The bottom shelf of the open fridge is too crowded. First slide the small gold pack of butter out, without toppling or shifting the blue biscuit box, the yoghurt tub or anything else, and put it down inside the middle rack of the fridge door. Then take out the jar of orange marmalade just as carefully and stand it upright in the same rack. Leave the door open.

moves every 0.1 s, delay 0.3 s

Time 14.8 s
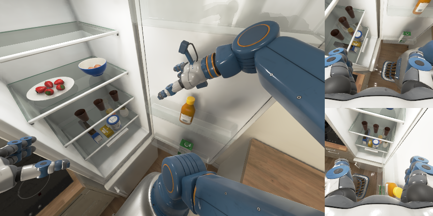C547 R507553331429560538543494590115t500428616i515570617m485570617e550535235 L420575276529564571594496465115t500572616i515429617m485429617e444525173

hold
R500502500 L500502500
R500507500e500507500 L500506500e500507500
R500513500e500514500 L500513500e500514500
R500518500e500519500 L500519500e500519500
R500523500e500521500 L500523500e500520501
R500525500e501522499 L500524500e500521501
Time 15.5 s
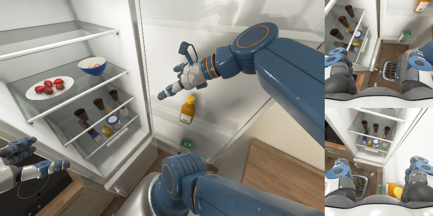C547 R507553331429560538543494590115t500428616i515570617m485570617e550535234 L420575276529564571594496465115t500572616i515429617m485429617e444525173

R500523500e501521499 L500523500e500521500
R500520500e500520500 L500521500e500520500
R500519500e500520500 L500520500e500520500
R500520500e500520500 L500519500e500520499
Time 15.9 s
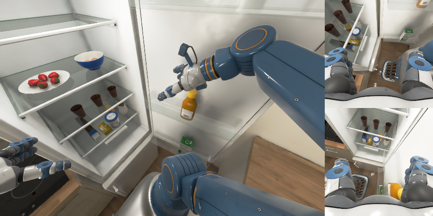C547 R507555331429560538543494590115t500428616i515570617m485570617e551535234 L420576276529564571594496465115t500572616i515429617m485429617e444524174

R500520500e500520500 L500519500e500520499
R501519500e500520500 L500519500e500520500
R501519500e500520500 L500520500e500520500
R500520500e500520500 L500520500e500520500
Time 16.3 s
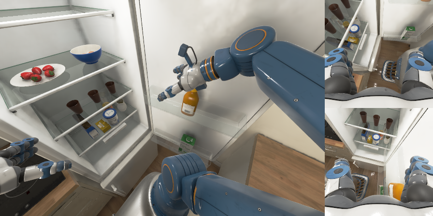C547 R507555331429560538543494590115t500428616i515570617m485570617e551535234 L420577276529564571594496465115t500572616i515429617m485429617e444525174

R500519500e499520500 L500519500e500520500
R500519500e499520500 L500519500e500520499
R500517500e500520500 L500517500e500520499
R500512500e499518501 L500512500e501519498
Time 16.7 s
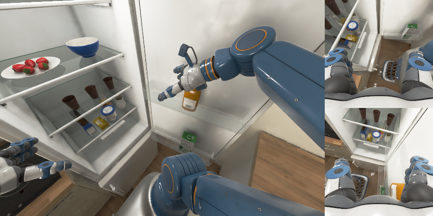C547 R507555331429560538543494590115t500428616i515570617m485570617e551534234 L420577276529564571594496465115t500572616i515429617m485429617e444523174

R500506500e499510500 L500506499e501511499
hold
hold
hold
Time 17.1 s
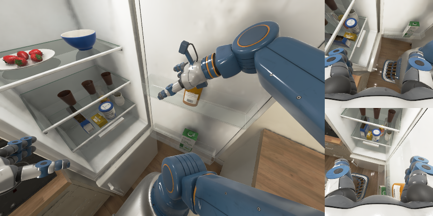C547 R507553331429560538543494590115t500428616i515570617m485570617e550534235 L420574276529564571594496465115t500572616i515429617m485429617e444525173

hold
R489503504503498498500
R478505510506496495500
R467508515508495493500 L500500501
R460511518511493492500
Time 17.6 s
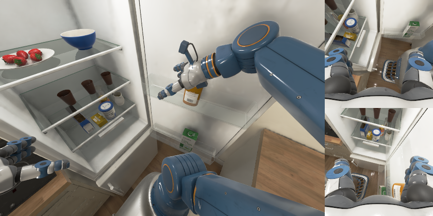C547 R507553331430560538543493590115t500428616i515570617m485570617e550534235 L420575276529564571594496465115t500572616i515429617m485429617e444525173

R456514518511491491500
R455517518511491491500
R455520517510490491500
R456523515509488491500
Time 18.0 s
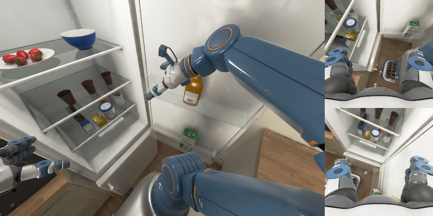C547 R493557337432562540534479592115t500428616i515570617m485570617e550531241 L420575276529564571594496465115t500572616i515429617m485429617e444525173

R458527512508487491500
R460531510507486492500
R463535506504485493500
R467539502502485493500
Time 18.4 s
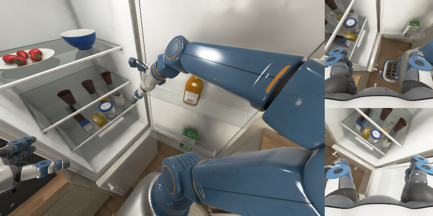C547 R471567345435566538512460591115t500428616i515570617m485570617e546523261 L420575276529564571594496465115t500572616i515429617m485429617e444525173

R471543500502485493500
R474545498502485494500
R476545498503485494500
R477546499504486493500
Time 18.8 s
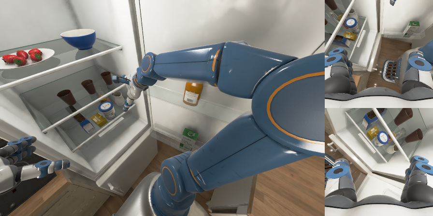C547 R455583347436572527486455588115t500428616i515570617m485570617e539521281 L420575276529564571594496465115t500572616i515429617m485429617e444525173

R480548501506487492500
R482548502509488491500
R486546503510490492500
R488543504510492493500
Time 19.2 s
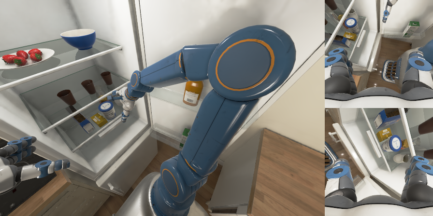C547 R444604346439577517462453580115t500428616i515570617m485570617e529522300 L420575276529564571594496465115t500572616i515429617m485429617e444525173

R487538503509494494500
R485533502508495495500
R485530503508496496500
R480530503509497497500e441508493
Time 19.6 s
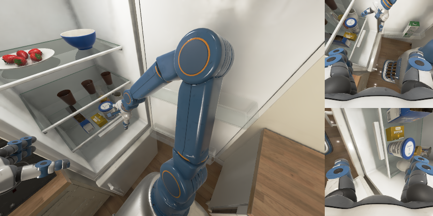C547 R438622348445581519447448567115t500428616i515570617m485570617e518526310 L420575276529564571594496465115t500572616i515429617m485429617e444525173

R472533503510498499500e430514488
R466531502510498501500e431520486
R465527502509499502500e439524484
R471522502507501502500e453523486
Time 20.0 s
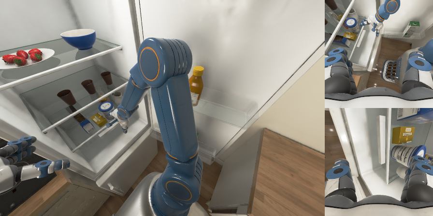C547 R430637348449582526439444556115t500428616i515570617m485570617e496529312 L420575276529564571594496465115t500572616i515429617m485429617e444525173

R478516502506501502500
R487509501
hold
R500500500
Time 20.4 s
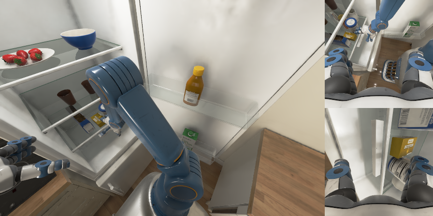C547 R415650349446576536439436546115t500428616i515570617m485570617e467541304 L420575276529564571594496465115t500572616i515429617m485429617e444525173

hold
hold
R494502502501500501500
R487506504
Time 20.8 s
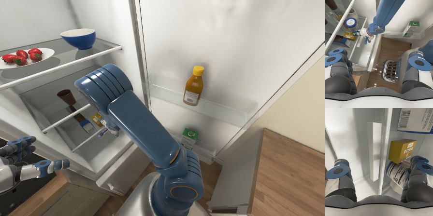C547 R412652349446575537440434545115t500428616i515570617m485570617e465542304 L420575276529564571594496465115t500572616i515429617m485429617e444525173

R483510505502500500500
R482511506
R484511507502501501500
R488511508
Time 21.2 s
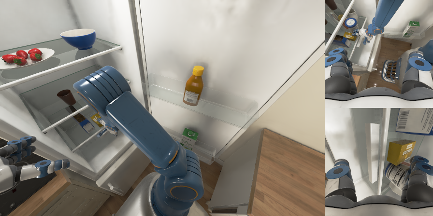C547 R409653350445574538440433545115t500428616i515570617m485570617e463544304 L420575276529564571594496465115t500572616i515429617m485429617e444525173

R492511507
R497511505
R499507500
R500503495501500500500
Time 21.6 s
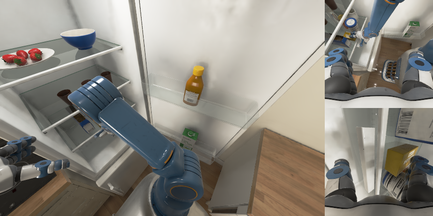C547 R402659354445573540441432543115t500428616i515570617m485570617e456552304 L420575276529564571594496465115t500572616i515429617m485429617e444525173

R500502492
R499501491
R500501492i501497501m501497501
R500501492i501497502
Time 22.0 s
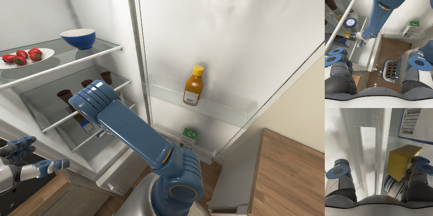C547 R401661353444572541442431543115t500428616i515573616m484572616e454553303 L420575276529564571594496465115t500572616i515429617m485429617e444525173

R501501494i501496502m501496502
hold
hold
R501497500i500496501m501496502
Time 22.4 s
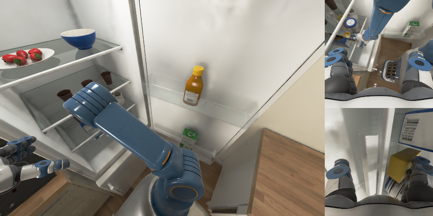C547 R401661350444572541442431543115t500428616i515572617m485572616e453553301 L420575276529564571594496465115t500572616i515429617m485429617e444525173

R501494503500500500500m501495502
R502495509501500502500i499497501
R503498513i499501500m499500500
R502503510501500502500i499503499m499502499
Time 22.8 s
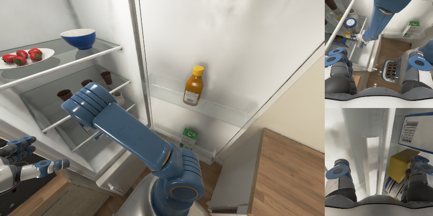C547 R401661350444572541442431543115t500428616i516570618m485571617e453552300 L420575276529564571594496465115t500572616i515429617m485429617e444525173

R501507506
R500510502
R500510500
R501508498
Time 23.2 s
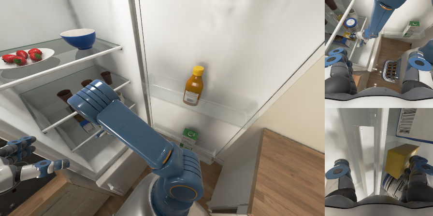C547 R402661354442570542444428542115t500428616i515570618m485569618e454554304 L420575276529564571594496465115t500572616i515429617m485429617e444525173

R500506497i500496502
R499504494i500494503m500495503
R499504492i501493504m501493504
R499504490i502492504m502492504
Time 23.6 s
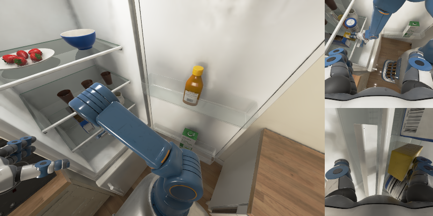C547 R401663355441568543445427541115t500428616i515575615m485575615e452556305 L420575276529564571594496465115t500572616i515429617m485429617e444525174

R500503489i502490505m502490505
R500503490i502489505m502489505
R500504491i502489505m502489505
Ri502489505m502489505
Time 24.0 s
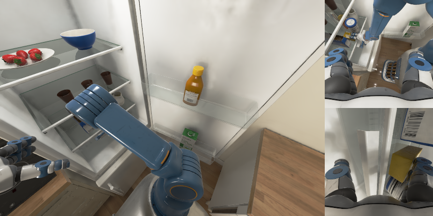C547 R401663352441568543446427541115t500428616i514575615m484576615e452555302 L420575276529564571594496465115t500572616i515429617m485429617e444525173

Ri502491504m503488505
Ri500491503m503487505
Rm503486505
R502502498m504485506
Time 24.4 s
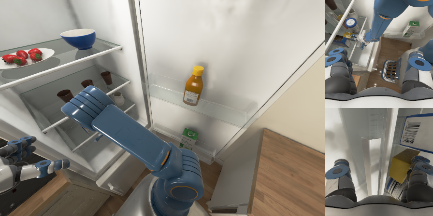C547 R401663350441568543446427541115t500428616i517571617m484575616e451555300 L420575276529564571594496465115t500572616i515429617m485429617e444525174

R503493498500500500500i498498501
R505482500502500502500i497500500m504484506
R508473503505499505500i497503499
R509468506506499507500i498505498m499501500e511483495
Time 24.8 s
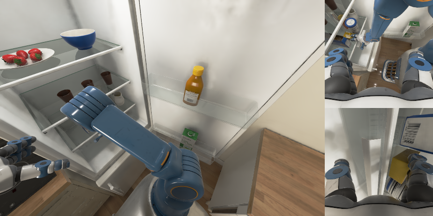C547 R401662349441568543445427541115t500428616i518564619m485573616e452554300 L420575276529564571594496465115t500572616i515429617m485429617e444525173

R509467512508500509500i499506498m498508497
R507469517510500511500m497510496
R502476523511500512500m498507497
R496483528511501512500
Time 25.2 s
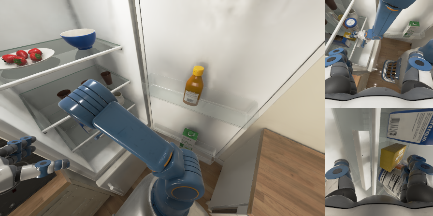C547 R404650351435559548452419534114t500428616i515567619m487562621e457547298 L420575276529564571594496465115t500572616i515429617m485429617e444525173

R491490526508502510500
R488495521506502508500
R489498515504501505500
R492499509502500503500
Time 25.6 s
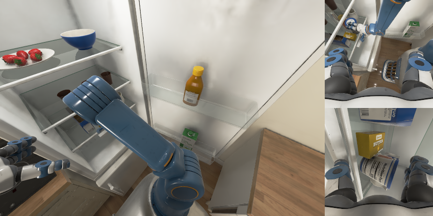C547 R405641361427541555466409522115t500428616i515571617m485569618e457549301 L420575276529564571594496465115t500572616i515429617m485429617e444525173

R495499505
R497500502
R497500499
R495500496
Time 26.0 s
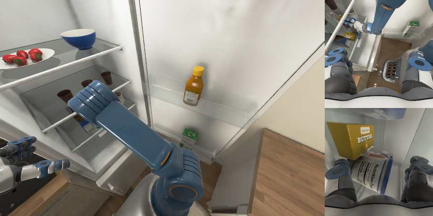C547 R400640368425531559474405517115t500428616i515571617m485570617e454554304 L420575276529564571594496465115t500572616i515429617m485429617e444525173

R494500495
R494499495
R495499495
R495500496
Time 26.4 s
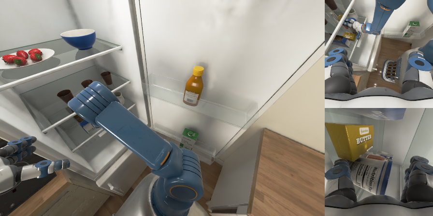C547 R398640367425531559474405517115t500428615i515571617m485570617e453554303 L420575276529564571594496465115t500572616i515429617m485429617e444525173

R497500498
hold
hold
R503491497500502502500
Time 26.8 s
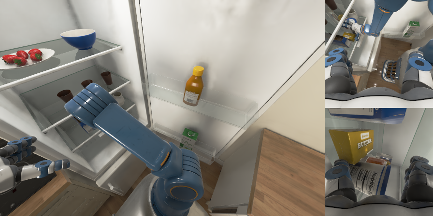C547 R396640365425531559474405517115t500428615i515571617m485570617e452555302 L420575276529564571594496465115t500572616i515429617m485429617e444525173

R504482494500505504500
R502479494500508506500e501490484
R498483498500510508500
R484489508501510507500
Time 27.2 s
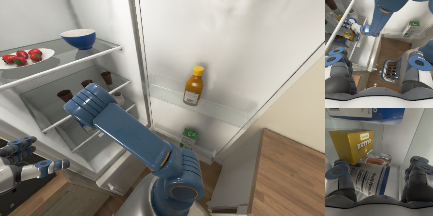C547 R396639365426530560475405518115t500428615i515571617m485570617e453553301 L420575276529564571594496465115t500572616i515429617m485429617e444525173

R472496517501509505500
R470499521501508504500
R473500521500506502500
R476500520499505501500
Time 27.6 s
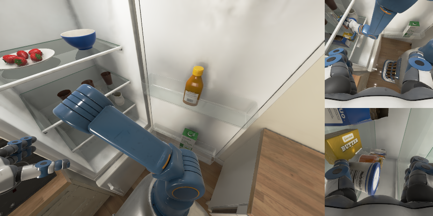C547 R392631366432522570489403520115t500428615i515571617m485570617e450554295 L420575276529564571594496465115t500572616i515429617m485429617e444525174

R478500521499505501500
R481501522499504501500
R485502521498504501500
R489503519498505501500
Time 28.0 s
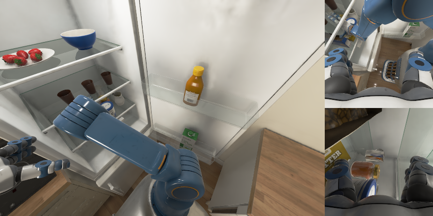C547 R379631375439520576494402521115t500428615i515571617m485570617e445562296 L420575276529564571594496465115t500572616i515429617m485429617e444525173

R492504516499505501500
R495507511498503500500
R498510506498502498500
R502506501499503498500
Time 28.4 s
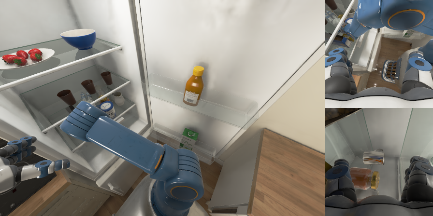C547 R373632384444521580498403524115t500428616i515571617m485570617e443570299 L420575276529564571594496465115t500572616i515429617m485429617e444525173

R505501498500503498500
R506500497501504497500
R506500497501504497500e495503487
R505500496500503498500
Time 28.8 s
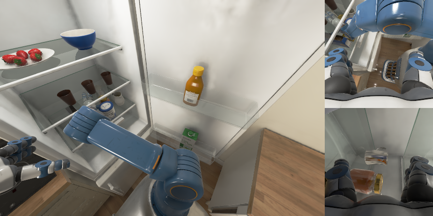C547 R372635386448524582497403526115t500428616i515571617m485570617e441572298 L420575276529564571594496465115t500572616i515429617m485429617e444525173

R505500495500502499500
R503500494500500500500
R501500494499497500500
R499500493499495501500t500498499
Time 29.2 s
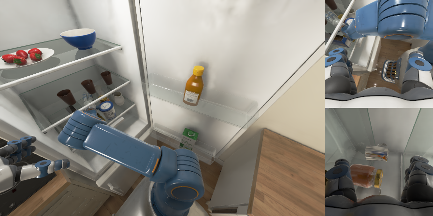C547 R375635385453525585495403525115t500429616i515571617m485570617e440572294 L420575276529564571594496465115t500572616i515429617m485429617e444525173

R499500493499495502500
R499500493499496502500
R500500494500496501500
R499501495t500497498
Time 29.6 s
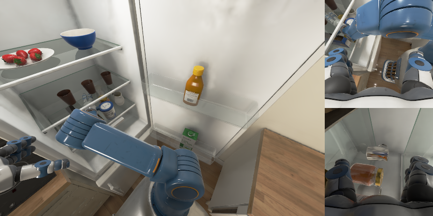C547 R375635382449525582494404526115t500429616i515571617m485570617e442569295 L420575276529564571594496465115t500572616i515429617m485429617e444525173

R500501498499499500500
Rt500496498
Rt500495497
R501500498t500495497
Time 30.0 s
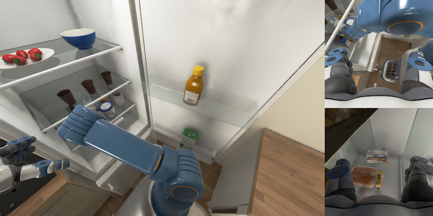C547 R374635380445524580495403525115t500430617i515571617m485570617e442568296 L420575276529564571594496465115t500572616i515429617m485429617e444525173

R503494495502498500500t500495497
R506488491504496500500t500498499i500497500m500498500
R512489486504496500500t500502501i500498501
R518493481504496500500t500508504i500496502m500496502
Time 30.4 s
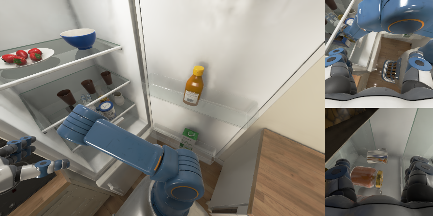C547 R375634380444523579495403524115t500429616i515571617m485570617e443567296 L420575276529564571594496465115t500572616i515429617m485429617e445525173

R523498477503495501500t500514505i500491503m500491503
R526501474501495502500t500504499i500497499m500496499
R530504473498495503500t500500498
R532507471495495505500t500498497i500501497m500500498
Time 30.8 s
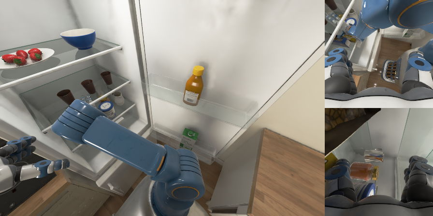C547 R382631372438518576494402519110t500434618i515567619m485566619e446559293 L420575276529564571594496465115t500572616i515429617m485429617e444525173

R529512472492497509500t500502499i500499499m500498499e505494503
R523517476490499512500i500497499m500496499
R516520481489500513500t500503500i500496500m500496500
R512522485488502513500t500501499i500496500m500495500
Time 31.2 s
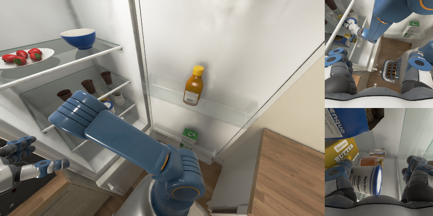C547 R394633361432518571499403524105t500435616i515564618m485563618e450554294 L420574276529564571594496465115t500572616i515429617m485429617e444525173

R509518489488502513500i500495500m500495500
R507515490488502513500m500495500
R506512491488502513500t500503499i500495500m500495500
R506511492488501513500t500503499i500495500m500495500
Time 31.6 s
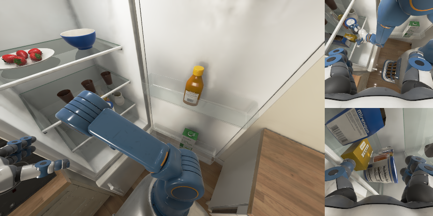C547 R402642352429517569520412542093t500442617i515559618m485557617e449558299 L420575276529564571594496465115t500572616i515429617m485429617e444525173

R505510493488501513500t500504500i500495500m500495500
R504509493487501512500t500505500i500495500m500495500
R504507493487501512500t500505500i500495500
R504506494488501513500t500502500i500499500m500499500e501507510
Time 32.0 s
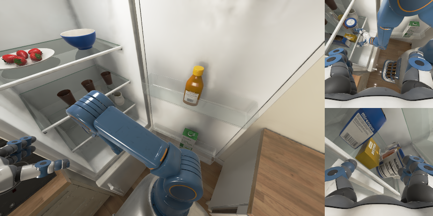C547 R404648348428515568538427557085t500446616i515554617m485551617e449562305 L420575276529564571594496465115t500572616i515429617m485429617e444525173

R504506495487501512500t500506500i500495500m500495500
R502506496487500512500t500502500i500498500m500499500
R501505498487500512500t500504500i500497500m500496500
R499505500487501512500t500499500i500499500m500501500
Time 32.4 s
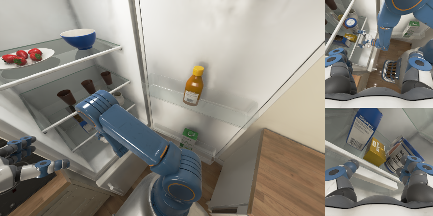C547 R406651346426516566551449569077t500450616i515550617m485548617e450565310 L420575276529564571594496465115t500572616i515429617m485429617e444525173

R496505504488501512500
R493506507489500510500
R492506509491500508500
R492504509494500506500
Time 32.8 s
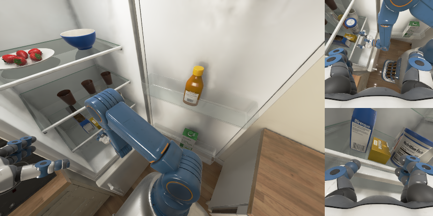C547 R405653346424514563559474576073t500452616i515548617m485547617e452568316 L420575276529564571594496465115t500572616i515429617m485429617e444525173

R495502505497500503500
hold
R500499500
hold
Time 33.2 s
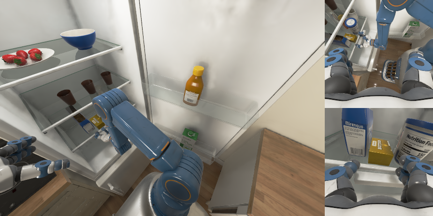C547 R402655349423514562561487578074t500451616i515548617m485548617e454571320 L420575276529564571594496465115t500572616i515429617m485429617e444525173

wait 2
R497499504496500501500t500501500i500499500m500499500
R493500508492500501500t500505500i500496500m500496500
R490501510491500502500t500501500i500499500m500499500
R489501511492500502500t500506500i500495500m500495500e504497503
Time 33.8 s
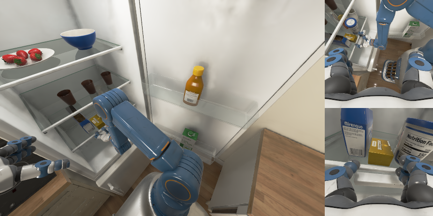C547 R402655349423514562561488579074t500451616i515548617m485548617e454571320 L420575276529564571594496465115t500572616i515429617m485429617e444525173

R489501510495500501500t500500499i500499500m500499500
R491501507t500499500
R495501503499500500500t500498500m500501500
hold
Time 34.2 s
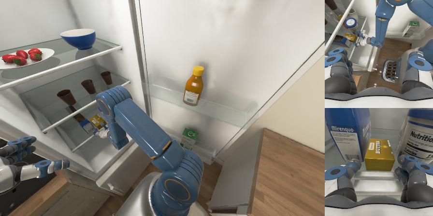C547 R396656355422520560561499579067t500455616i515545617m485544617e456569322 L420575276529564571594496465115t500572616i515429617m485429617e444525173

hold
R501500500t500503500i500497500m500497500
Rt500505500i500495500m500495500
hold
Rt500505500i500495500m500495500
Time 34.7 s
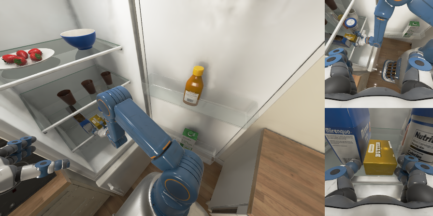C547 R395656356422521560561500579069t500453616i515545617m485545617e456570322 L420575276529564571594496465115t500572616i515429617m485429617e444525173

Rt500505500i500498500m500495500
Rt500505500i500501500m499500500
Rt500503500i500497500m499498500
Rt500507499i500492499m499493499
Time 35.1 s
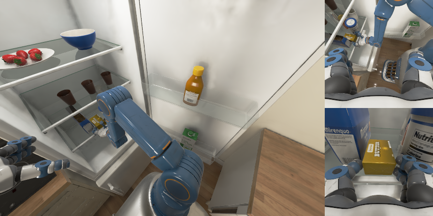C547 R395656356423521560561500579060t500459616i515541618m485541617e456570322 L420575276529564571594496465115t500572616i515429617m485429617e444525173

Rt500512497i500487498m500488498
Rt500514496i500487497m500487497
Rt500515496i500486497m500487497
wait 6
R500497499 L500505505497497500500
R501496498 L499511512494494500500
R505496496 L498517520491492501500
R510497493 L498521526488490501500
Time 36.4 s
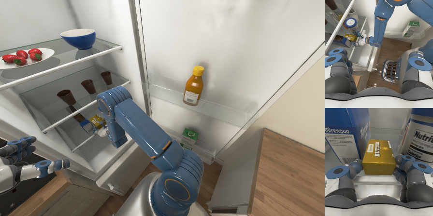C547 R395656356423521560561500579056t500461616i515540618m485540617e456570322 L420575276529564571594496465115t500572616i515429617m485429617e444525173

R514498490500499500500 L497526531487489501500
R517498488 L497530535487489501500
R520499487500498500500 L496532537488491502500
R522500487500496501500 L496533538490493502500
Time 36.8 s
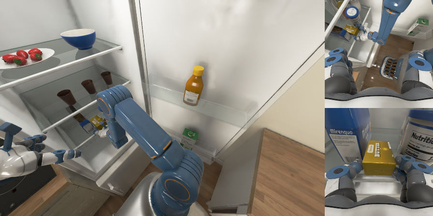C547 R398655353422521559561500579056t500461616i515540618m485539617e457568322 L419583286520575563598492479115t500572616i515429617m485429617e442521189

R524500491501493501500 L496534537492496502500
R525500494501491500500e507500507 L495533536494499502500
R524501497500489500500 L494532536497501502500
R522501499500487501500 L494532535499504503500
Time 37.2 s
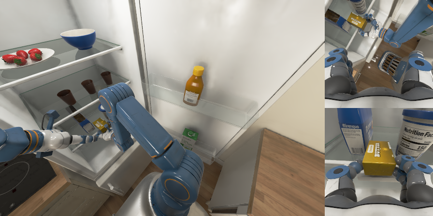C547 R408655348419521555557500582056t500461616i515540618m485539617e460567325 L416598303511586550599491493115t500572616i515429617m485429617e439522214

R518500501500489501500 L494532534500506503500
R513500501500492500500 L494531534501507503500
R506500500 L494530532501508503500
R502500500500499500500 L494530531502508502500
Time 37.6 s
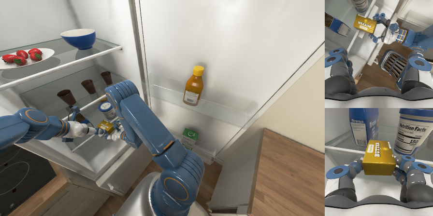C547 R418655347411521540541500591056t500461616i515539618m485539617e464567329 L414613319510589545599494490115t500572616i515429617m485429617e435529234

L494530530502508502500
L494530529502507502500
L494529527502507502500
L494528525502506501500
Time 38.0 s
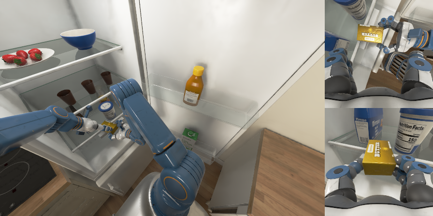C547 R420656347409521536536500593056t500461616i515539618m485539617e465567330 L411625332512589545598497480115t500572616i515429617m485429617e430538246

L495524519502504500500
L497519512502503500500
L498510506
hold
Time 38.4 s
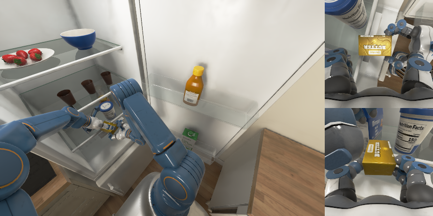C547 R420656347409521536536500593056t500461616i515539618m485539617e466567330 L408640345515588545595500469115t500572616i515429617m485429617e424554259

hold
hold
hold
hold
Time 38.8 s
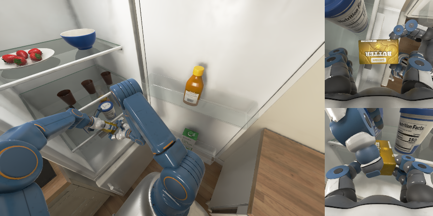C547 R420656347409521536536500593056t500461616i515539618m485539617e466567330 L407644348516588546594500467115t500572616i515429617m485429617e423557261

L501499499
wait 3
L500505503500501500500t500498501i500501501m500501501
L501512506t500496502i500504501m500504501
L502515507t500498500i500501500m500501500
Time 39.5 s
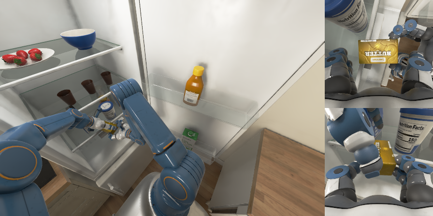C547 R420656347409521536536500593056t500461616i515539618m485539617e465567330 L408644348516587546594500467115t500572616i515429617m485429617e423557261

L502514507t500497501i500503501m500503501
L502512506501500500500t500501499i500500499m500500499
L502510505t500499500i500501500m500501500
L502505503t500494502i500505501m500505501
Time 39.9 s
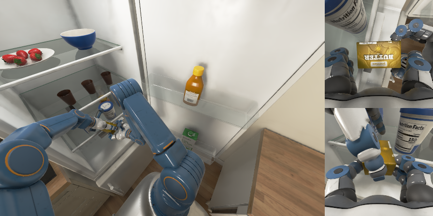C547 R420656347409521536536500593056t500461616i515539618m485539617e466567330 L408648350516588545594500466115t500569617i515432618m485432618e423561263

Lt500501499i500499499m500499499
L500499500t500502499
Lt500504498
Lt500499499i500502499m500502499
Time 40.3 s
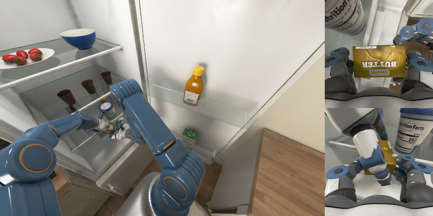C547 R420656347409521536536500593056t500461616i515539618m485539617e466567330 L409653352516587546594500466110t500567617i515434618m485434618e422565265

Lt500496500i500505500m500505500
Lt500495500i500505500m500505500
Lt500495500i500505500m500505500
Lt500496500i500505500m500505500
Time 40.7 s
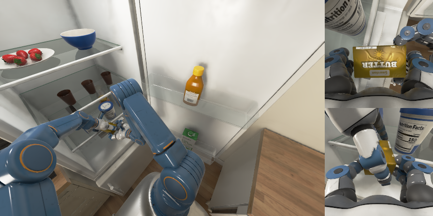C547 R420656347409521536536500593056t500461616i515539618m485539617e465567330 L408653352516587546594500466110t500567616i515435617m485435617e422565265

Lt500499500i500505500m500505500
Lt500502500i500505500m500505500
Lt500499500i500501500m500501500
Lt500492502i500504501m500504501
Lt500484502i500509501m500509501
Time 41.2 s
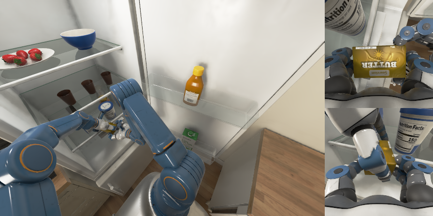C547 R420656347409521536536500593056t500461616i515539618m485539617e466567330 L408653352516587546594500466100t500565616i515442617m485442617e422565265

Lt500480502i500514501m500514501
hold
Lt500483501i500515501m500516501
hold
Li500516501
Rt500511497i500490497m501491498
Rt500504499i500496499m500497499
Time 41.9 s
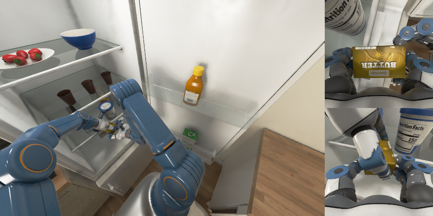C547 R420655347409521536536500593059t500459616i515540618m485541617e465567330 L408653352516587546594501466095t500559616i515442617m485442617e422565265

Rt500499500i500501500m500501500
Rt500499500i500501500m500501500
Rt500499500i500502500m500502500
Rt500498500i500502500m500502500
Rt500494500i500506500m500506500
Rt500489500i500509500m500509500
Rt500491500
Rt500495500
Rm499502500
hold
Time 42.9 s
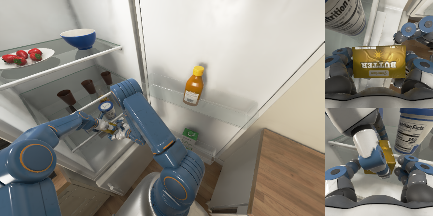C547 R420656347409521536536500593073t500452616i515547618m485547617e466567330 L408653352516587546594501466095t500559616i515442617m485442617e422565265

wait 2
R502500499
R510500496
R518503494500502499500 L501499499
R521515496500505497500 L502497496
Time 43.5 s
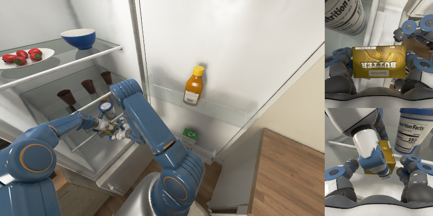C547 R420656347409521536536500593079t500449616i515550618m485550617e466567330 L408653352516587546594501466095t500559616i515442617m485442617e422565265

R519528500500507494500e492523505 L504494493501500499500
R512537503500507494500e488530504 L505491491502499499500
R505541505500506495500e489536504 L505488487502498500500
R502541505500505496500e491536504 L508485478504497499500
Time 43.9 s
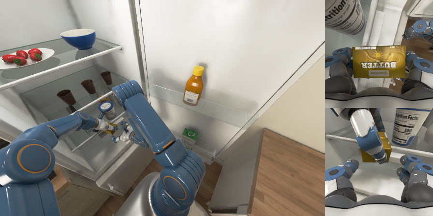C547 R429662346413525542542498591079t500449616i515550618m485550617e465573333 L409652351517587547594500466095t500559616i515442617m485442617e422563264

R501538504500503497500e495536504 L512481471507496499500
R500530502e497529503 L512478467509495499500
R499521502e498521501 L512474466509495499500
R500510501 L511466469508496499500
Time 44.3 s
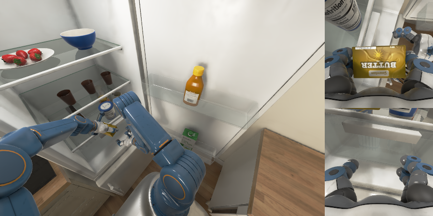C547 R430681348418530548549495587079t500449616i515550618m485550617e461589334 L413646342515583554596502471095t500559616i515442617m485442617e419552254

R501503500 L510461473507498499500
L509457475507499499500
L508455476506499499500
R500499499 L508452478505500499500
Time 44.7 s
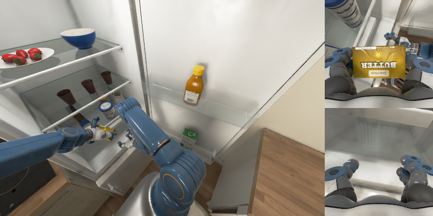C547 R429686349418531548549495587079t500449616i515550618m485550617e460594335 L418631328512575565597504477095t500559616i515442617m484442617e416540234

L508451480505501499500
L507450481505500498500
L507449481505500498500
L508449482505501499500
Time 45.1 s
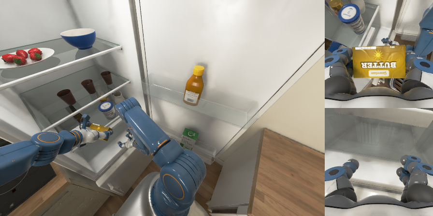C547 R429686349418531548549495587079t500449616i515550618m485550617e460594335 L421613319512570571598505478094t500559616i515442617m484442617e419532220

L510448484505501499500
L512448487504501499500
L515449490504501499500
L521450495503502499500
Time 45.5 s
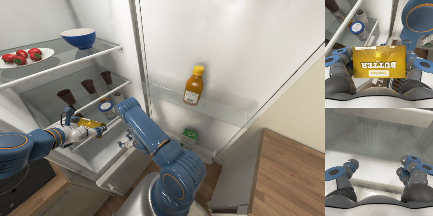C547 R429686349418531548549495587079t500449616i515550618m485550617e460594335 L425589310513563577598506479094t500559616i515442617m484442617e433523199

L526452500503502500500
L532458508
L537464515501501501500
L540472522500501502500
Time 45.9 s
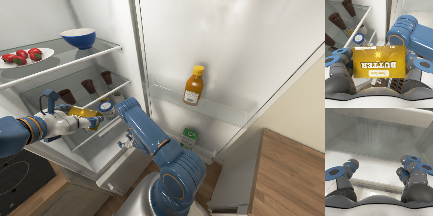C547 R429686349418531548549495587079t500449616i515550618m485550617e460594335 L434567308515559580597506477094t500559616i515442617m484442617e442521190

L541480527499501502500
L542488531498501502500
L542493533497501502500
L542495534497501502500
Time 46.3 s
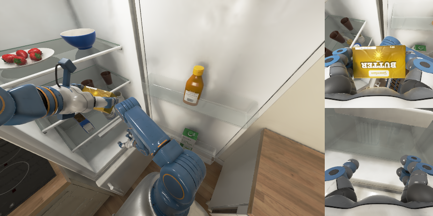C547 R429686349418531548549495587079t500449616i515550618m485550617e460594335 L451554317515560579597509475094t500559616i515442617m484442617e442520197

L542496533497501502500
L542497532497501502500
L543498532497502501500
L543499531496503501500
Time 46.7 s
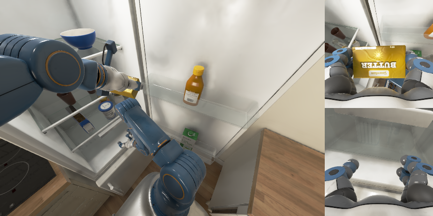C547 R429686349418531548549495587079t500449616i515550618m485550617e460594335 L467552331514564576596510474094t500559616i515442617m484442617e443520211

L542501530495505500500
L541507528492507498500
L539513525490508498500
L529520525488507500500t500485501i501516501m502516501
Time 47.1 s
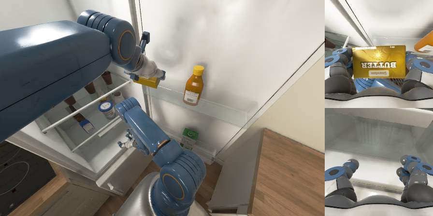C547 R429686349418531548549495587079t500449616i515550618m485550617e460594335 L486552345515569571595510469094t500559616i515442617m484442617e451523232

L518526525487505501500
L510531521489503502500
L504533516491502503500
L500531510494501502500
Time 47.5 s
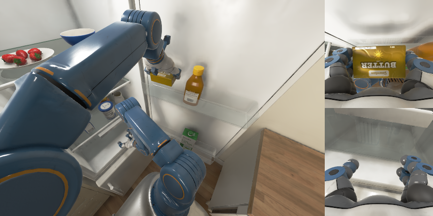C547 R429686349418531548549495587079t500449616i515550618m485550617e460594335 L501562359523581553591502458094t500559616i515442617m485442617e464540260

L501528505
L500524502499499501500
L499519500
L500511500500500500500
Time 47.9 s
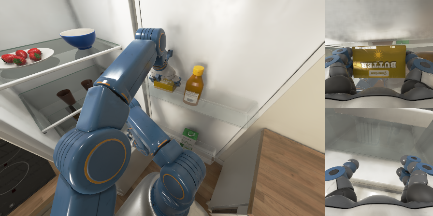C547 R429686349418531548549495587079t500449616i515550618m485550617e460594335 L503576364522587544590500456094t500559616i516442617m485442617e468550269

hold
hold
L500499499
hold
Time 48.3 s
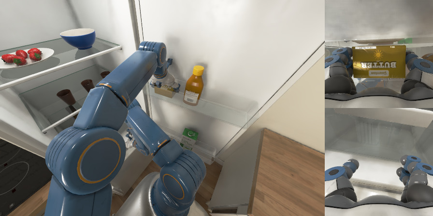C547 R429686349418531548549495587079t500449616i515550618m485550617e460594335 L503582365522587544590500456094t500559616i516442617m485442617e467549268

hold
L500500499
L500502499
L500503500
L500499500m499517501
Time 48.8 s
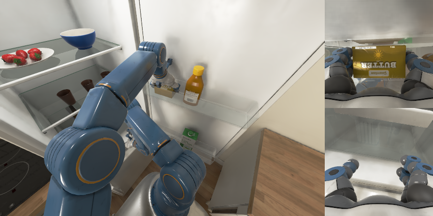C547 R429686349418531548549495587079t500449616i515550618m485550617e460594335 L502582365522587544590500456094t500559616i516442617m485442617e467549268

hold
hold
hold
hold
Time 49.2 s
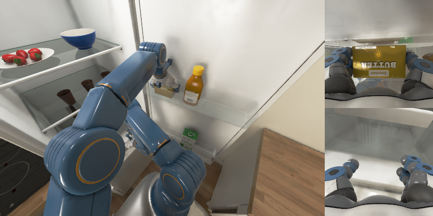C547 R429686349418531548549495587079t500449616i515550618m485550617e460594335 L502582365521587544590500456095t500559616i516442617m485442617e467549268

hold
Rt500499500i500501500m500501500 Lt500486501i500514501m500515501
Rt500497500i500503500m500503500 Lt500494501i500506501m500507501
Lt500501500i500500501m500500501
Li500499500m500499500
Lt500501500i500499500m500499500
Lt500502500i500498500m500498500
Lt500503500i500496500m500497500
Lt500510500i500490500m500490500
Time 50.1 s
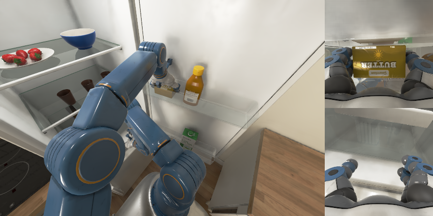C547 R429686349418531548549495587084t500446616i515553618m485552617e460594335 L502582365521587544590500456099t500561616i516440617m485439617e467549268

Lt500508500i500492500m500492500
Lt500505500m500495500
Rt500498500i500501500m500502500
Rt500497500i500503500m500503500
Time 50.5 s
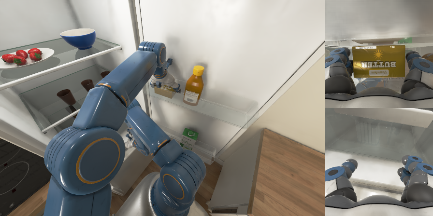C547 R429686349418531548549495587084t500446616i515553618m485553617e460594335 L502582365522587544590500456115t500570616i516431617m485431617e467549268

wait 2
Rt500498500m500502500
Rt500497500i500503500m500504500 L500494498
Rt500498500i500502500m500502500 L499484497
Rt500495500i500505500m500505500 L498474495501499499500
Rt500498500i500502500m500502500 L497468494502499499500
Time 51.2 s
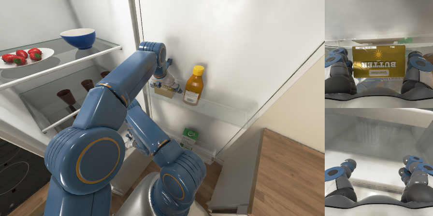C547 R429686349418531548549495587090t500443616i515555618m485555617e460594335 L502582365522587544590500456115t500571616i516430617m485430617e467549268

Rt500494500i500506500m500506500 L494463492502498499500
Rt500498500i500502500m500502500 L490462490502498499500
Rt500493500i500507500m500507500 L484469484503497499500
L478478476504496499500
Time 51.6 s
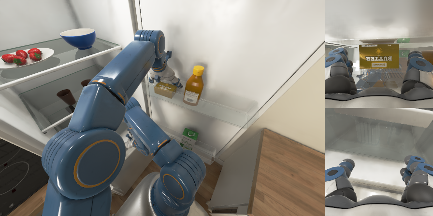C547 R429686349418531548549495587097t500439616i515559618m485559618e460594335 L501572363522586546590500457115t500571616i516430617m485430617e468548267

Rt500495500i500505500m500505500 L472485468504495499500
Rt500496500i500504500m500504500 L468491463504495499500
Rt500496500i500504500m500504500 L466495460504495500500
L466498459504494500500
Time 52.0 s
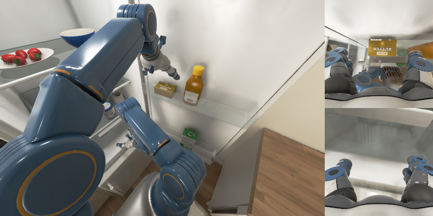C547 R429686349418531548549495587111t500432616i515566618m485566618e460594335 L493558354521583552593501462115t500571616i516430617m485430617e458533252

L465500459503494500500
L465500460503494500500
L465499460504494500500
L464498460504494500500
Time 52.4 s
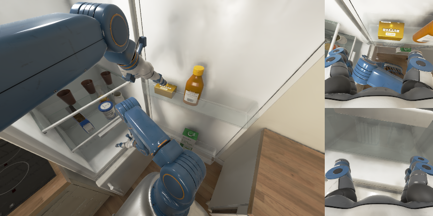C547 R429686349418531548549495587115t500428616i515570617m485571617e460594335 L480556338517579558595502470115t500571616i516430617m485430617e450524233

L464497460504494500500
L464497460504494499500
R500498500501499499500 L464497460504494499500
R499494499504498496500 L464496461504493500500
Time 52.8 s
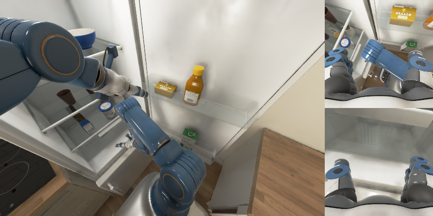C547 R429686349418531548549495587115t500428616i515571618m485571617e460594335 L462555318510575566598504480115t500571616i516430617m485430617e445519203

R497489498507496494500 L464496461504493500500
R495484497510494492500 L464496461505494499500
R495483497512492490500 L464497461505494499500
R494482497512492489500 L464498460505494500500
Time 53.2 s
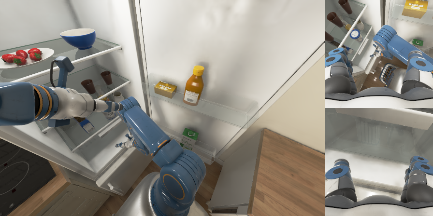C547 R429684348418532547546489588115t500428616i515571618m485571617e459591333 L446554300504570572599504491115t500571616i516430617m485430617e449521181

R494481497512492489500 L464498460505494500500
R494481498513491490500e490476480 L464499461505494500500
R493482498513491490500 L464500461504494500500
R493482498513491490500 L464501460504494499500
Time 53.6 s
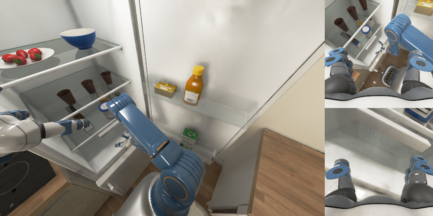C547 R427678347418536544535470589115t500428616i515571618m485571617e456583328 L432553284499564577600503499115t500571616i516430617m485430617e454525168

R493482498512491491500 L464501460505494499500
R493482498511492491500 L465502461505494500500
R494485499510493492500 L468503464505495500500
R495488500508494494500 L474503470504496500500
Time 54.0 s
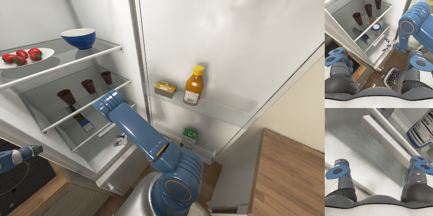C547 R424670346418540540516448584115t500428616i515571618m485571617e453572320 L416553266492558581600502508115t500571616i516430617m485430617e459532155

R497492500505496496500 L482501479502497500500
L492500491
hold
R500500500500500500500 L500500501
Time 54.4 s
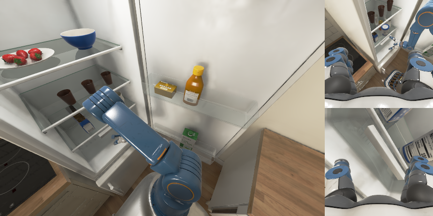C547 R421663346418544537500435576115t500428616i515571618m485571617e452564313 L402554250486551585599501516115t500571616i516430617m485430617e462538148

R500500500
hold
hold
hold
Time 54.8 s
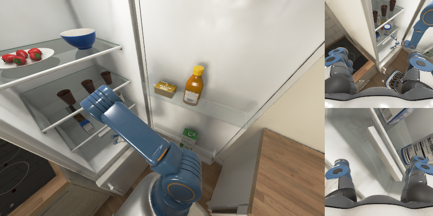C547 R421662346418544537497434575115t500428616i515571618m485571617e452563312 L400554247485551585599501517115t500571616i516430617m485430617e462538147

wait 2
L501501500
L501502500
Re500501496 L500504500e499507498
Re502501495 L500507499e499510499
R500499500e504500496 L500508499e500510500
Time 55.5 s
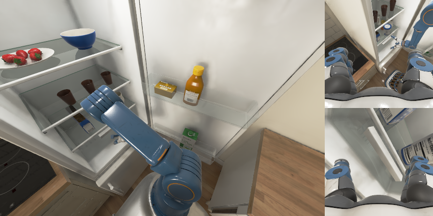C547 R421662346418544537498434575115t500428616i515571618m485571617e452563312 L400554247485551585599501517115t500571616i516430617m485430617e462538147

Re505499497 L500509500e500510500
Re506499496 L500512500e500512500
Re508499496 L500514500e501514500
R500499500e509499495 L500515500e501516500
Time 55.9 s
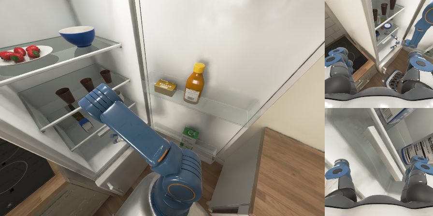C547 R421658346418544537498434575115t500428616i515571618m485571617e454559310 L400554247485551585599501517115t500571616i516430617m485430617e461539146

Re510499494 L501516500e500517500
Re512500494 L501517500e500519499
Re513500494 L500518500e500520499
Re514501493 L500519499e501520500
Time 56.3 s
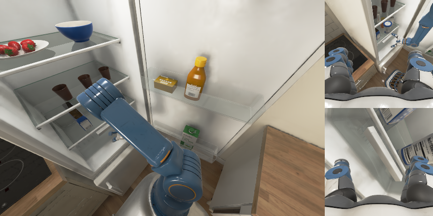C547 R421652346418544537498434575115t500428616i515571618m485571617e458553308 L400554247485551585599501517115t500571616i516430617m485430617e461539147

Re516501493 L500520500e501520500
Re517501493 L500521500e501521500
Re518502493 L500521500e500521499
Re518503493 L500522500e501521499
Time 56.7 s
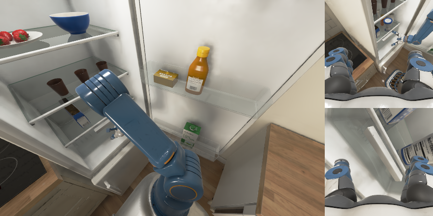C547 R421643346418544537498434575115t500428616i515571618m485571617e464545305 L400554247485551585599501517115t500571616i516430617m485430617e462540146

Re519503493 L501522500e501521499
Re520504494 L501522500e501521499
Re521505494 L500521499e501520499
Re521506494 L500520499e501520500
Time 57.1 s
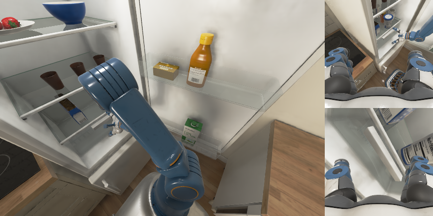C547 R421634346418544537497434575115t500428616i515571618m485571617e473536302 L400555247485551585599501517115t500571616i516430617m485430617e461540146

Re522507494 L500520500e500520500
Re523508495 L500520500e500520500
R500500500e523509495 L500518500e500520500
Re523510495 L500517500e500520500
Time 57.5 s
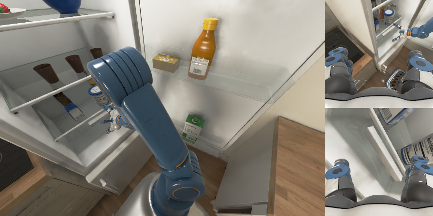C547 R421625346418544537498434575115t500428616i515571618m485571617e482530300 L400556247485551585599501517115t500571616i516430617m485430617e462540146

Re524511496 L500516500e500520500
Re522510497 L500514500e501518500
Re518509498 L501513500e501514500
R500500500e514508499 L500511500e501512500
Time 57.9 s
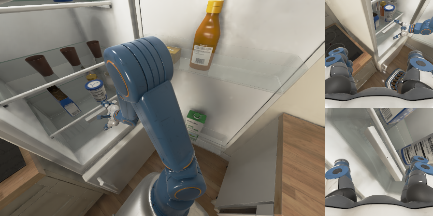C547 R421616346418544537497433575115t500428616i515571618m485571617e493525298 L400555247485551585599501517115t500571616i516430617m485430617e461540146

Re511507499 L500510500e500510500
Re509506500 L500508500e500508499
L500506500e501506499
L500504500e501504500
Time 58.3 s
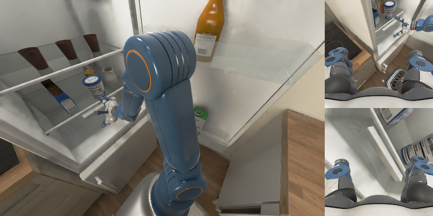C547 R421610346418544537497434575115t500428616i515571618m485571617e500523297 L400554247485551585599501517115t500571616i516430617m485430617e461539147

hold
hold
R500497500504497499500
R499494500507495497500
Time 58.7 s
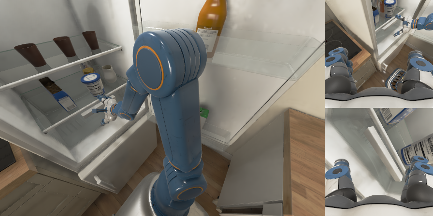C547 R421607346418544537498434575115t500428616i515571618m485571617e502522297 L400554247485551585599501517115t500571616i516430617m485430617e461538147

R499491500510493496500
R498488499512490496500
R498487499514490496500
R499487499515490495500
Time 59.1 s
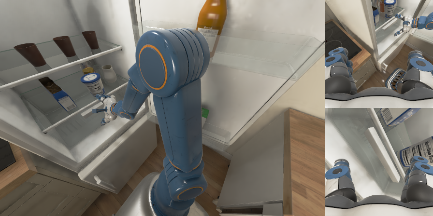C547 R421605346418544536492428569115t500428616i515571618m485571617e505521297 L400554247485551585599501517115t500571616i516430617m485430617e461538147

R499487497515490495500
R499487497515490495500
R499488497515490495500
R499488496515490496500
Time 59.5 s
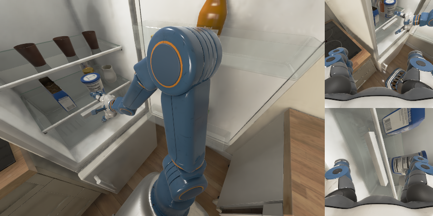C547 R420600346415542532479417552115t500428616i515571618m485571617e509521297 L400554247485551585599501517115t500571616i516430617m485430617e461538147

R499489496515490496500
R499489496515490496500
R499490496515490496500
R500490496515491496500
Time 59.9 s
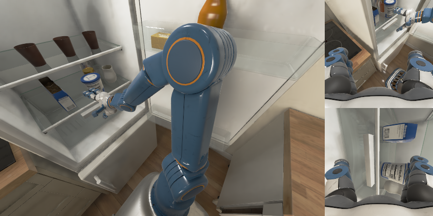C547 R419595344414541529466410527115t500428616i515571618m485571617e515521298 L400554247485551585599501517115t500571616i516430617m485430617e461538147

R500490495516491496500
R499490495516491496500
R499491496516491496500
R499491496516491496500
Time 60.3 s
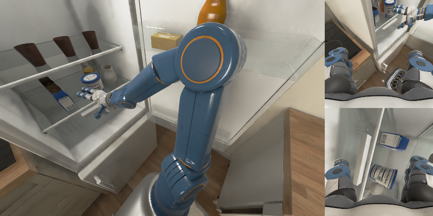C547 R419590342412540525458409496115t500428616i515571618m485571617e523522300 L400554247485551585599501517115t500571616i516430617m485430617e461538147

R498491496516492496500
R497490496516492497500
R497490496516493496500
R495490497517493496500
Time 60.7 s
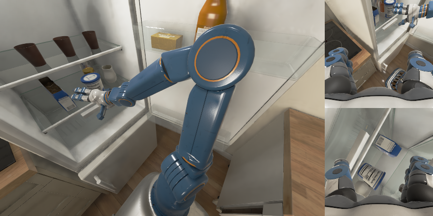C547 R419586340411539523455417467115t500428616i515571618m485571617e527523302 L400554247485551585599501517115t500571616i516430617m485430617e461538147

R493489498517494496500
R491489498517494496500
R489489500517495496500
R487488501518495496500
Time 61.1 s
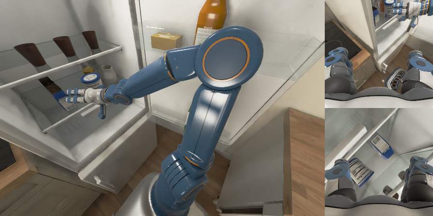C547 R417581339410538523456431442115t500428616i515571618m485571617e529523302 L400554247485551585599501517115t500571616i516430617m485430617e461538147

R485489502518496495500
R482490503518497496500
R476491505517497498500
R471492508516498499500
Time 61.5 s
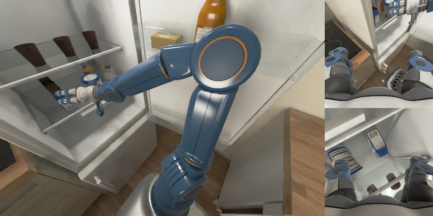C547 R412577339411537525458449425115t500428616i515571618m485571617e526522301 L400554247485551585599501517115t500571616i516430617m485430617e461538147

R468495511513500500500e455497482
R468497513510502502500e453500484
R469499514506502503500e458504491
R472500517504501503500
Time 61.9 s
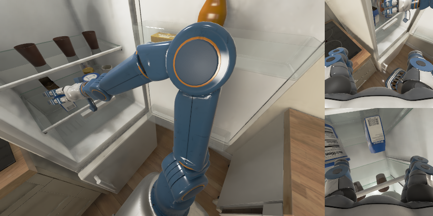C547 R400572341411532532459475412115t500428616i515571618m485571617e508520294 L400554247485551585599501517115t500571616i516430617m485430617e461538147

R475501518503501502500
R478501518502501502500
R480501518501501502500
R482501519500502502500
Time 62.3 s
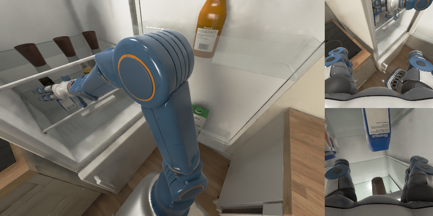C547 R388572347411527536459481411115t500428616i515570618m485571617e495522292 L400554247485551585599501517115t500571616i516430617m485430617e462538147

R485501519500503502500
R487500519500504502500
R489500518500504502500
R490500518500505502500
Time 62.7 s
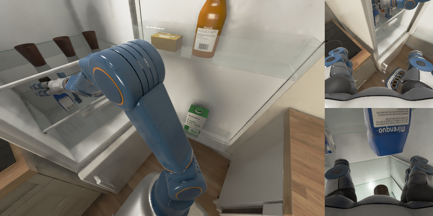C547 R377573356411523539457481412115t500428616i515570618m485571617e482528295 L400554247485551585599501517115t500571616i516430617m485430617e461538147

R492500518499505502500
R494500518499505501500
R496500518500506501500
R496499517500506501500
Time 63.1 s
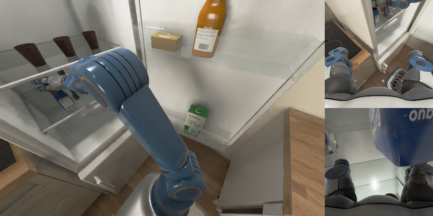C547 R372573364413521545451480415115t500428616i515570618m485571617e475532296 L400554247485551585599501517115t500571616i516430617m485430617e461538147

R496499515500505501500
R498500514500505501500
R499500508500503501500
hold
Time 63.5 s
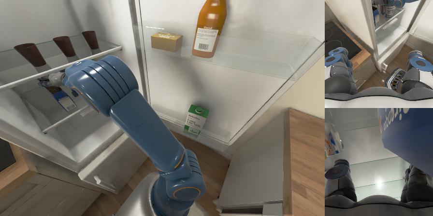C547 R369573372417520552445478419115t500428616i515570618m485571617e469536297 L400554247485551585599501517115t500571616i516430617m485430617e462538147

hold
hold
R500500504500503500500
R499500508500507500500
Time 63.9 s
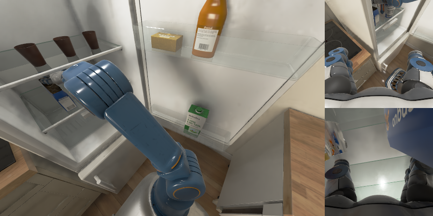C547 R369573375418520554442478422115t500428616i515570618m485571617e468537297 L400554247485551585599501517115t500571616i516430617m485430617e461538147

R498500511501509500500
R499500513501511500500
R499500514502511500500
R498500514503511499500
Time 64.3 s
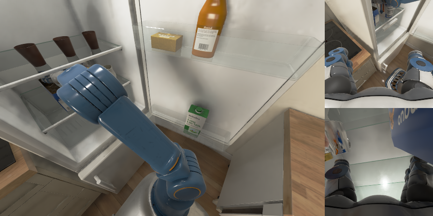C547 R369574377422520560437478426115t500428616i515570618m485571617e465538295 L400554247485551585599501517115t500571616i516430617m485430617e461538147

R499501514503511497500
R499502513504510496500
R499504513504509495500
R499505513505509494500
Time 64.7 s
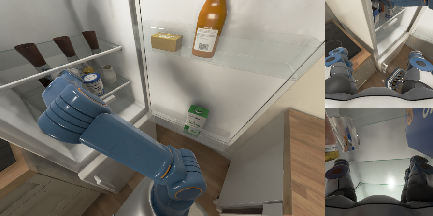C547 R368574384434519572425481436115t500428616i515570618m485571617e455546288 L400554247485551585599501517115t500571616i516430617m485430617e462538147

R500505514505509493500
R501504514503509493500
R502503513502510494500
R502503513502510494500
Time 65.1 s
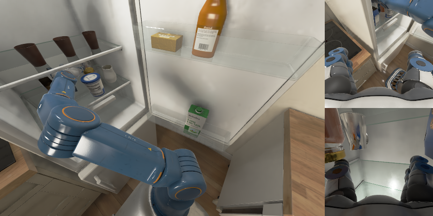C547 R367576391448519583415494448115t500428616i515570618m485571617e444560285 L400554247485551585599501517115t500571616i516430617m485430617e462538147

R502503513501510495500
R503502513500510497500
R504501512500509498500
R505500512500507499500
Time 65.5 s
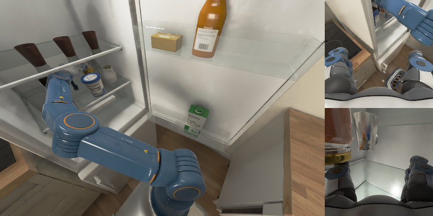C547 R368578397463521591408503462115t500428616i515570618m485571617e440570291 L400554247485551585599501517115t500571616i516430617m485430617e462538147

R506500511499506500500
R507500510499505500500
R507499509500503501500
R506499508500502501500
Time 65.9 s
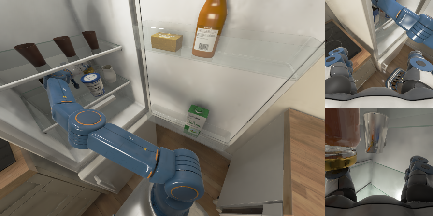C547 R370578402474522594404504473115t500428616i515570618m485571617e441576299 L400554247485551585599501517115t500571616i516430617m485430617e462538147

R504499505500502501500
hold
hold
hold
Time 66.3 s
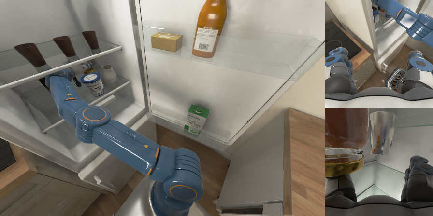C547 R372578405478522595403503477115t500428616i515570618m485571617e442577303 L400554247485551585599501517115t500571616i516430617m485430617e461538147

hold
R500501500
R500502500
R501502500499500500500
R501502499
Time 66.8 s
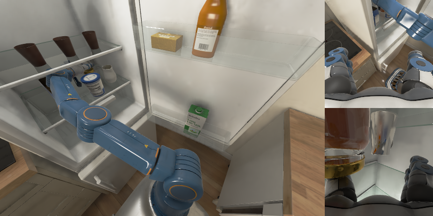C547 R372578405478522595403503477115t500428616i515570618m485571617e442577304 L400554247485551585599501517115t500571616i516430617m485430617e461538147

R500502500499500500500
R500502500
hold
hold
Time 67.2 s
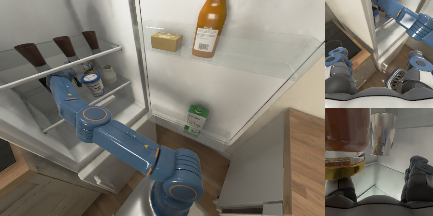C547 R372579405478523595403503477115t500428616i515570618m485571617e442577304 L400554247485551585599501517115t500571616i516430617m485430617e461538147

R500502500
R499503499
R498503497499500501500
R497503495
R496503493499500501500
R495503492
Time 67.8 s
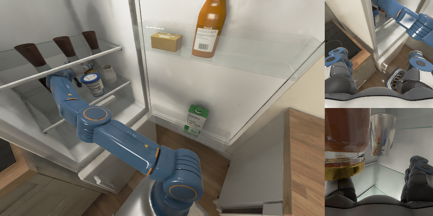C547 R372579405478523595403504476115t500428615i515570618m485571617e442577303 L400554247485551585599501517115t500571616i516430617m485430617e461538147

R495502492
R496502494 L500500500
hold
R499503498t500502501
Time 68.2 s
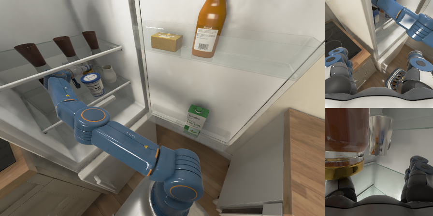C547 R370579403478524595403504476115t500427615i515570618m485571617e441577302 L400554247485551585599501517115t500571616i516430617m485430617e461538147

hold
hold
R497501495499499503500t500502501
R495500490499498505500
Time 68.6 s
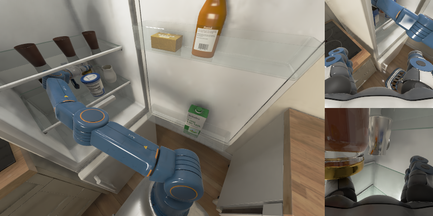C547 R370579402478524595403504476115t500427615i515570618m485571617e441577301 L400554247485551585599501517115t500571616i516430617m485430617e461538147

R494500487500498506500
R495500488500497506500
R496500489499496506500
R496500489499496506500t500502500
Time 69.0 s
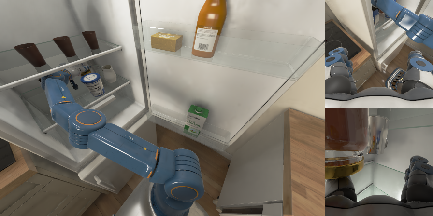C547 R369579399474523594404501473115t500428615i515570618m485571617e440575298 L400554247485551585599501517115t500571616i516430617m485430617e461538147

R497500488499495506500t500503501
R498499488499493506500t500503501
R499499488499492507500t500503501
R500499488498492507500t500504502
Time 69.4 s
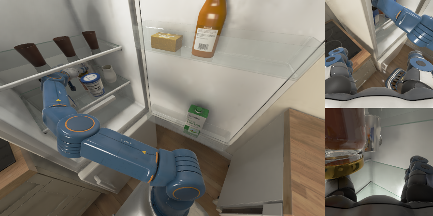C547 R367577394465521592406494466115t500429616i515570618m485571617e439570288 L400554247485551585599501517115t500571616i516430617m485430617e461538147

R499499487497492506500t500505502
R499499488497492506500t500505502
R499499490496494506500
R499500491496495505500t500504502
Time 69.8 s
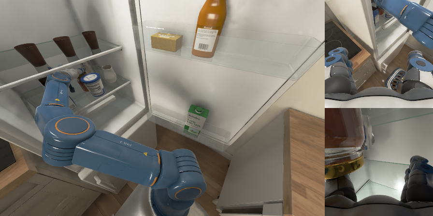C547 R367576389452519586412486454115t500433617i515570618m485571617e442562282 L400554247485551585599501517115t500571616i516430617m485430617e461538147

R499501494t500503501
Rt500503501
Rt500501500
Rt500501501
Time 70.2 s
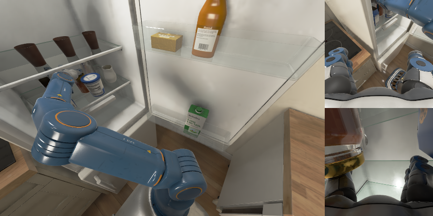C547 R367575385445519581417479448112t500436619i515570618m485571617e445557281 L400554247485551585599501517115t500571616i516430617m485430617e461538147

Rt500502501
R499502497498498501500t500501500
R499502494498495501500
R500502492497492501500t500499499
R500502490497490500500
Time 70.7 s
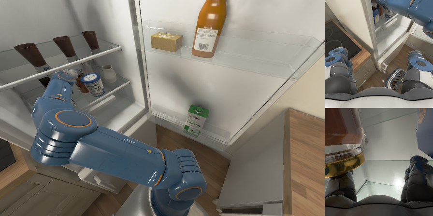C547 R367575385444519581417479448111t500437619i515570618m485571617e446555282 L400554247485551585599501517115t500571616i516430617m485430617e461538147

R501503489497490500500
R500503489497490500500
R500503489497490499500
R500503489497491499500
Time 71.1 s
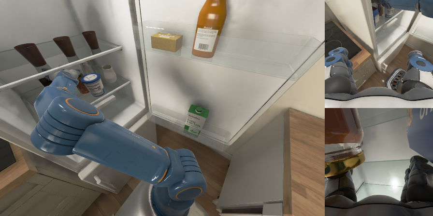C547 R367575382435521573424478438111t500437619i515570618m485571617e454546286 L400554247485551585599501517115t500571616i516430617m485430617e461538147

R500503490498492499500t500501501
R499503492498494500500
R499503496498497500500t500502501
hold
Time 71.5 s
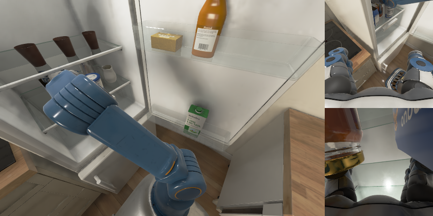C547 R367575378426523564433478430112t500436618i515570618m485571617e460541291 L400554247485551585599501517115t500571616i516430617m485430617e461538147

R499503498
hold
Rt500501500
R500499500499500500500
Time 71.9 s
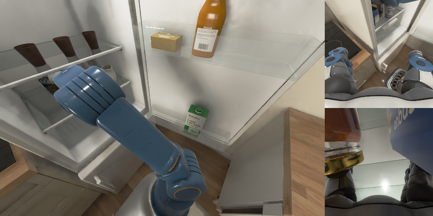C547 R367575376423524559436479426112t500436619i515570618m485571617e464539294 L400554247485551585599501517115t500571616i516430617m485430617e461538147

R500496500500500500500
R503497501500502500500
R505498501500504500500t500495499
R506499501500504500500t500492497
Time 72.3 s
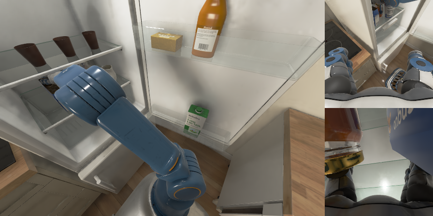C547 R367574376423524559437479426111t500437619i515570618m485571617e464538294 L400554247485551585599501517115t500571616i516430617m485430617e462538147

R506499502500504501500t500492497
R504501501500503501500
R501503500
R500504500
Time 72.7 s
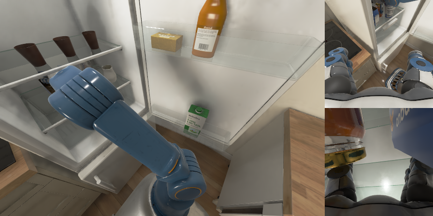C547 R369574376425524562433479428114t500434618i515570618m485571617e463538291 L400554247485551585599501517115t500571616i516430617m485430617e462538147

R500504501499501500500
Rt500499500
hold
hold
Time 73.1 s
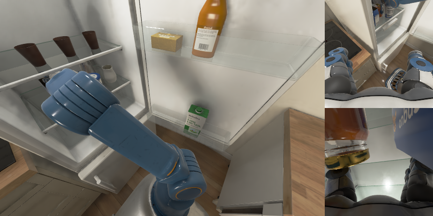C547 R370575376427523564432479430115t500429616i515570618m485571617e462539289 L400554247485551585599501517115t500571616i516430617m485430617e461538147

R500503497499497501500
R499503493498495501500t500499499
R499504490497493500500
R499504488498492500500
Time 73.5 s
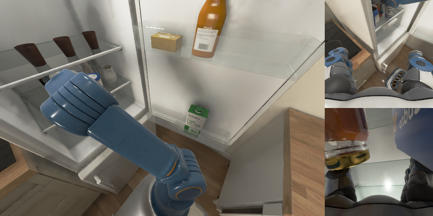C547 R370575376427524564432479430115t500428616i515570618m485571617e461539289 L400554247485551585599501517115t500571616i516430617m485430617e461538147

R498504487498492500500
R498503487497492500500
R497503487497493500500t500501501
R497503487497495500500
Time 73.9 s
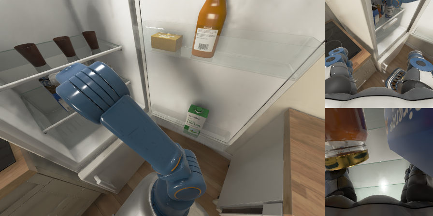C547 R369575372420524554441479422115t500427615i515570618m485571617e468535294 L400554247485551585599501517115t500571616i516430617m485430617e461538147

R496503487498496500500t500502501
R496503488498497500500t500503502
R497503493498498501500
R498503497498499501500t500503501
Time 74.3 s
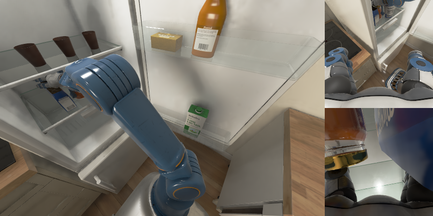C547 R369574367416526548447478418115t500426614i515570618m485571617e472534297 L400554247485551585599501517115t500571616i516430617m485430617e461538147

Rt500503501
Rt500503501
hold
Rt500503501
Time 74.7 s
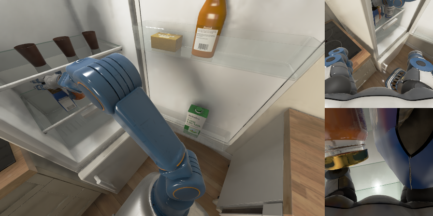C547 R368574365415526546449478417115t500428615i515570618m485571617e473533298 L400554247485551585599501517115t500571616i516430617m485430617e461538147

R499503497
R503503495498500499500t500505502
R507504493497500497500t500506503
R510504493497501496500t500507503
R510504493497501496500t500506503
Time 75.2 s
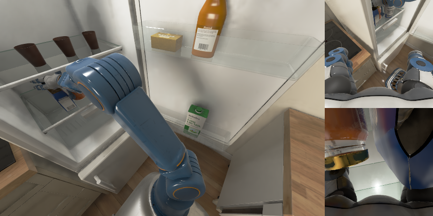C547 R369575364415527546448478417115t500430616i515570618m485571617e474533297 L400554247485551585599501517115t500571616i516430617m485430617e462538147

R508503492498501497500
R508504492498501497500t500503501
R508504492498501496500t500502500
R508504493498501496500t500501500
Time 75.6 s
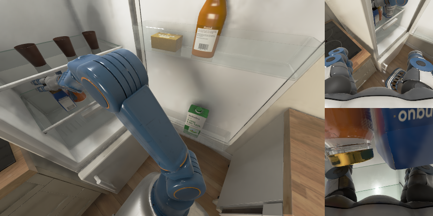C547 R372575362417532546447480418112t500436619i515570618m485571617e477530296 L400554247485551585599501517115t500571616i516430617m485430617e461538147

R505503495
hold
hold
R501500500500500501500
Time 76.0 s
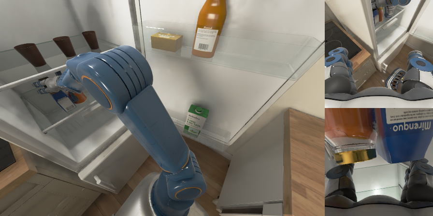C547 R375575359419536546445482418111t500437619i515570618m485571617e479528294 L400554247485551585599501517115t500571616i516430617m485430617e461538147

R499497499502500503500
R492497493503499503500
R484498487503499502500t500497499
R481499486502499501500t500493498
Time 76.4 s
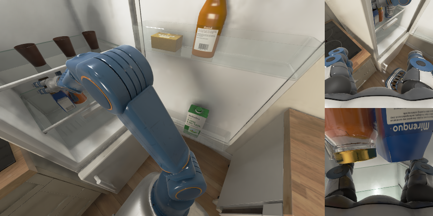C547 R375575359418534547446483418111t500437619i515570618m485571617e479528292 L400554247485551585599501517115t500571616i516430617m485430617e461538146

R482500487502499500500t500492497
R489502492t500493498
R496504497500500500500
R500503500499500500500
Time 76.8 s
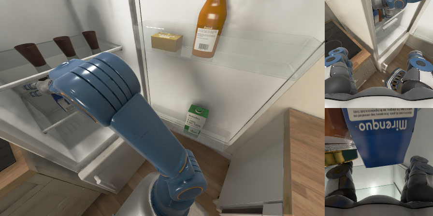C547 R369574354417531546447484416115t500433618i515570618m485571617e474530288 L400554247485551585599501517115t500571616i516430617m485430617e462538147

R501504501t500499499
hold
R500504500499501500500t500498499
hold
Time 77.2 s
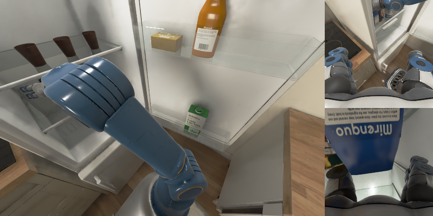C547 R367575352417531546448485416115t500429616i515570618m485571617e471531286 L400554247485551585599501517115t500571616i516430617m485430617e461538147

Rt500498499
R502504501
R505504499498500498500
R507505496498500495500
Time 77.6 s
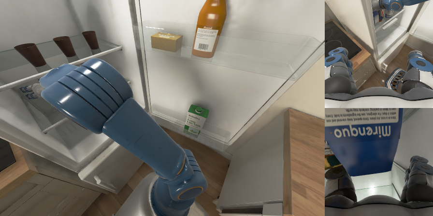C547 R366575352417531547447486416115t500428616i515570618m485571617e471531285 L400554247485551585599501517115t500571616i516430617m485430617e461538147

R509505495497500493500t500498499
R510505495497501493500
R512506496497501493500
R511505495497501493500
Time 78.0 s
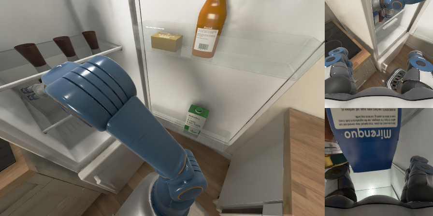C547 R369576351419536546447489416115t500428616i515570618m485571617e474530287 L400554247485551585599501517115t500571616i516430617m485430617e461538147

R511505495497501494500
R509504495497501495500
R506504498
Rt500500499
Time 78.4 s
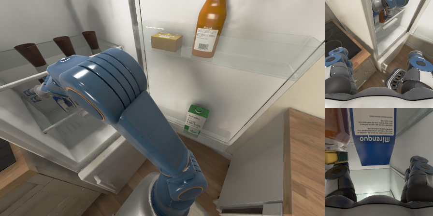C547 R373577349423545546446493416115t500427615i515570618m485571617e478527288 L400554247485551585599501517115t500571616i516430617m485430617e461538147

hold
Rt500501500
R502503499499500500500t500502501
R502502499503498498500t500503502
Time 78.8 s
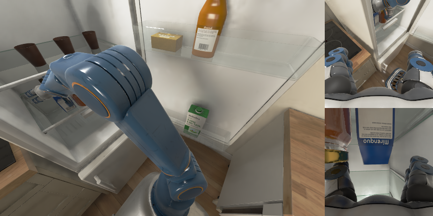C547 R374577348424547545446494416115t500428615i515570618m485571617e480527288 L400554247485551585599501517115t500571616i516430617m485430617e461538147

R503501499507496495500t500504503i500497500m500497500
R509501499508494492500i500499501m500498501
R516503500508494490500t500506502i500496501m500496501
R518503501508494489500t500512503i500492503m500492503
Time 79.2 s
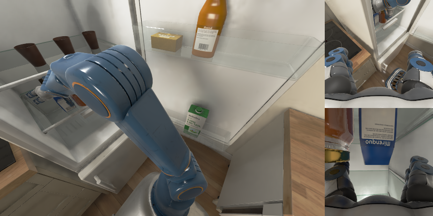C547 R375577348424547545449502414115t500430616i515570618m485570618e480527288 L400554247485551585599501517115t500571616i516430617m485430617e462538147

R514503499507493489500t500501498i500496499m500497499
R509503500505493489500t500499497m500498498
R507502501503492490500t500498497i500499498m500500498
R504500501502491491500t500501499m500498499
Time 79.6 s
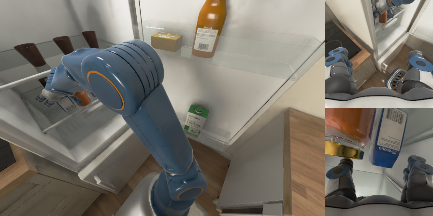C547 R381579348428553544460520411103t500438619i515564620m485564619e486525292 L400554247485551585599501517115t500571616i516430617m485430617e461538147

R502500500502490492500t500504499i500497499m500496499
R501501501502489494500t500504500i500497500m500496500
R503502503502488495500t500504500i500496500m500496500
R505502506503487496500t500505500i500496500m500495500
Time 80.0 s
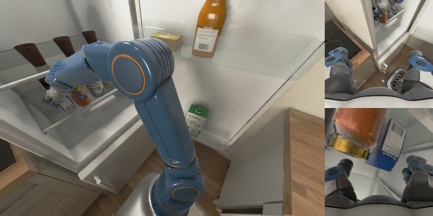C547 R383579348431561537476529407102t500437616i515562618m485562618e491526301 L400554247485551585599501517115t500571616i516430617m485430617e461538147

R506502507504487497500
R506503509503488497500i500496500m500496500
R506504511502489497500t500502500i500496500
R505505512501488496500t500505500m500496500
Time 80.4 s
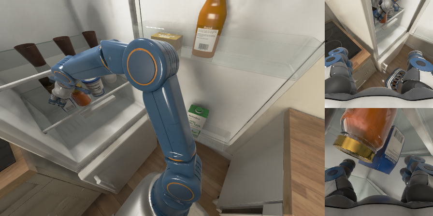C547 R385580351428565527496535406092t500443616i515558618m485557617e495529310 L400554247485551585599501517115t500571616i516430617m485430617e461538147

R504504510499488496500t500501500i500499500m500499500
R503502506499493497500t500503500i500498500m500497500
R501501502500498499500t500499500i500499500m500501500
hold
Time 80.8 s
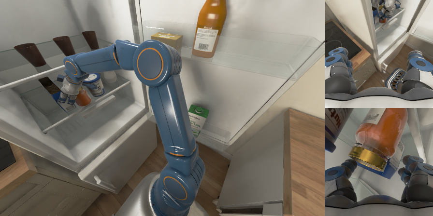C547 R387582356429568515515536408086t500446616i515555618m485554617e497533319 L400554247485551585599501517115t500571616i516430617m485430617e462538146

Rt500498500m500501500
R501501501500499500500
R502502503498495498500
R504504506496492497500
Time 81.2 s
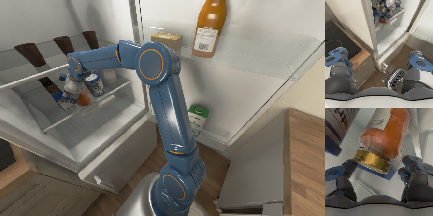C547 R387582356429569514517536408086t500446616i515554618m485554617e497534319 L400554247485551585599501517115t500571616i516430617m485430617e461538147

R506505507496489497500
R506504505496487497500
R504502502498491498500
hold
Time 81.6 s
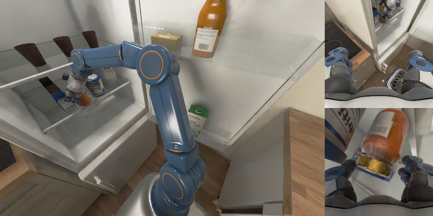C547 R389584358431572502529531409087t500444616i515554618m485554617e497538324 L400554247485551585599501517115t500571616i516430617m485430617e462538146

hold
hold
Rt500502500i500498500m500497500
Rt500504500i500496500m500495500
Rt500505500
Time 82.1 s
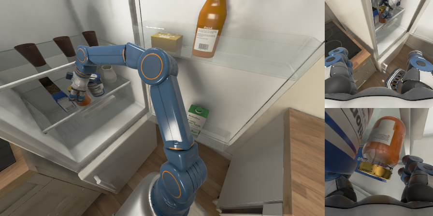C547 R390585359432573496536529411087t500445616i515554618m485554617e496540327 L400554247485551585599501517115t500571616i516430617m485430617e462538147

Rt500505500i500496500m500495500
Rt500505500i500496500m500495500
Rt500505500i500496500m500495500
Rt500505500i500496500m500495500
Rt500505500i500496500m500495500
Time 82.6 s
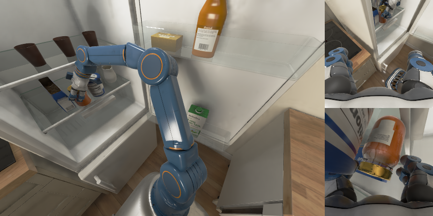C547 R390585359432573496536529411076t500450616i515550618m485548617e496540327 L400554247485551585599501517115t500571616i516430617m485430617e462538147

Rt500500499i500495500m500495500
Rt500499500i500500499m500495500
Ri500501500m500495500
Ri500501500m500495500
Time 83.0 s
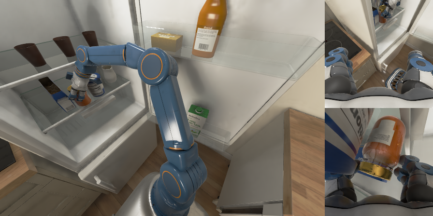C547 R390585359432573496536529411069t500454616i515547618m485543617e496540327 L400554247485551585599501517115t500571616i516430617m485430617e462538147

Rm500495500
Rm500495500
Rm500495500
Rm500495500
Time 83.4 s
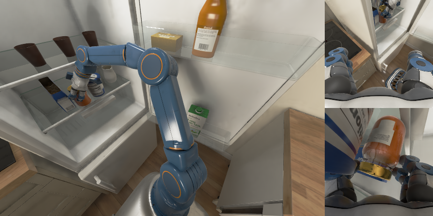C547 R390585359432573496536529411068t500452616i515548617m485538617e496540327 L400554247485551585599501517115t500571616i516430617m485430617e462538147

Rm500495500
Rm500495500
Rm500495500
Rm500495500
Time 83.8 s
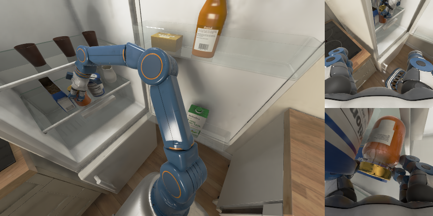C547 R390585359432573496536529411065t500452616i515548618m485533617e496540327 L400554247485551585599501517115t500571616i516430617m485430617e462538147

Rt500502500i500498500m500499499
Rt500505500i500496500m501498499
Rt500506499i500495499m501497498
Ri500496500
Rt500506500i500495500m501495499
Rt500505500i500494500m501495499
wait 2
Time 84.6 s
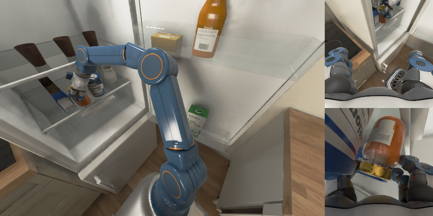C547 R390585359432573496536528411060t500455616i515546617m484529617e496540327 L400554247485551585599501517115t500571616i516430617m485430617e462538147

R500500500500500500500
hold
hold
R501499500m502496499
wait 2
Rt500507499i499493499m502495498
Rt500512498i499489499m502491497
R501498500500501500500t500516497i499486498m502488496
R502496499500502501500i499485498
R504494498501502502500t500515496i499483497m502487495
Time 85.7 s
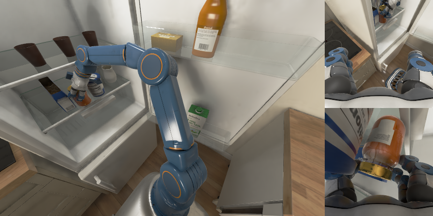C547 R390585359432573495536528411059t500456616i515546617m484528617e496540327 L400554247485551585599501517115t500571616i516430617m485430617e462538147

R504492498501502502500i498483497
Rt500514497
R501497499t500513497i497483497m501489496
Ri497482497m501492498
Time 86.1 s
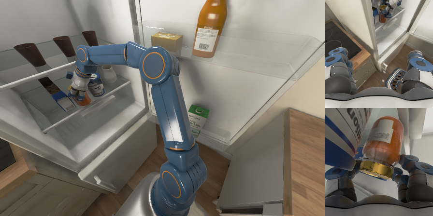C547 R391583358431572498533529410050t500462615i517543617m485524616e498538326 L400554247485551585599501517115t500571616i516430617m485430617e462538146

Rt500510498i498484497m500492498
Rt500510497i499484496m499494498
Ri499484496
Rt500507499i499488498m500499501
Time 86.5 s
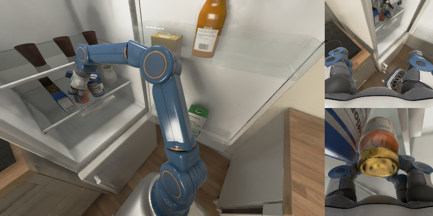C547 R391582358431572498533529410037t500467614i515538617m485515613e498538326 L400554247485551585599501517115t500571616i516430617m485430617e461538147

Rt500505499i499490498m501502502
Rt500503500i499492499m502503503
Rt500502500i499493499m502503502
Rt500501500
Rt500501500i499494499
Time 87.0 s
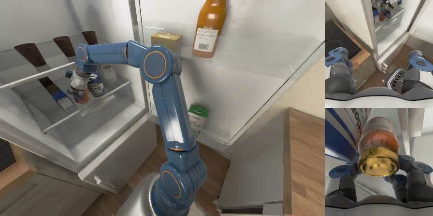C547 R391582358431572498533529410036t500467615i515538617m484513614e498538326 L400554247485551585599501517115t500571616i516430617m485430617e461538147

Rt500501500m500501500
Rm500501500
Rt500501500m499502501
Rt500501500i500497500m500501501
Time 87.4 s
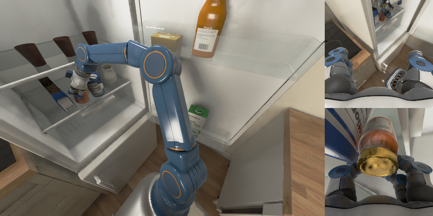C547 R391582358431572498533529410039t500465615i514538617m485516615e498538326 L400554247485551585599501517115t500571616i516430617m485430617e461538147

R500501499t500501500i500501500m500499500
Rt500499500m500500499
R500501498i500502500m500501500
R500501497t500498500i500503500m500503500
R500501497t500497500i500504500m500504500
R500501497t500491500i500508500m500514501
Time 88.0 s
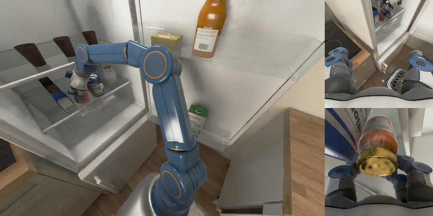C547 R391582358431572498533529410041t500464616i514539618m485516616e498538325 L400554247485551585599501517115t500571616i516430617m485430617e462538147

R500501498t500489500i501507500m500519502
R500501498t500489500i501504500m500518502
Rt500492500i501500500m500516501
Ri500498500
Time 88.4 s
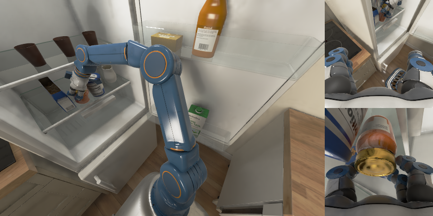C547 R391582357431572498533529410053t500458616i514544618m485523616e499537325 L400554247485551585599501517115t500571616i516430617m485430617e462538147

Rt500501500i500497500
R500499500t500503500
Rt500504500
Rt500504500
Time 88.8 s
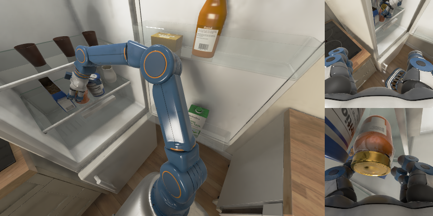C547 R391583356431572498533529410071t500449616i515545618m485540618e499537325 L400554247485551585599501517115t500571616i516430617m485430617e462538147

Rt500504500m500501500
hold
hold
hold
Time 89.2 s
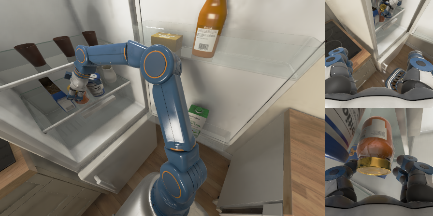C547 R391583356431572498533529410068t500452616i515543618m485542618e499537325 L400554247485551585599501517115t500571616i516430617m485430617e462538147

hold
hold
R501500500502498499500
R502501500505496497500
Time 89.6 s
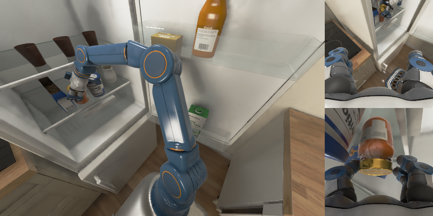C547 R391583356431572498533529410066t500454616i515543618m485542618e499537325 L400554247485551585599501517115t500571616i516430617m485430617e462538147

R503501500508494496500
R504502500510493495500t500499500
R505502500510492494500
R505501500509492494500
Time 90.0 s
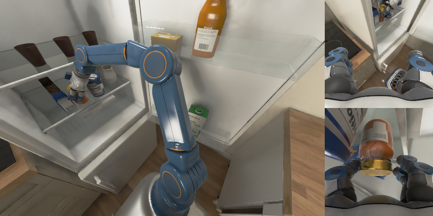C547 R391583357432574498536531412066t500454616i515543618m485542618e498537325 L400554247485551585599501517115t500571616i516430617m485430617e462538147

R504501500508493495500
R503500500506495497500
hold
Rt500501500
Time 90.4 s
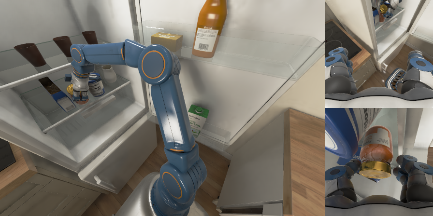C547 R394584357439579502550541424067t500453616i515543618m485542618e497537324 L400554247485551585599501517115t500571616i516430617m485430617e462538147

hold
R500500500
Ri500497500m500497500
Rt500501500i500495500m500495500
Rt500501500i500495500
Rt500501500i500495500m500495500
Rt500501500i500495500m500495500
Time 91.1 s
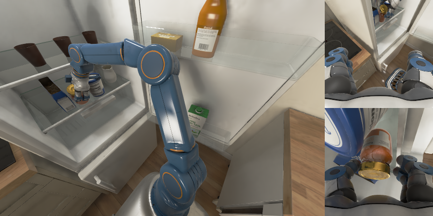C547 R394584357440580504553543427067t500452616i515542618m485541618e497537323 L400554247485551585599501517115t500571616i516430617m485430617e462538147

Rt500501500i500494500m500495500
Rt500501500i500494500m500494500
Rt500501500i500494500m500495500
Rt500501500i500494500m500494500
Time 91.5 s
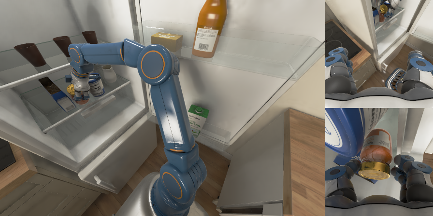C547 R394584357440580504553543427062t500452616i515538618m485537618e497537323 L400554247485551585599501517115t500571616i516430617m485430617e462538147

Rt500501500i500499500m500494500
Rt500501500m500497500
Rt500506500i500495499m500497499
Rt500511499i500491497m500494497
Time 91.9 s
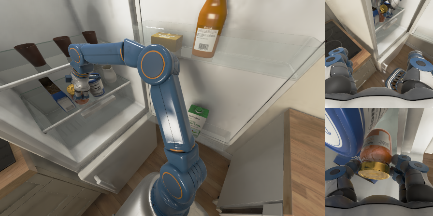C547 R394584357440580503553543427057t500452616i515532618m485531618e497537323 L400554247485551585599501517115t500571616i516430617m485430617e462538147

Rt500515498i500488496m500490496
hold
Rt500514498i500488496m500489496
hold
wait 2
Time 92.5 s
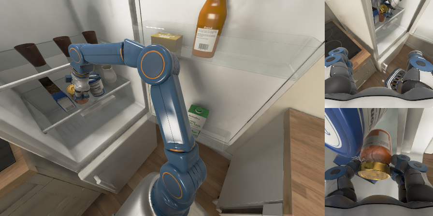C547 R394584357441580503554543427053t500454616i515531618m485529617e497537323 L400554247485551585599501517115t500571616i516430617m485430617e462538147

hold
R500498499
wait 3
R502497499
R503495498
R504493497501500501500
R506492496501500502500
R505494497
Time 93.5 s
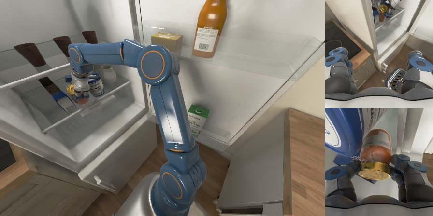C547 R394584356441581503554542427053t500455616i515531618m485530618e497536323 L400554247485551585599501517115t500571616i516430617m485430617e462538146

R502495499
hold
hold
R508499496500502502500
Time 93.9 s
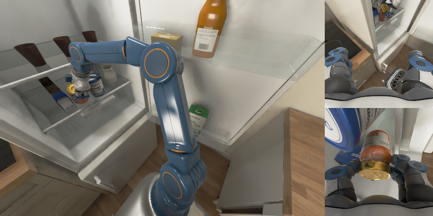C547 R396582355440580504553544427053t500455616i515531618m485530618e499535322 L400554247485551585599501517115t500571616i516430617m485430617e461538147

R515500492500503503500
R518498488499505502500
R519497486498507500500
R520497485497509499500
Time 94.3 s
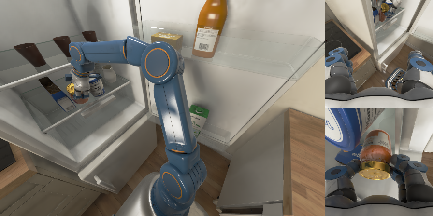C547 R398582354439579505551544426053t500455616i515530618m485530618e504533320 L400554247485551585599501517115t500571616i516430617m485430617e462538146

R522497485496511499500
R523495486494514499500
R523495486493515498500
R523495487493515497500
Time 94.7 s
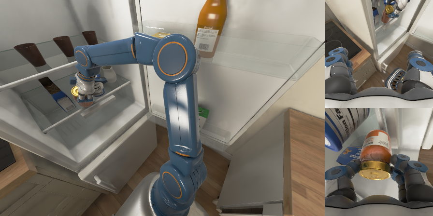C547 R407582348440579509542541419053t500455616i515530618m485530618e511527313 L400554247485551585599501517115t500571616i516430617m485430617e462538146

R522495488493515498500
R521493490494516498500
R521492491494516498500
R521490492494516499500
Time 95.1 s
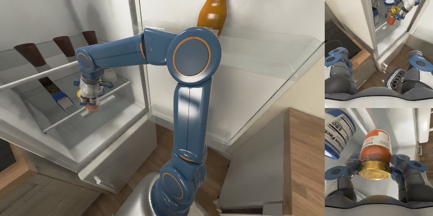C547 R415580343444582513525532409053t500455616i516530618m485530618e517524307 L400554247485551585599501517115t500571616i516430617m485430617e462538146

R522489492495516499500
R522488493496516499500
R521487494496516500500
R521487494496517500500
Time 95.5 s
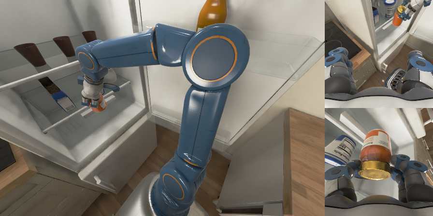C547 R426577339451585519499521402053t500455616i516530618m485530618e525522300 L400554247485551585599501517115t500571616i516430617m485430617e462538146

R522486495496517500500
R522485495496516500500
R523485495497517500500
R525485495497517500500
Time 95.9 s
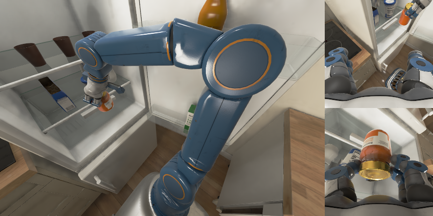C547 R436572337457587525474515405052t500455616i516530618m485530618e531521294 L400554247485551585599501517115t500571616i516430617m485430617e461538146

R527485494497517500500
R529485493498517500500
R530485492498517500500i498490496m499487495
R532485492498517501500e517504483
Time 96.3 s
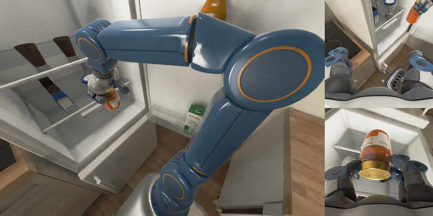C547 R446566335464588530450509414052t500455616i516530618m486530618e538521287 L400554247485551585599501517115t500571616i516430617m485430617e462538147

R534485492498517501500
R536485491499517500500
R537485490499517500500
R538485489499517500500
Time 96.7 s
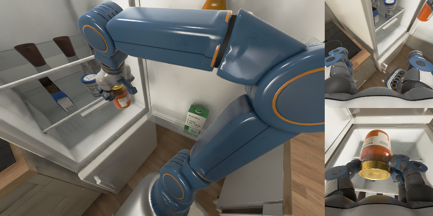C547 R458561332471589535431506428052t500455616i515530618m485530618e544522281 L400554247485551585599501517115t500571616i516430617m485430617e462538147

R540485489499517500500i500491498
R541486489500517500500
R541486488500517500500
R542487487500517500500
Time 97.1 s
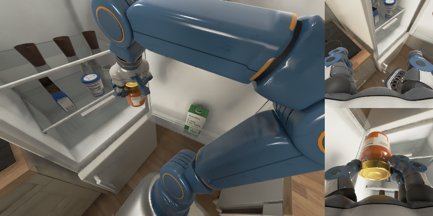C547 R475555328480590540414504449052t500455616i514529617m484530618e551525270 L400554247485551585599501517115t500571616i516430617m485430617e461538147

R542488487500517500500
R542490486500517500500
R541491485500517500500e502510471
R542492485500518499500
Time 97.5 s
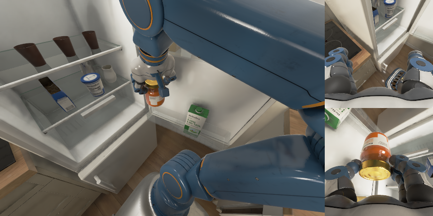C547 R496549322492590544403503476052t500455616i514529618m485530618e558531255 L400554247485551585599501517115t500571616i516430617m485430617e461538147

R542492485500518499500
R541493485500517499500
R541495484500517499500
R541496484500517499500
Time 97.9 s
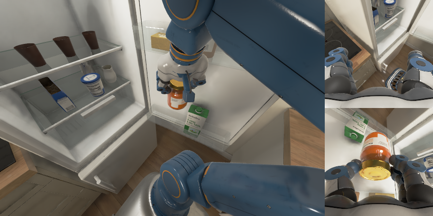C547 R514546316504590544400502503051t500455616i514529618m485530618e560536243 L400554247485551585599501517115t500571616i516430617m485430617e461538147

R540496484500517499500
R537497485500516499500e490508478
R534498486500514499500e480504475
R527498488500511499500e476501478
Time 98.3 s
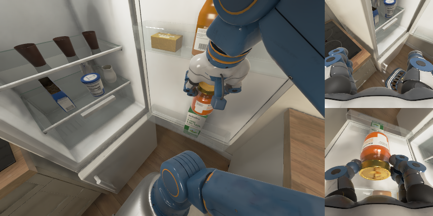C547 R533544309515590542404502529051t500455616i515528618m485530618e560541234 L400554247485551585599501517115t500571616i516430617m485430617e461538147

R520498492500508499500i501492497e478499484
R511499496500505499500e486499492
hold
hold
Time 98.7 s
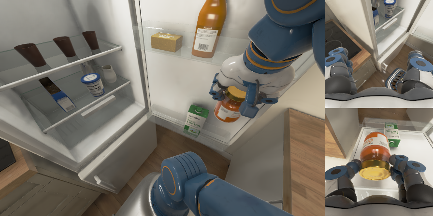C547 R547544304523590538412503547051t500455616i515528618m485530618e551542224 L400554247485551585599501517115t500571616i516430617m485430617e461538147

hold
hold
hold
hold
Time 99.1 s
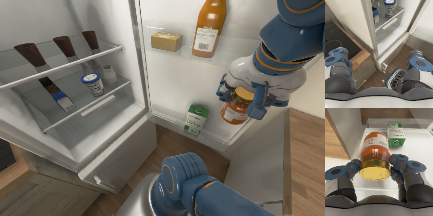C547 R548544303525589537413503550051t500455616i515528617m485530618e550542223 L400554247485551585599501517115t500571616i516430617m485430617e461538147

R499499500500500499500
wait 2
R500498500i499493498m501486495
hold
R500496500 L500497500
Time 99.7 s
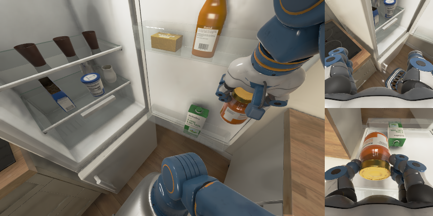C547 R548544303525589537413504550051t500455616i515528617m485530618e550542223 L400554247485551585599501517115t500571616i516430617m485430617e461538147

R500491500e500492500 L500492500e500493499
R500486499e500486500 L500487500e500487499
R499481499e500482500 L500483500e501482499
R499478499e499479501 L500480499e501481500
R500473500e499477502 L499475500e501479501
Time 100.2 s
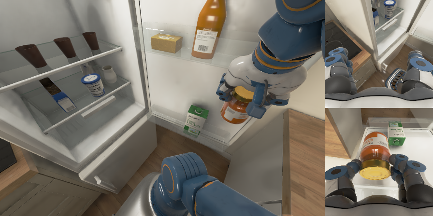C547 R548544303525589537413504550051t500456616i515528618m485531618e550542224 L400554247485551585599501517115t500571616i516430617m485430617e461538147

R500474500e499478502 L499476500e500480501
R499478500e499479501 L500479500e500481500
R499479500e500480500 L500480500e501481499
R500480500e500480500 L500481500e501481499
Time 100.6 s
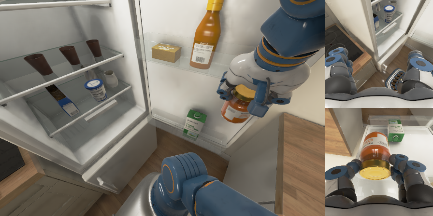C547 R548542303525589537413504550051t500456616i515528618m485531618e550541224 L400552247485551585599501517115t500571616i516430617m485430617e461538147

R500480500e500480500 L500481500e501481499
R500480499e500480499 L500482500e500481499
R500478499e500480500 L500480500e500480499
R500477499e499479501 L500479499e501480500
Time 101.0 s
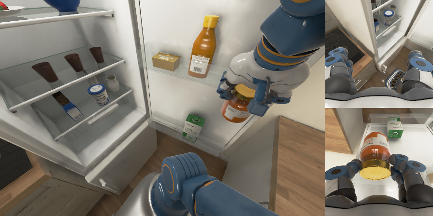C547 R548542304525589537413504550051t500456616i515528618m485531618e550541224 L400552247485551585599501517115t500571616i516430617m485430617e461538147

R499479500m501485494e499480500 L500480500e501480500
R499479500e499480500 L499480500e500480500
R500480500e500480500 L499481500e500481499
R500480499e500480500 L500481500e500481499
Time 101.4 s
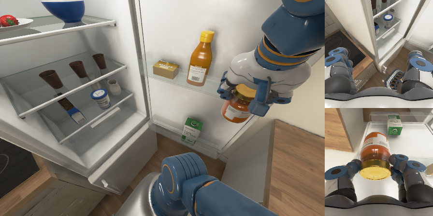C547 R548542303525589537413504550051t500456616i515528618m485531618e550541224 L400552247485551585599501517115t500571616i516430617m485430617e461538147

R500479499e500480500 L500481500e501481499
R500478500e499479501 L500480500e501480500
R499478500e499479501 L500480500e501480500
R499479500e500480500 L500480500e500481499
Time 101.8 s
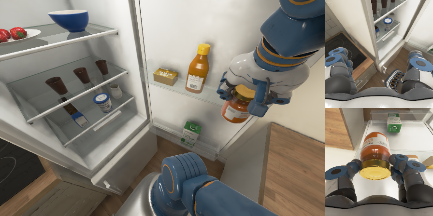C547 R548543303525589537413504550051t500456616i515528618m485531618e550541224 L400552247485551585599501517115t500571616i516430617m485430617e461538147

R500479499e500480500 L500481499e500481499
R500479499i498494498m501485493e500480500 L499481499e501480499
R500481499e500481499 L499483500e500480499
R499486500e500483498 L500487500e500482499
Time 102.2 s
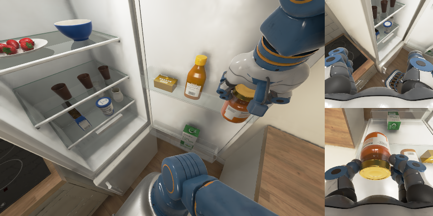C547 R548542303525589537413504550051t500456616i515528618m485531618e550542224 L400552247485551585599501517115t500571616i516430617m485430617e461539147

R499491500e500490498 L500492500e501489499
R500495499e500497499 Le500497499
L500499500
hold
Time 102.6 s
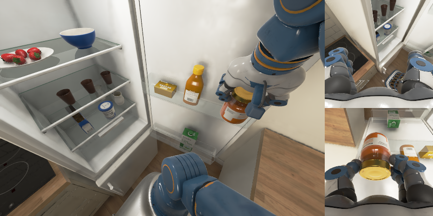C547 R548544303525589537413504550051t500456616i515528618m485530618e550542223 L400554247485551585599501517115t500571616i516430617m485430617e461538146

hold
R500498501
R504498508500501501500
R509498517499503502500
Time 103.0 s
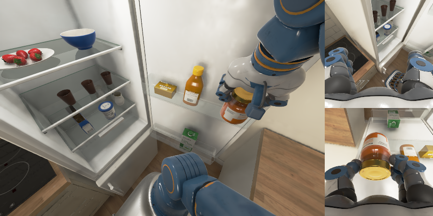C547 R548544303525589537413504550051t500456616i515528618m485530618e550542224 L400554247485551585599501517115t500571616i516430617m485430617e461538146

R512498524499504503500
R513498527499505503500
R514498527499506503500
R514500527499505503500
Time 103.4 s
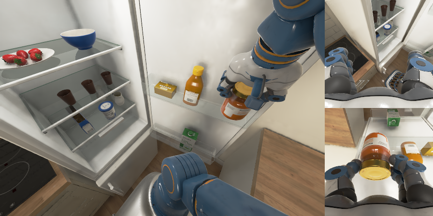C547 R552544310524591535415502553051t500456616i515528618m485530618e551539229 L400554247485551585599501517115t500571616i516430617m485430617e461538146

R514502527499505503500
R514504526498505503500
R511511520498504503500
R506519513499503502500
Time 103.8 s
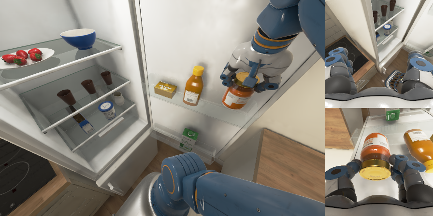C547 R558545323521593531420499560051t500456616i515528618m485530618e552533239 L400554247485551585599501517115t500571616i516430617m485430617e461538146

R503524506499502501500
R501525501
R500524500500500500500
R500522500
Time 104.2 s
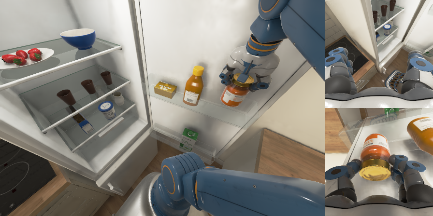C547 R561553330519594527423498564051t500456616i515528618m484530618e553531244 L400554247485551585599501517115t500571616i516430617m485430617e461538146

R500518499m503485493
R500514499
R499507499
hold
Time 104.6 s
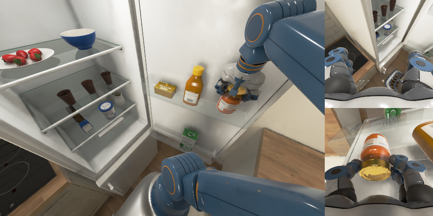C547 R562563330519595526423498564051t500456616i515528618m484530618e554533241 L400554247485551585599501517115t500571616i516430617m485430617e461538146

R500497500
R500497500500500500500
hold
R500500499
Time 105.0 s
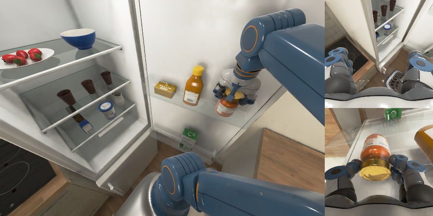C547 R562566330519595527423497564051t500456616i515528618m485530618e554534240 L400554247485551585599501517115t500571616i516430617m485430617e461538146

R500501499
R500501500
R500500500
R499501499
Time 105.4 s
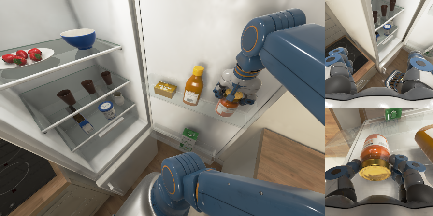C547 R562567330519595526423497564051t500456616i515528618m485530618e554534240 L400554247485551585599501517115t500571616i516430617m485430617e461538146

R499502499
R500503500
R500498500i500495499
hold
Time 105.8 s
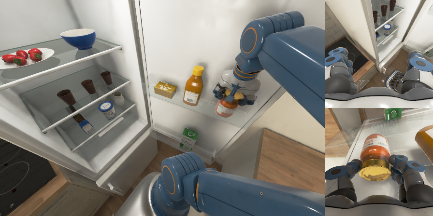C547 R562567330519594527423497564051t500456616i514528617m485530618e554534240 L400554247485551585599501517115t500571616i516430617m485430617e461538147

hold
hold
hold
hold
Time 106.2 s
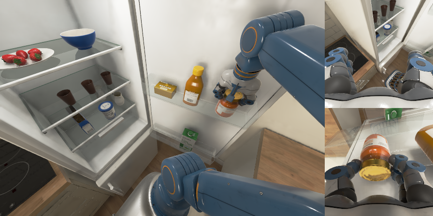C547 R562567330519595526423498564051t500456616i515528618m485531618e554534240 L400554247485551585599501517115t500571616i516430617m485430617e461538146

R500500500t500506499i500498499m501492497
R500500500500500500500t500501500i500499500m500499500
Rt500499500i500501500m500501500
Rt500498500i500502500m500501500
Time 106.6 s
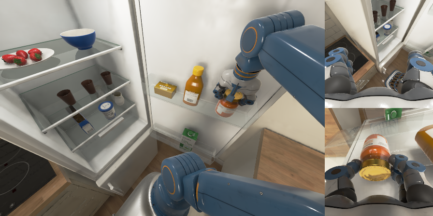C547 R562567330519595527423497564051t500456616i515528618m485531618e554534240 L400554247485551585599501517115t500571616i516430617m485430617e461538146

Rt500498500i500503500m501502500
Rt500497500i500504500m501502500
Rt500491500i500513500m500513499
Rt500487500i500521500m500518499
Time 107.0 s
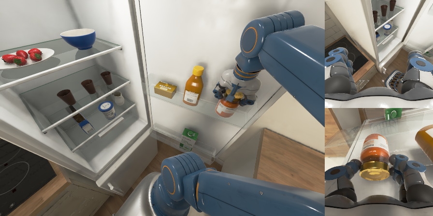C547 R562567330519595526423497564055t500453616i515529618m484533618e554534241 L400554247485551585599501517115t500571616i516430617m485430617e461538146

Rt500488500i500521499m500518499
Rt500493500
Rt500499500
Rt500502500
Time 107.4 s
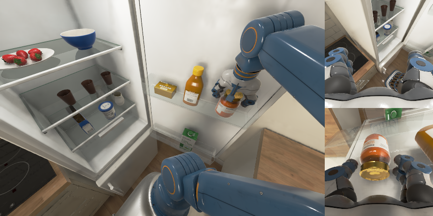C547 R562567330519595526423497564081t500443616i515545618m485547618e554534241 L400554247485551585599501517115t500571616i516430617m485430617e461538146

R499494498t500504500i500502500m500502500
R498483496501499499500t500504500
R496474492502498498500
R493469487503497497500
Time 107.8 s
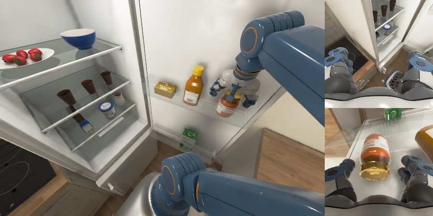C547 R562566330519595526423497564088t500442616i515553617m485553617e554534240 L400554247485551585599501517115t500571616i516430617m485430617e461538146

R488472481505493496500
R480480476506489494500
R474488476506487494500
R470493480506486495500
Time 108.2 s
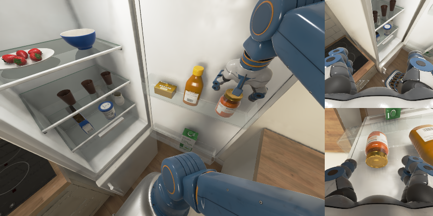C547 R559555325521593531420498560086t500445616i515553617m485553617e553534238 L400554247485551585599501517115t500571616i516430617m485430617e461538146

R471497485504488496500
R477499490503491497500
R485500495502494499500
R494500498
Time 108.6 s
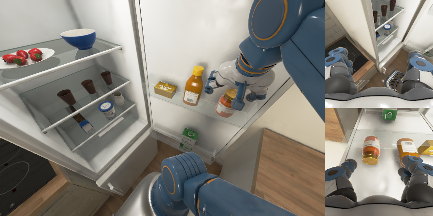C547 R548550315521587544410500543086t500445616i515554617m485553617e554541228 L400554247485551585599501517115t500571616i516430617m485430617e461538147

R499500500
hold
hold
hold
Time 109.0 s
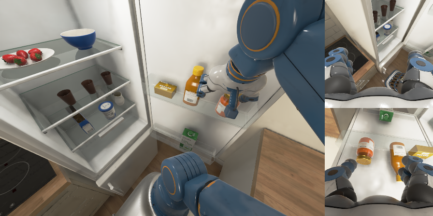C547 R542550313520586548407501537086t500445616i515554617m485553617e555544225 L400554247485551585599501517115t500571616i516430617m485430617e461538147

hold
hold
hold
hold
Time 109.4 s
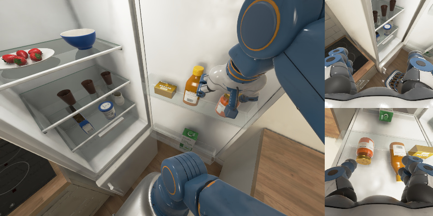C547 R542550313520586548407501537086t500445616i515554617m485553617e555544225 L400554247485551585599501517115t500571616i516430617m485430617e461538147

hold
hold
hold
hold
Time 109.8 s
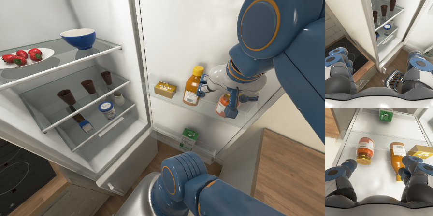C547 R542550313520586548407501537086t500445616i515554617m485553617e555544225 L400554247485551585599501517115t500571616i516430617m485430617e461538146

done
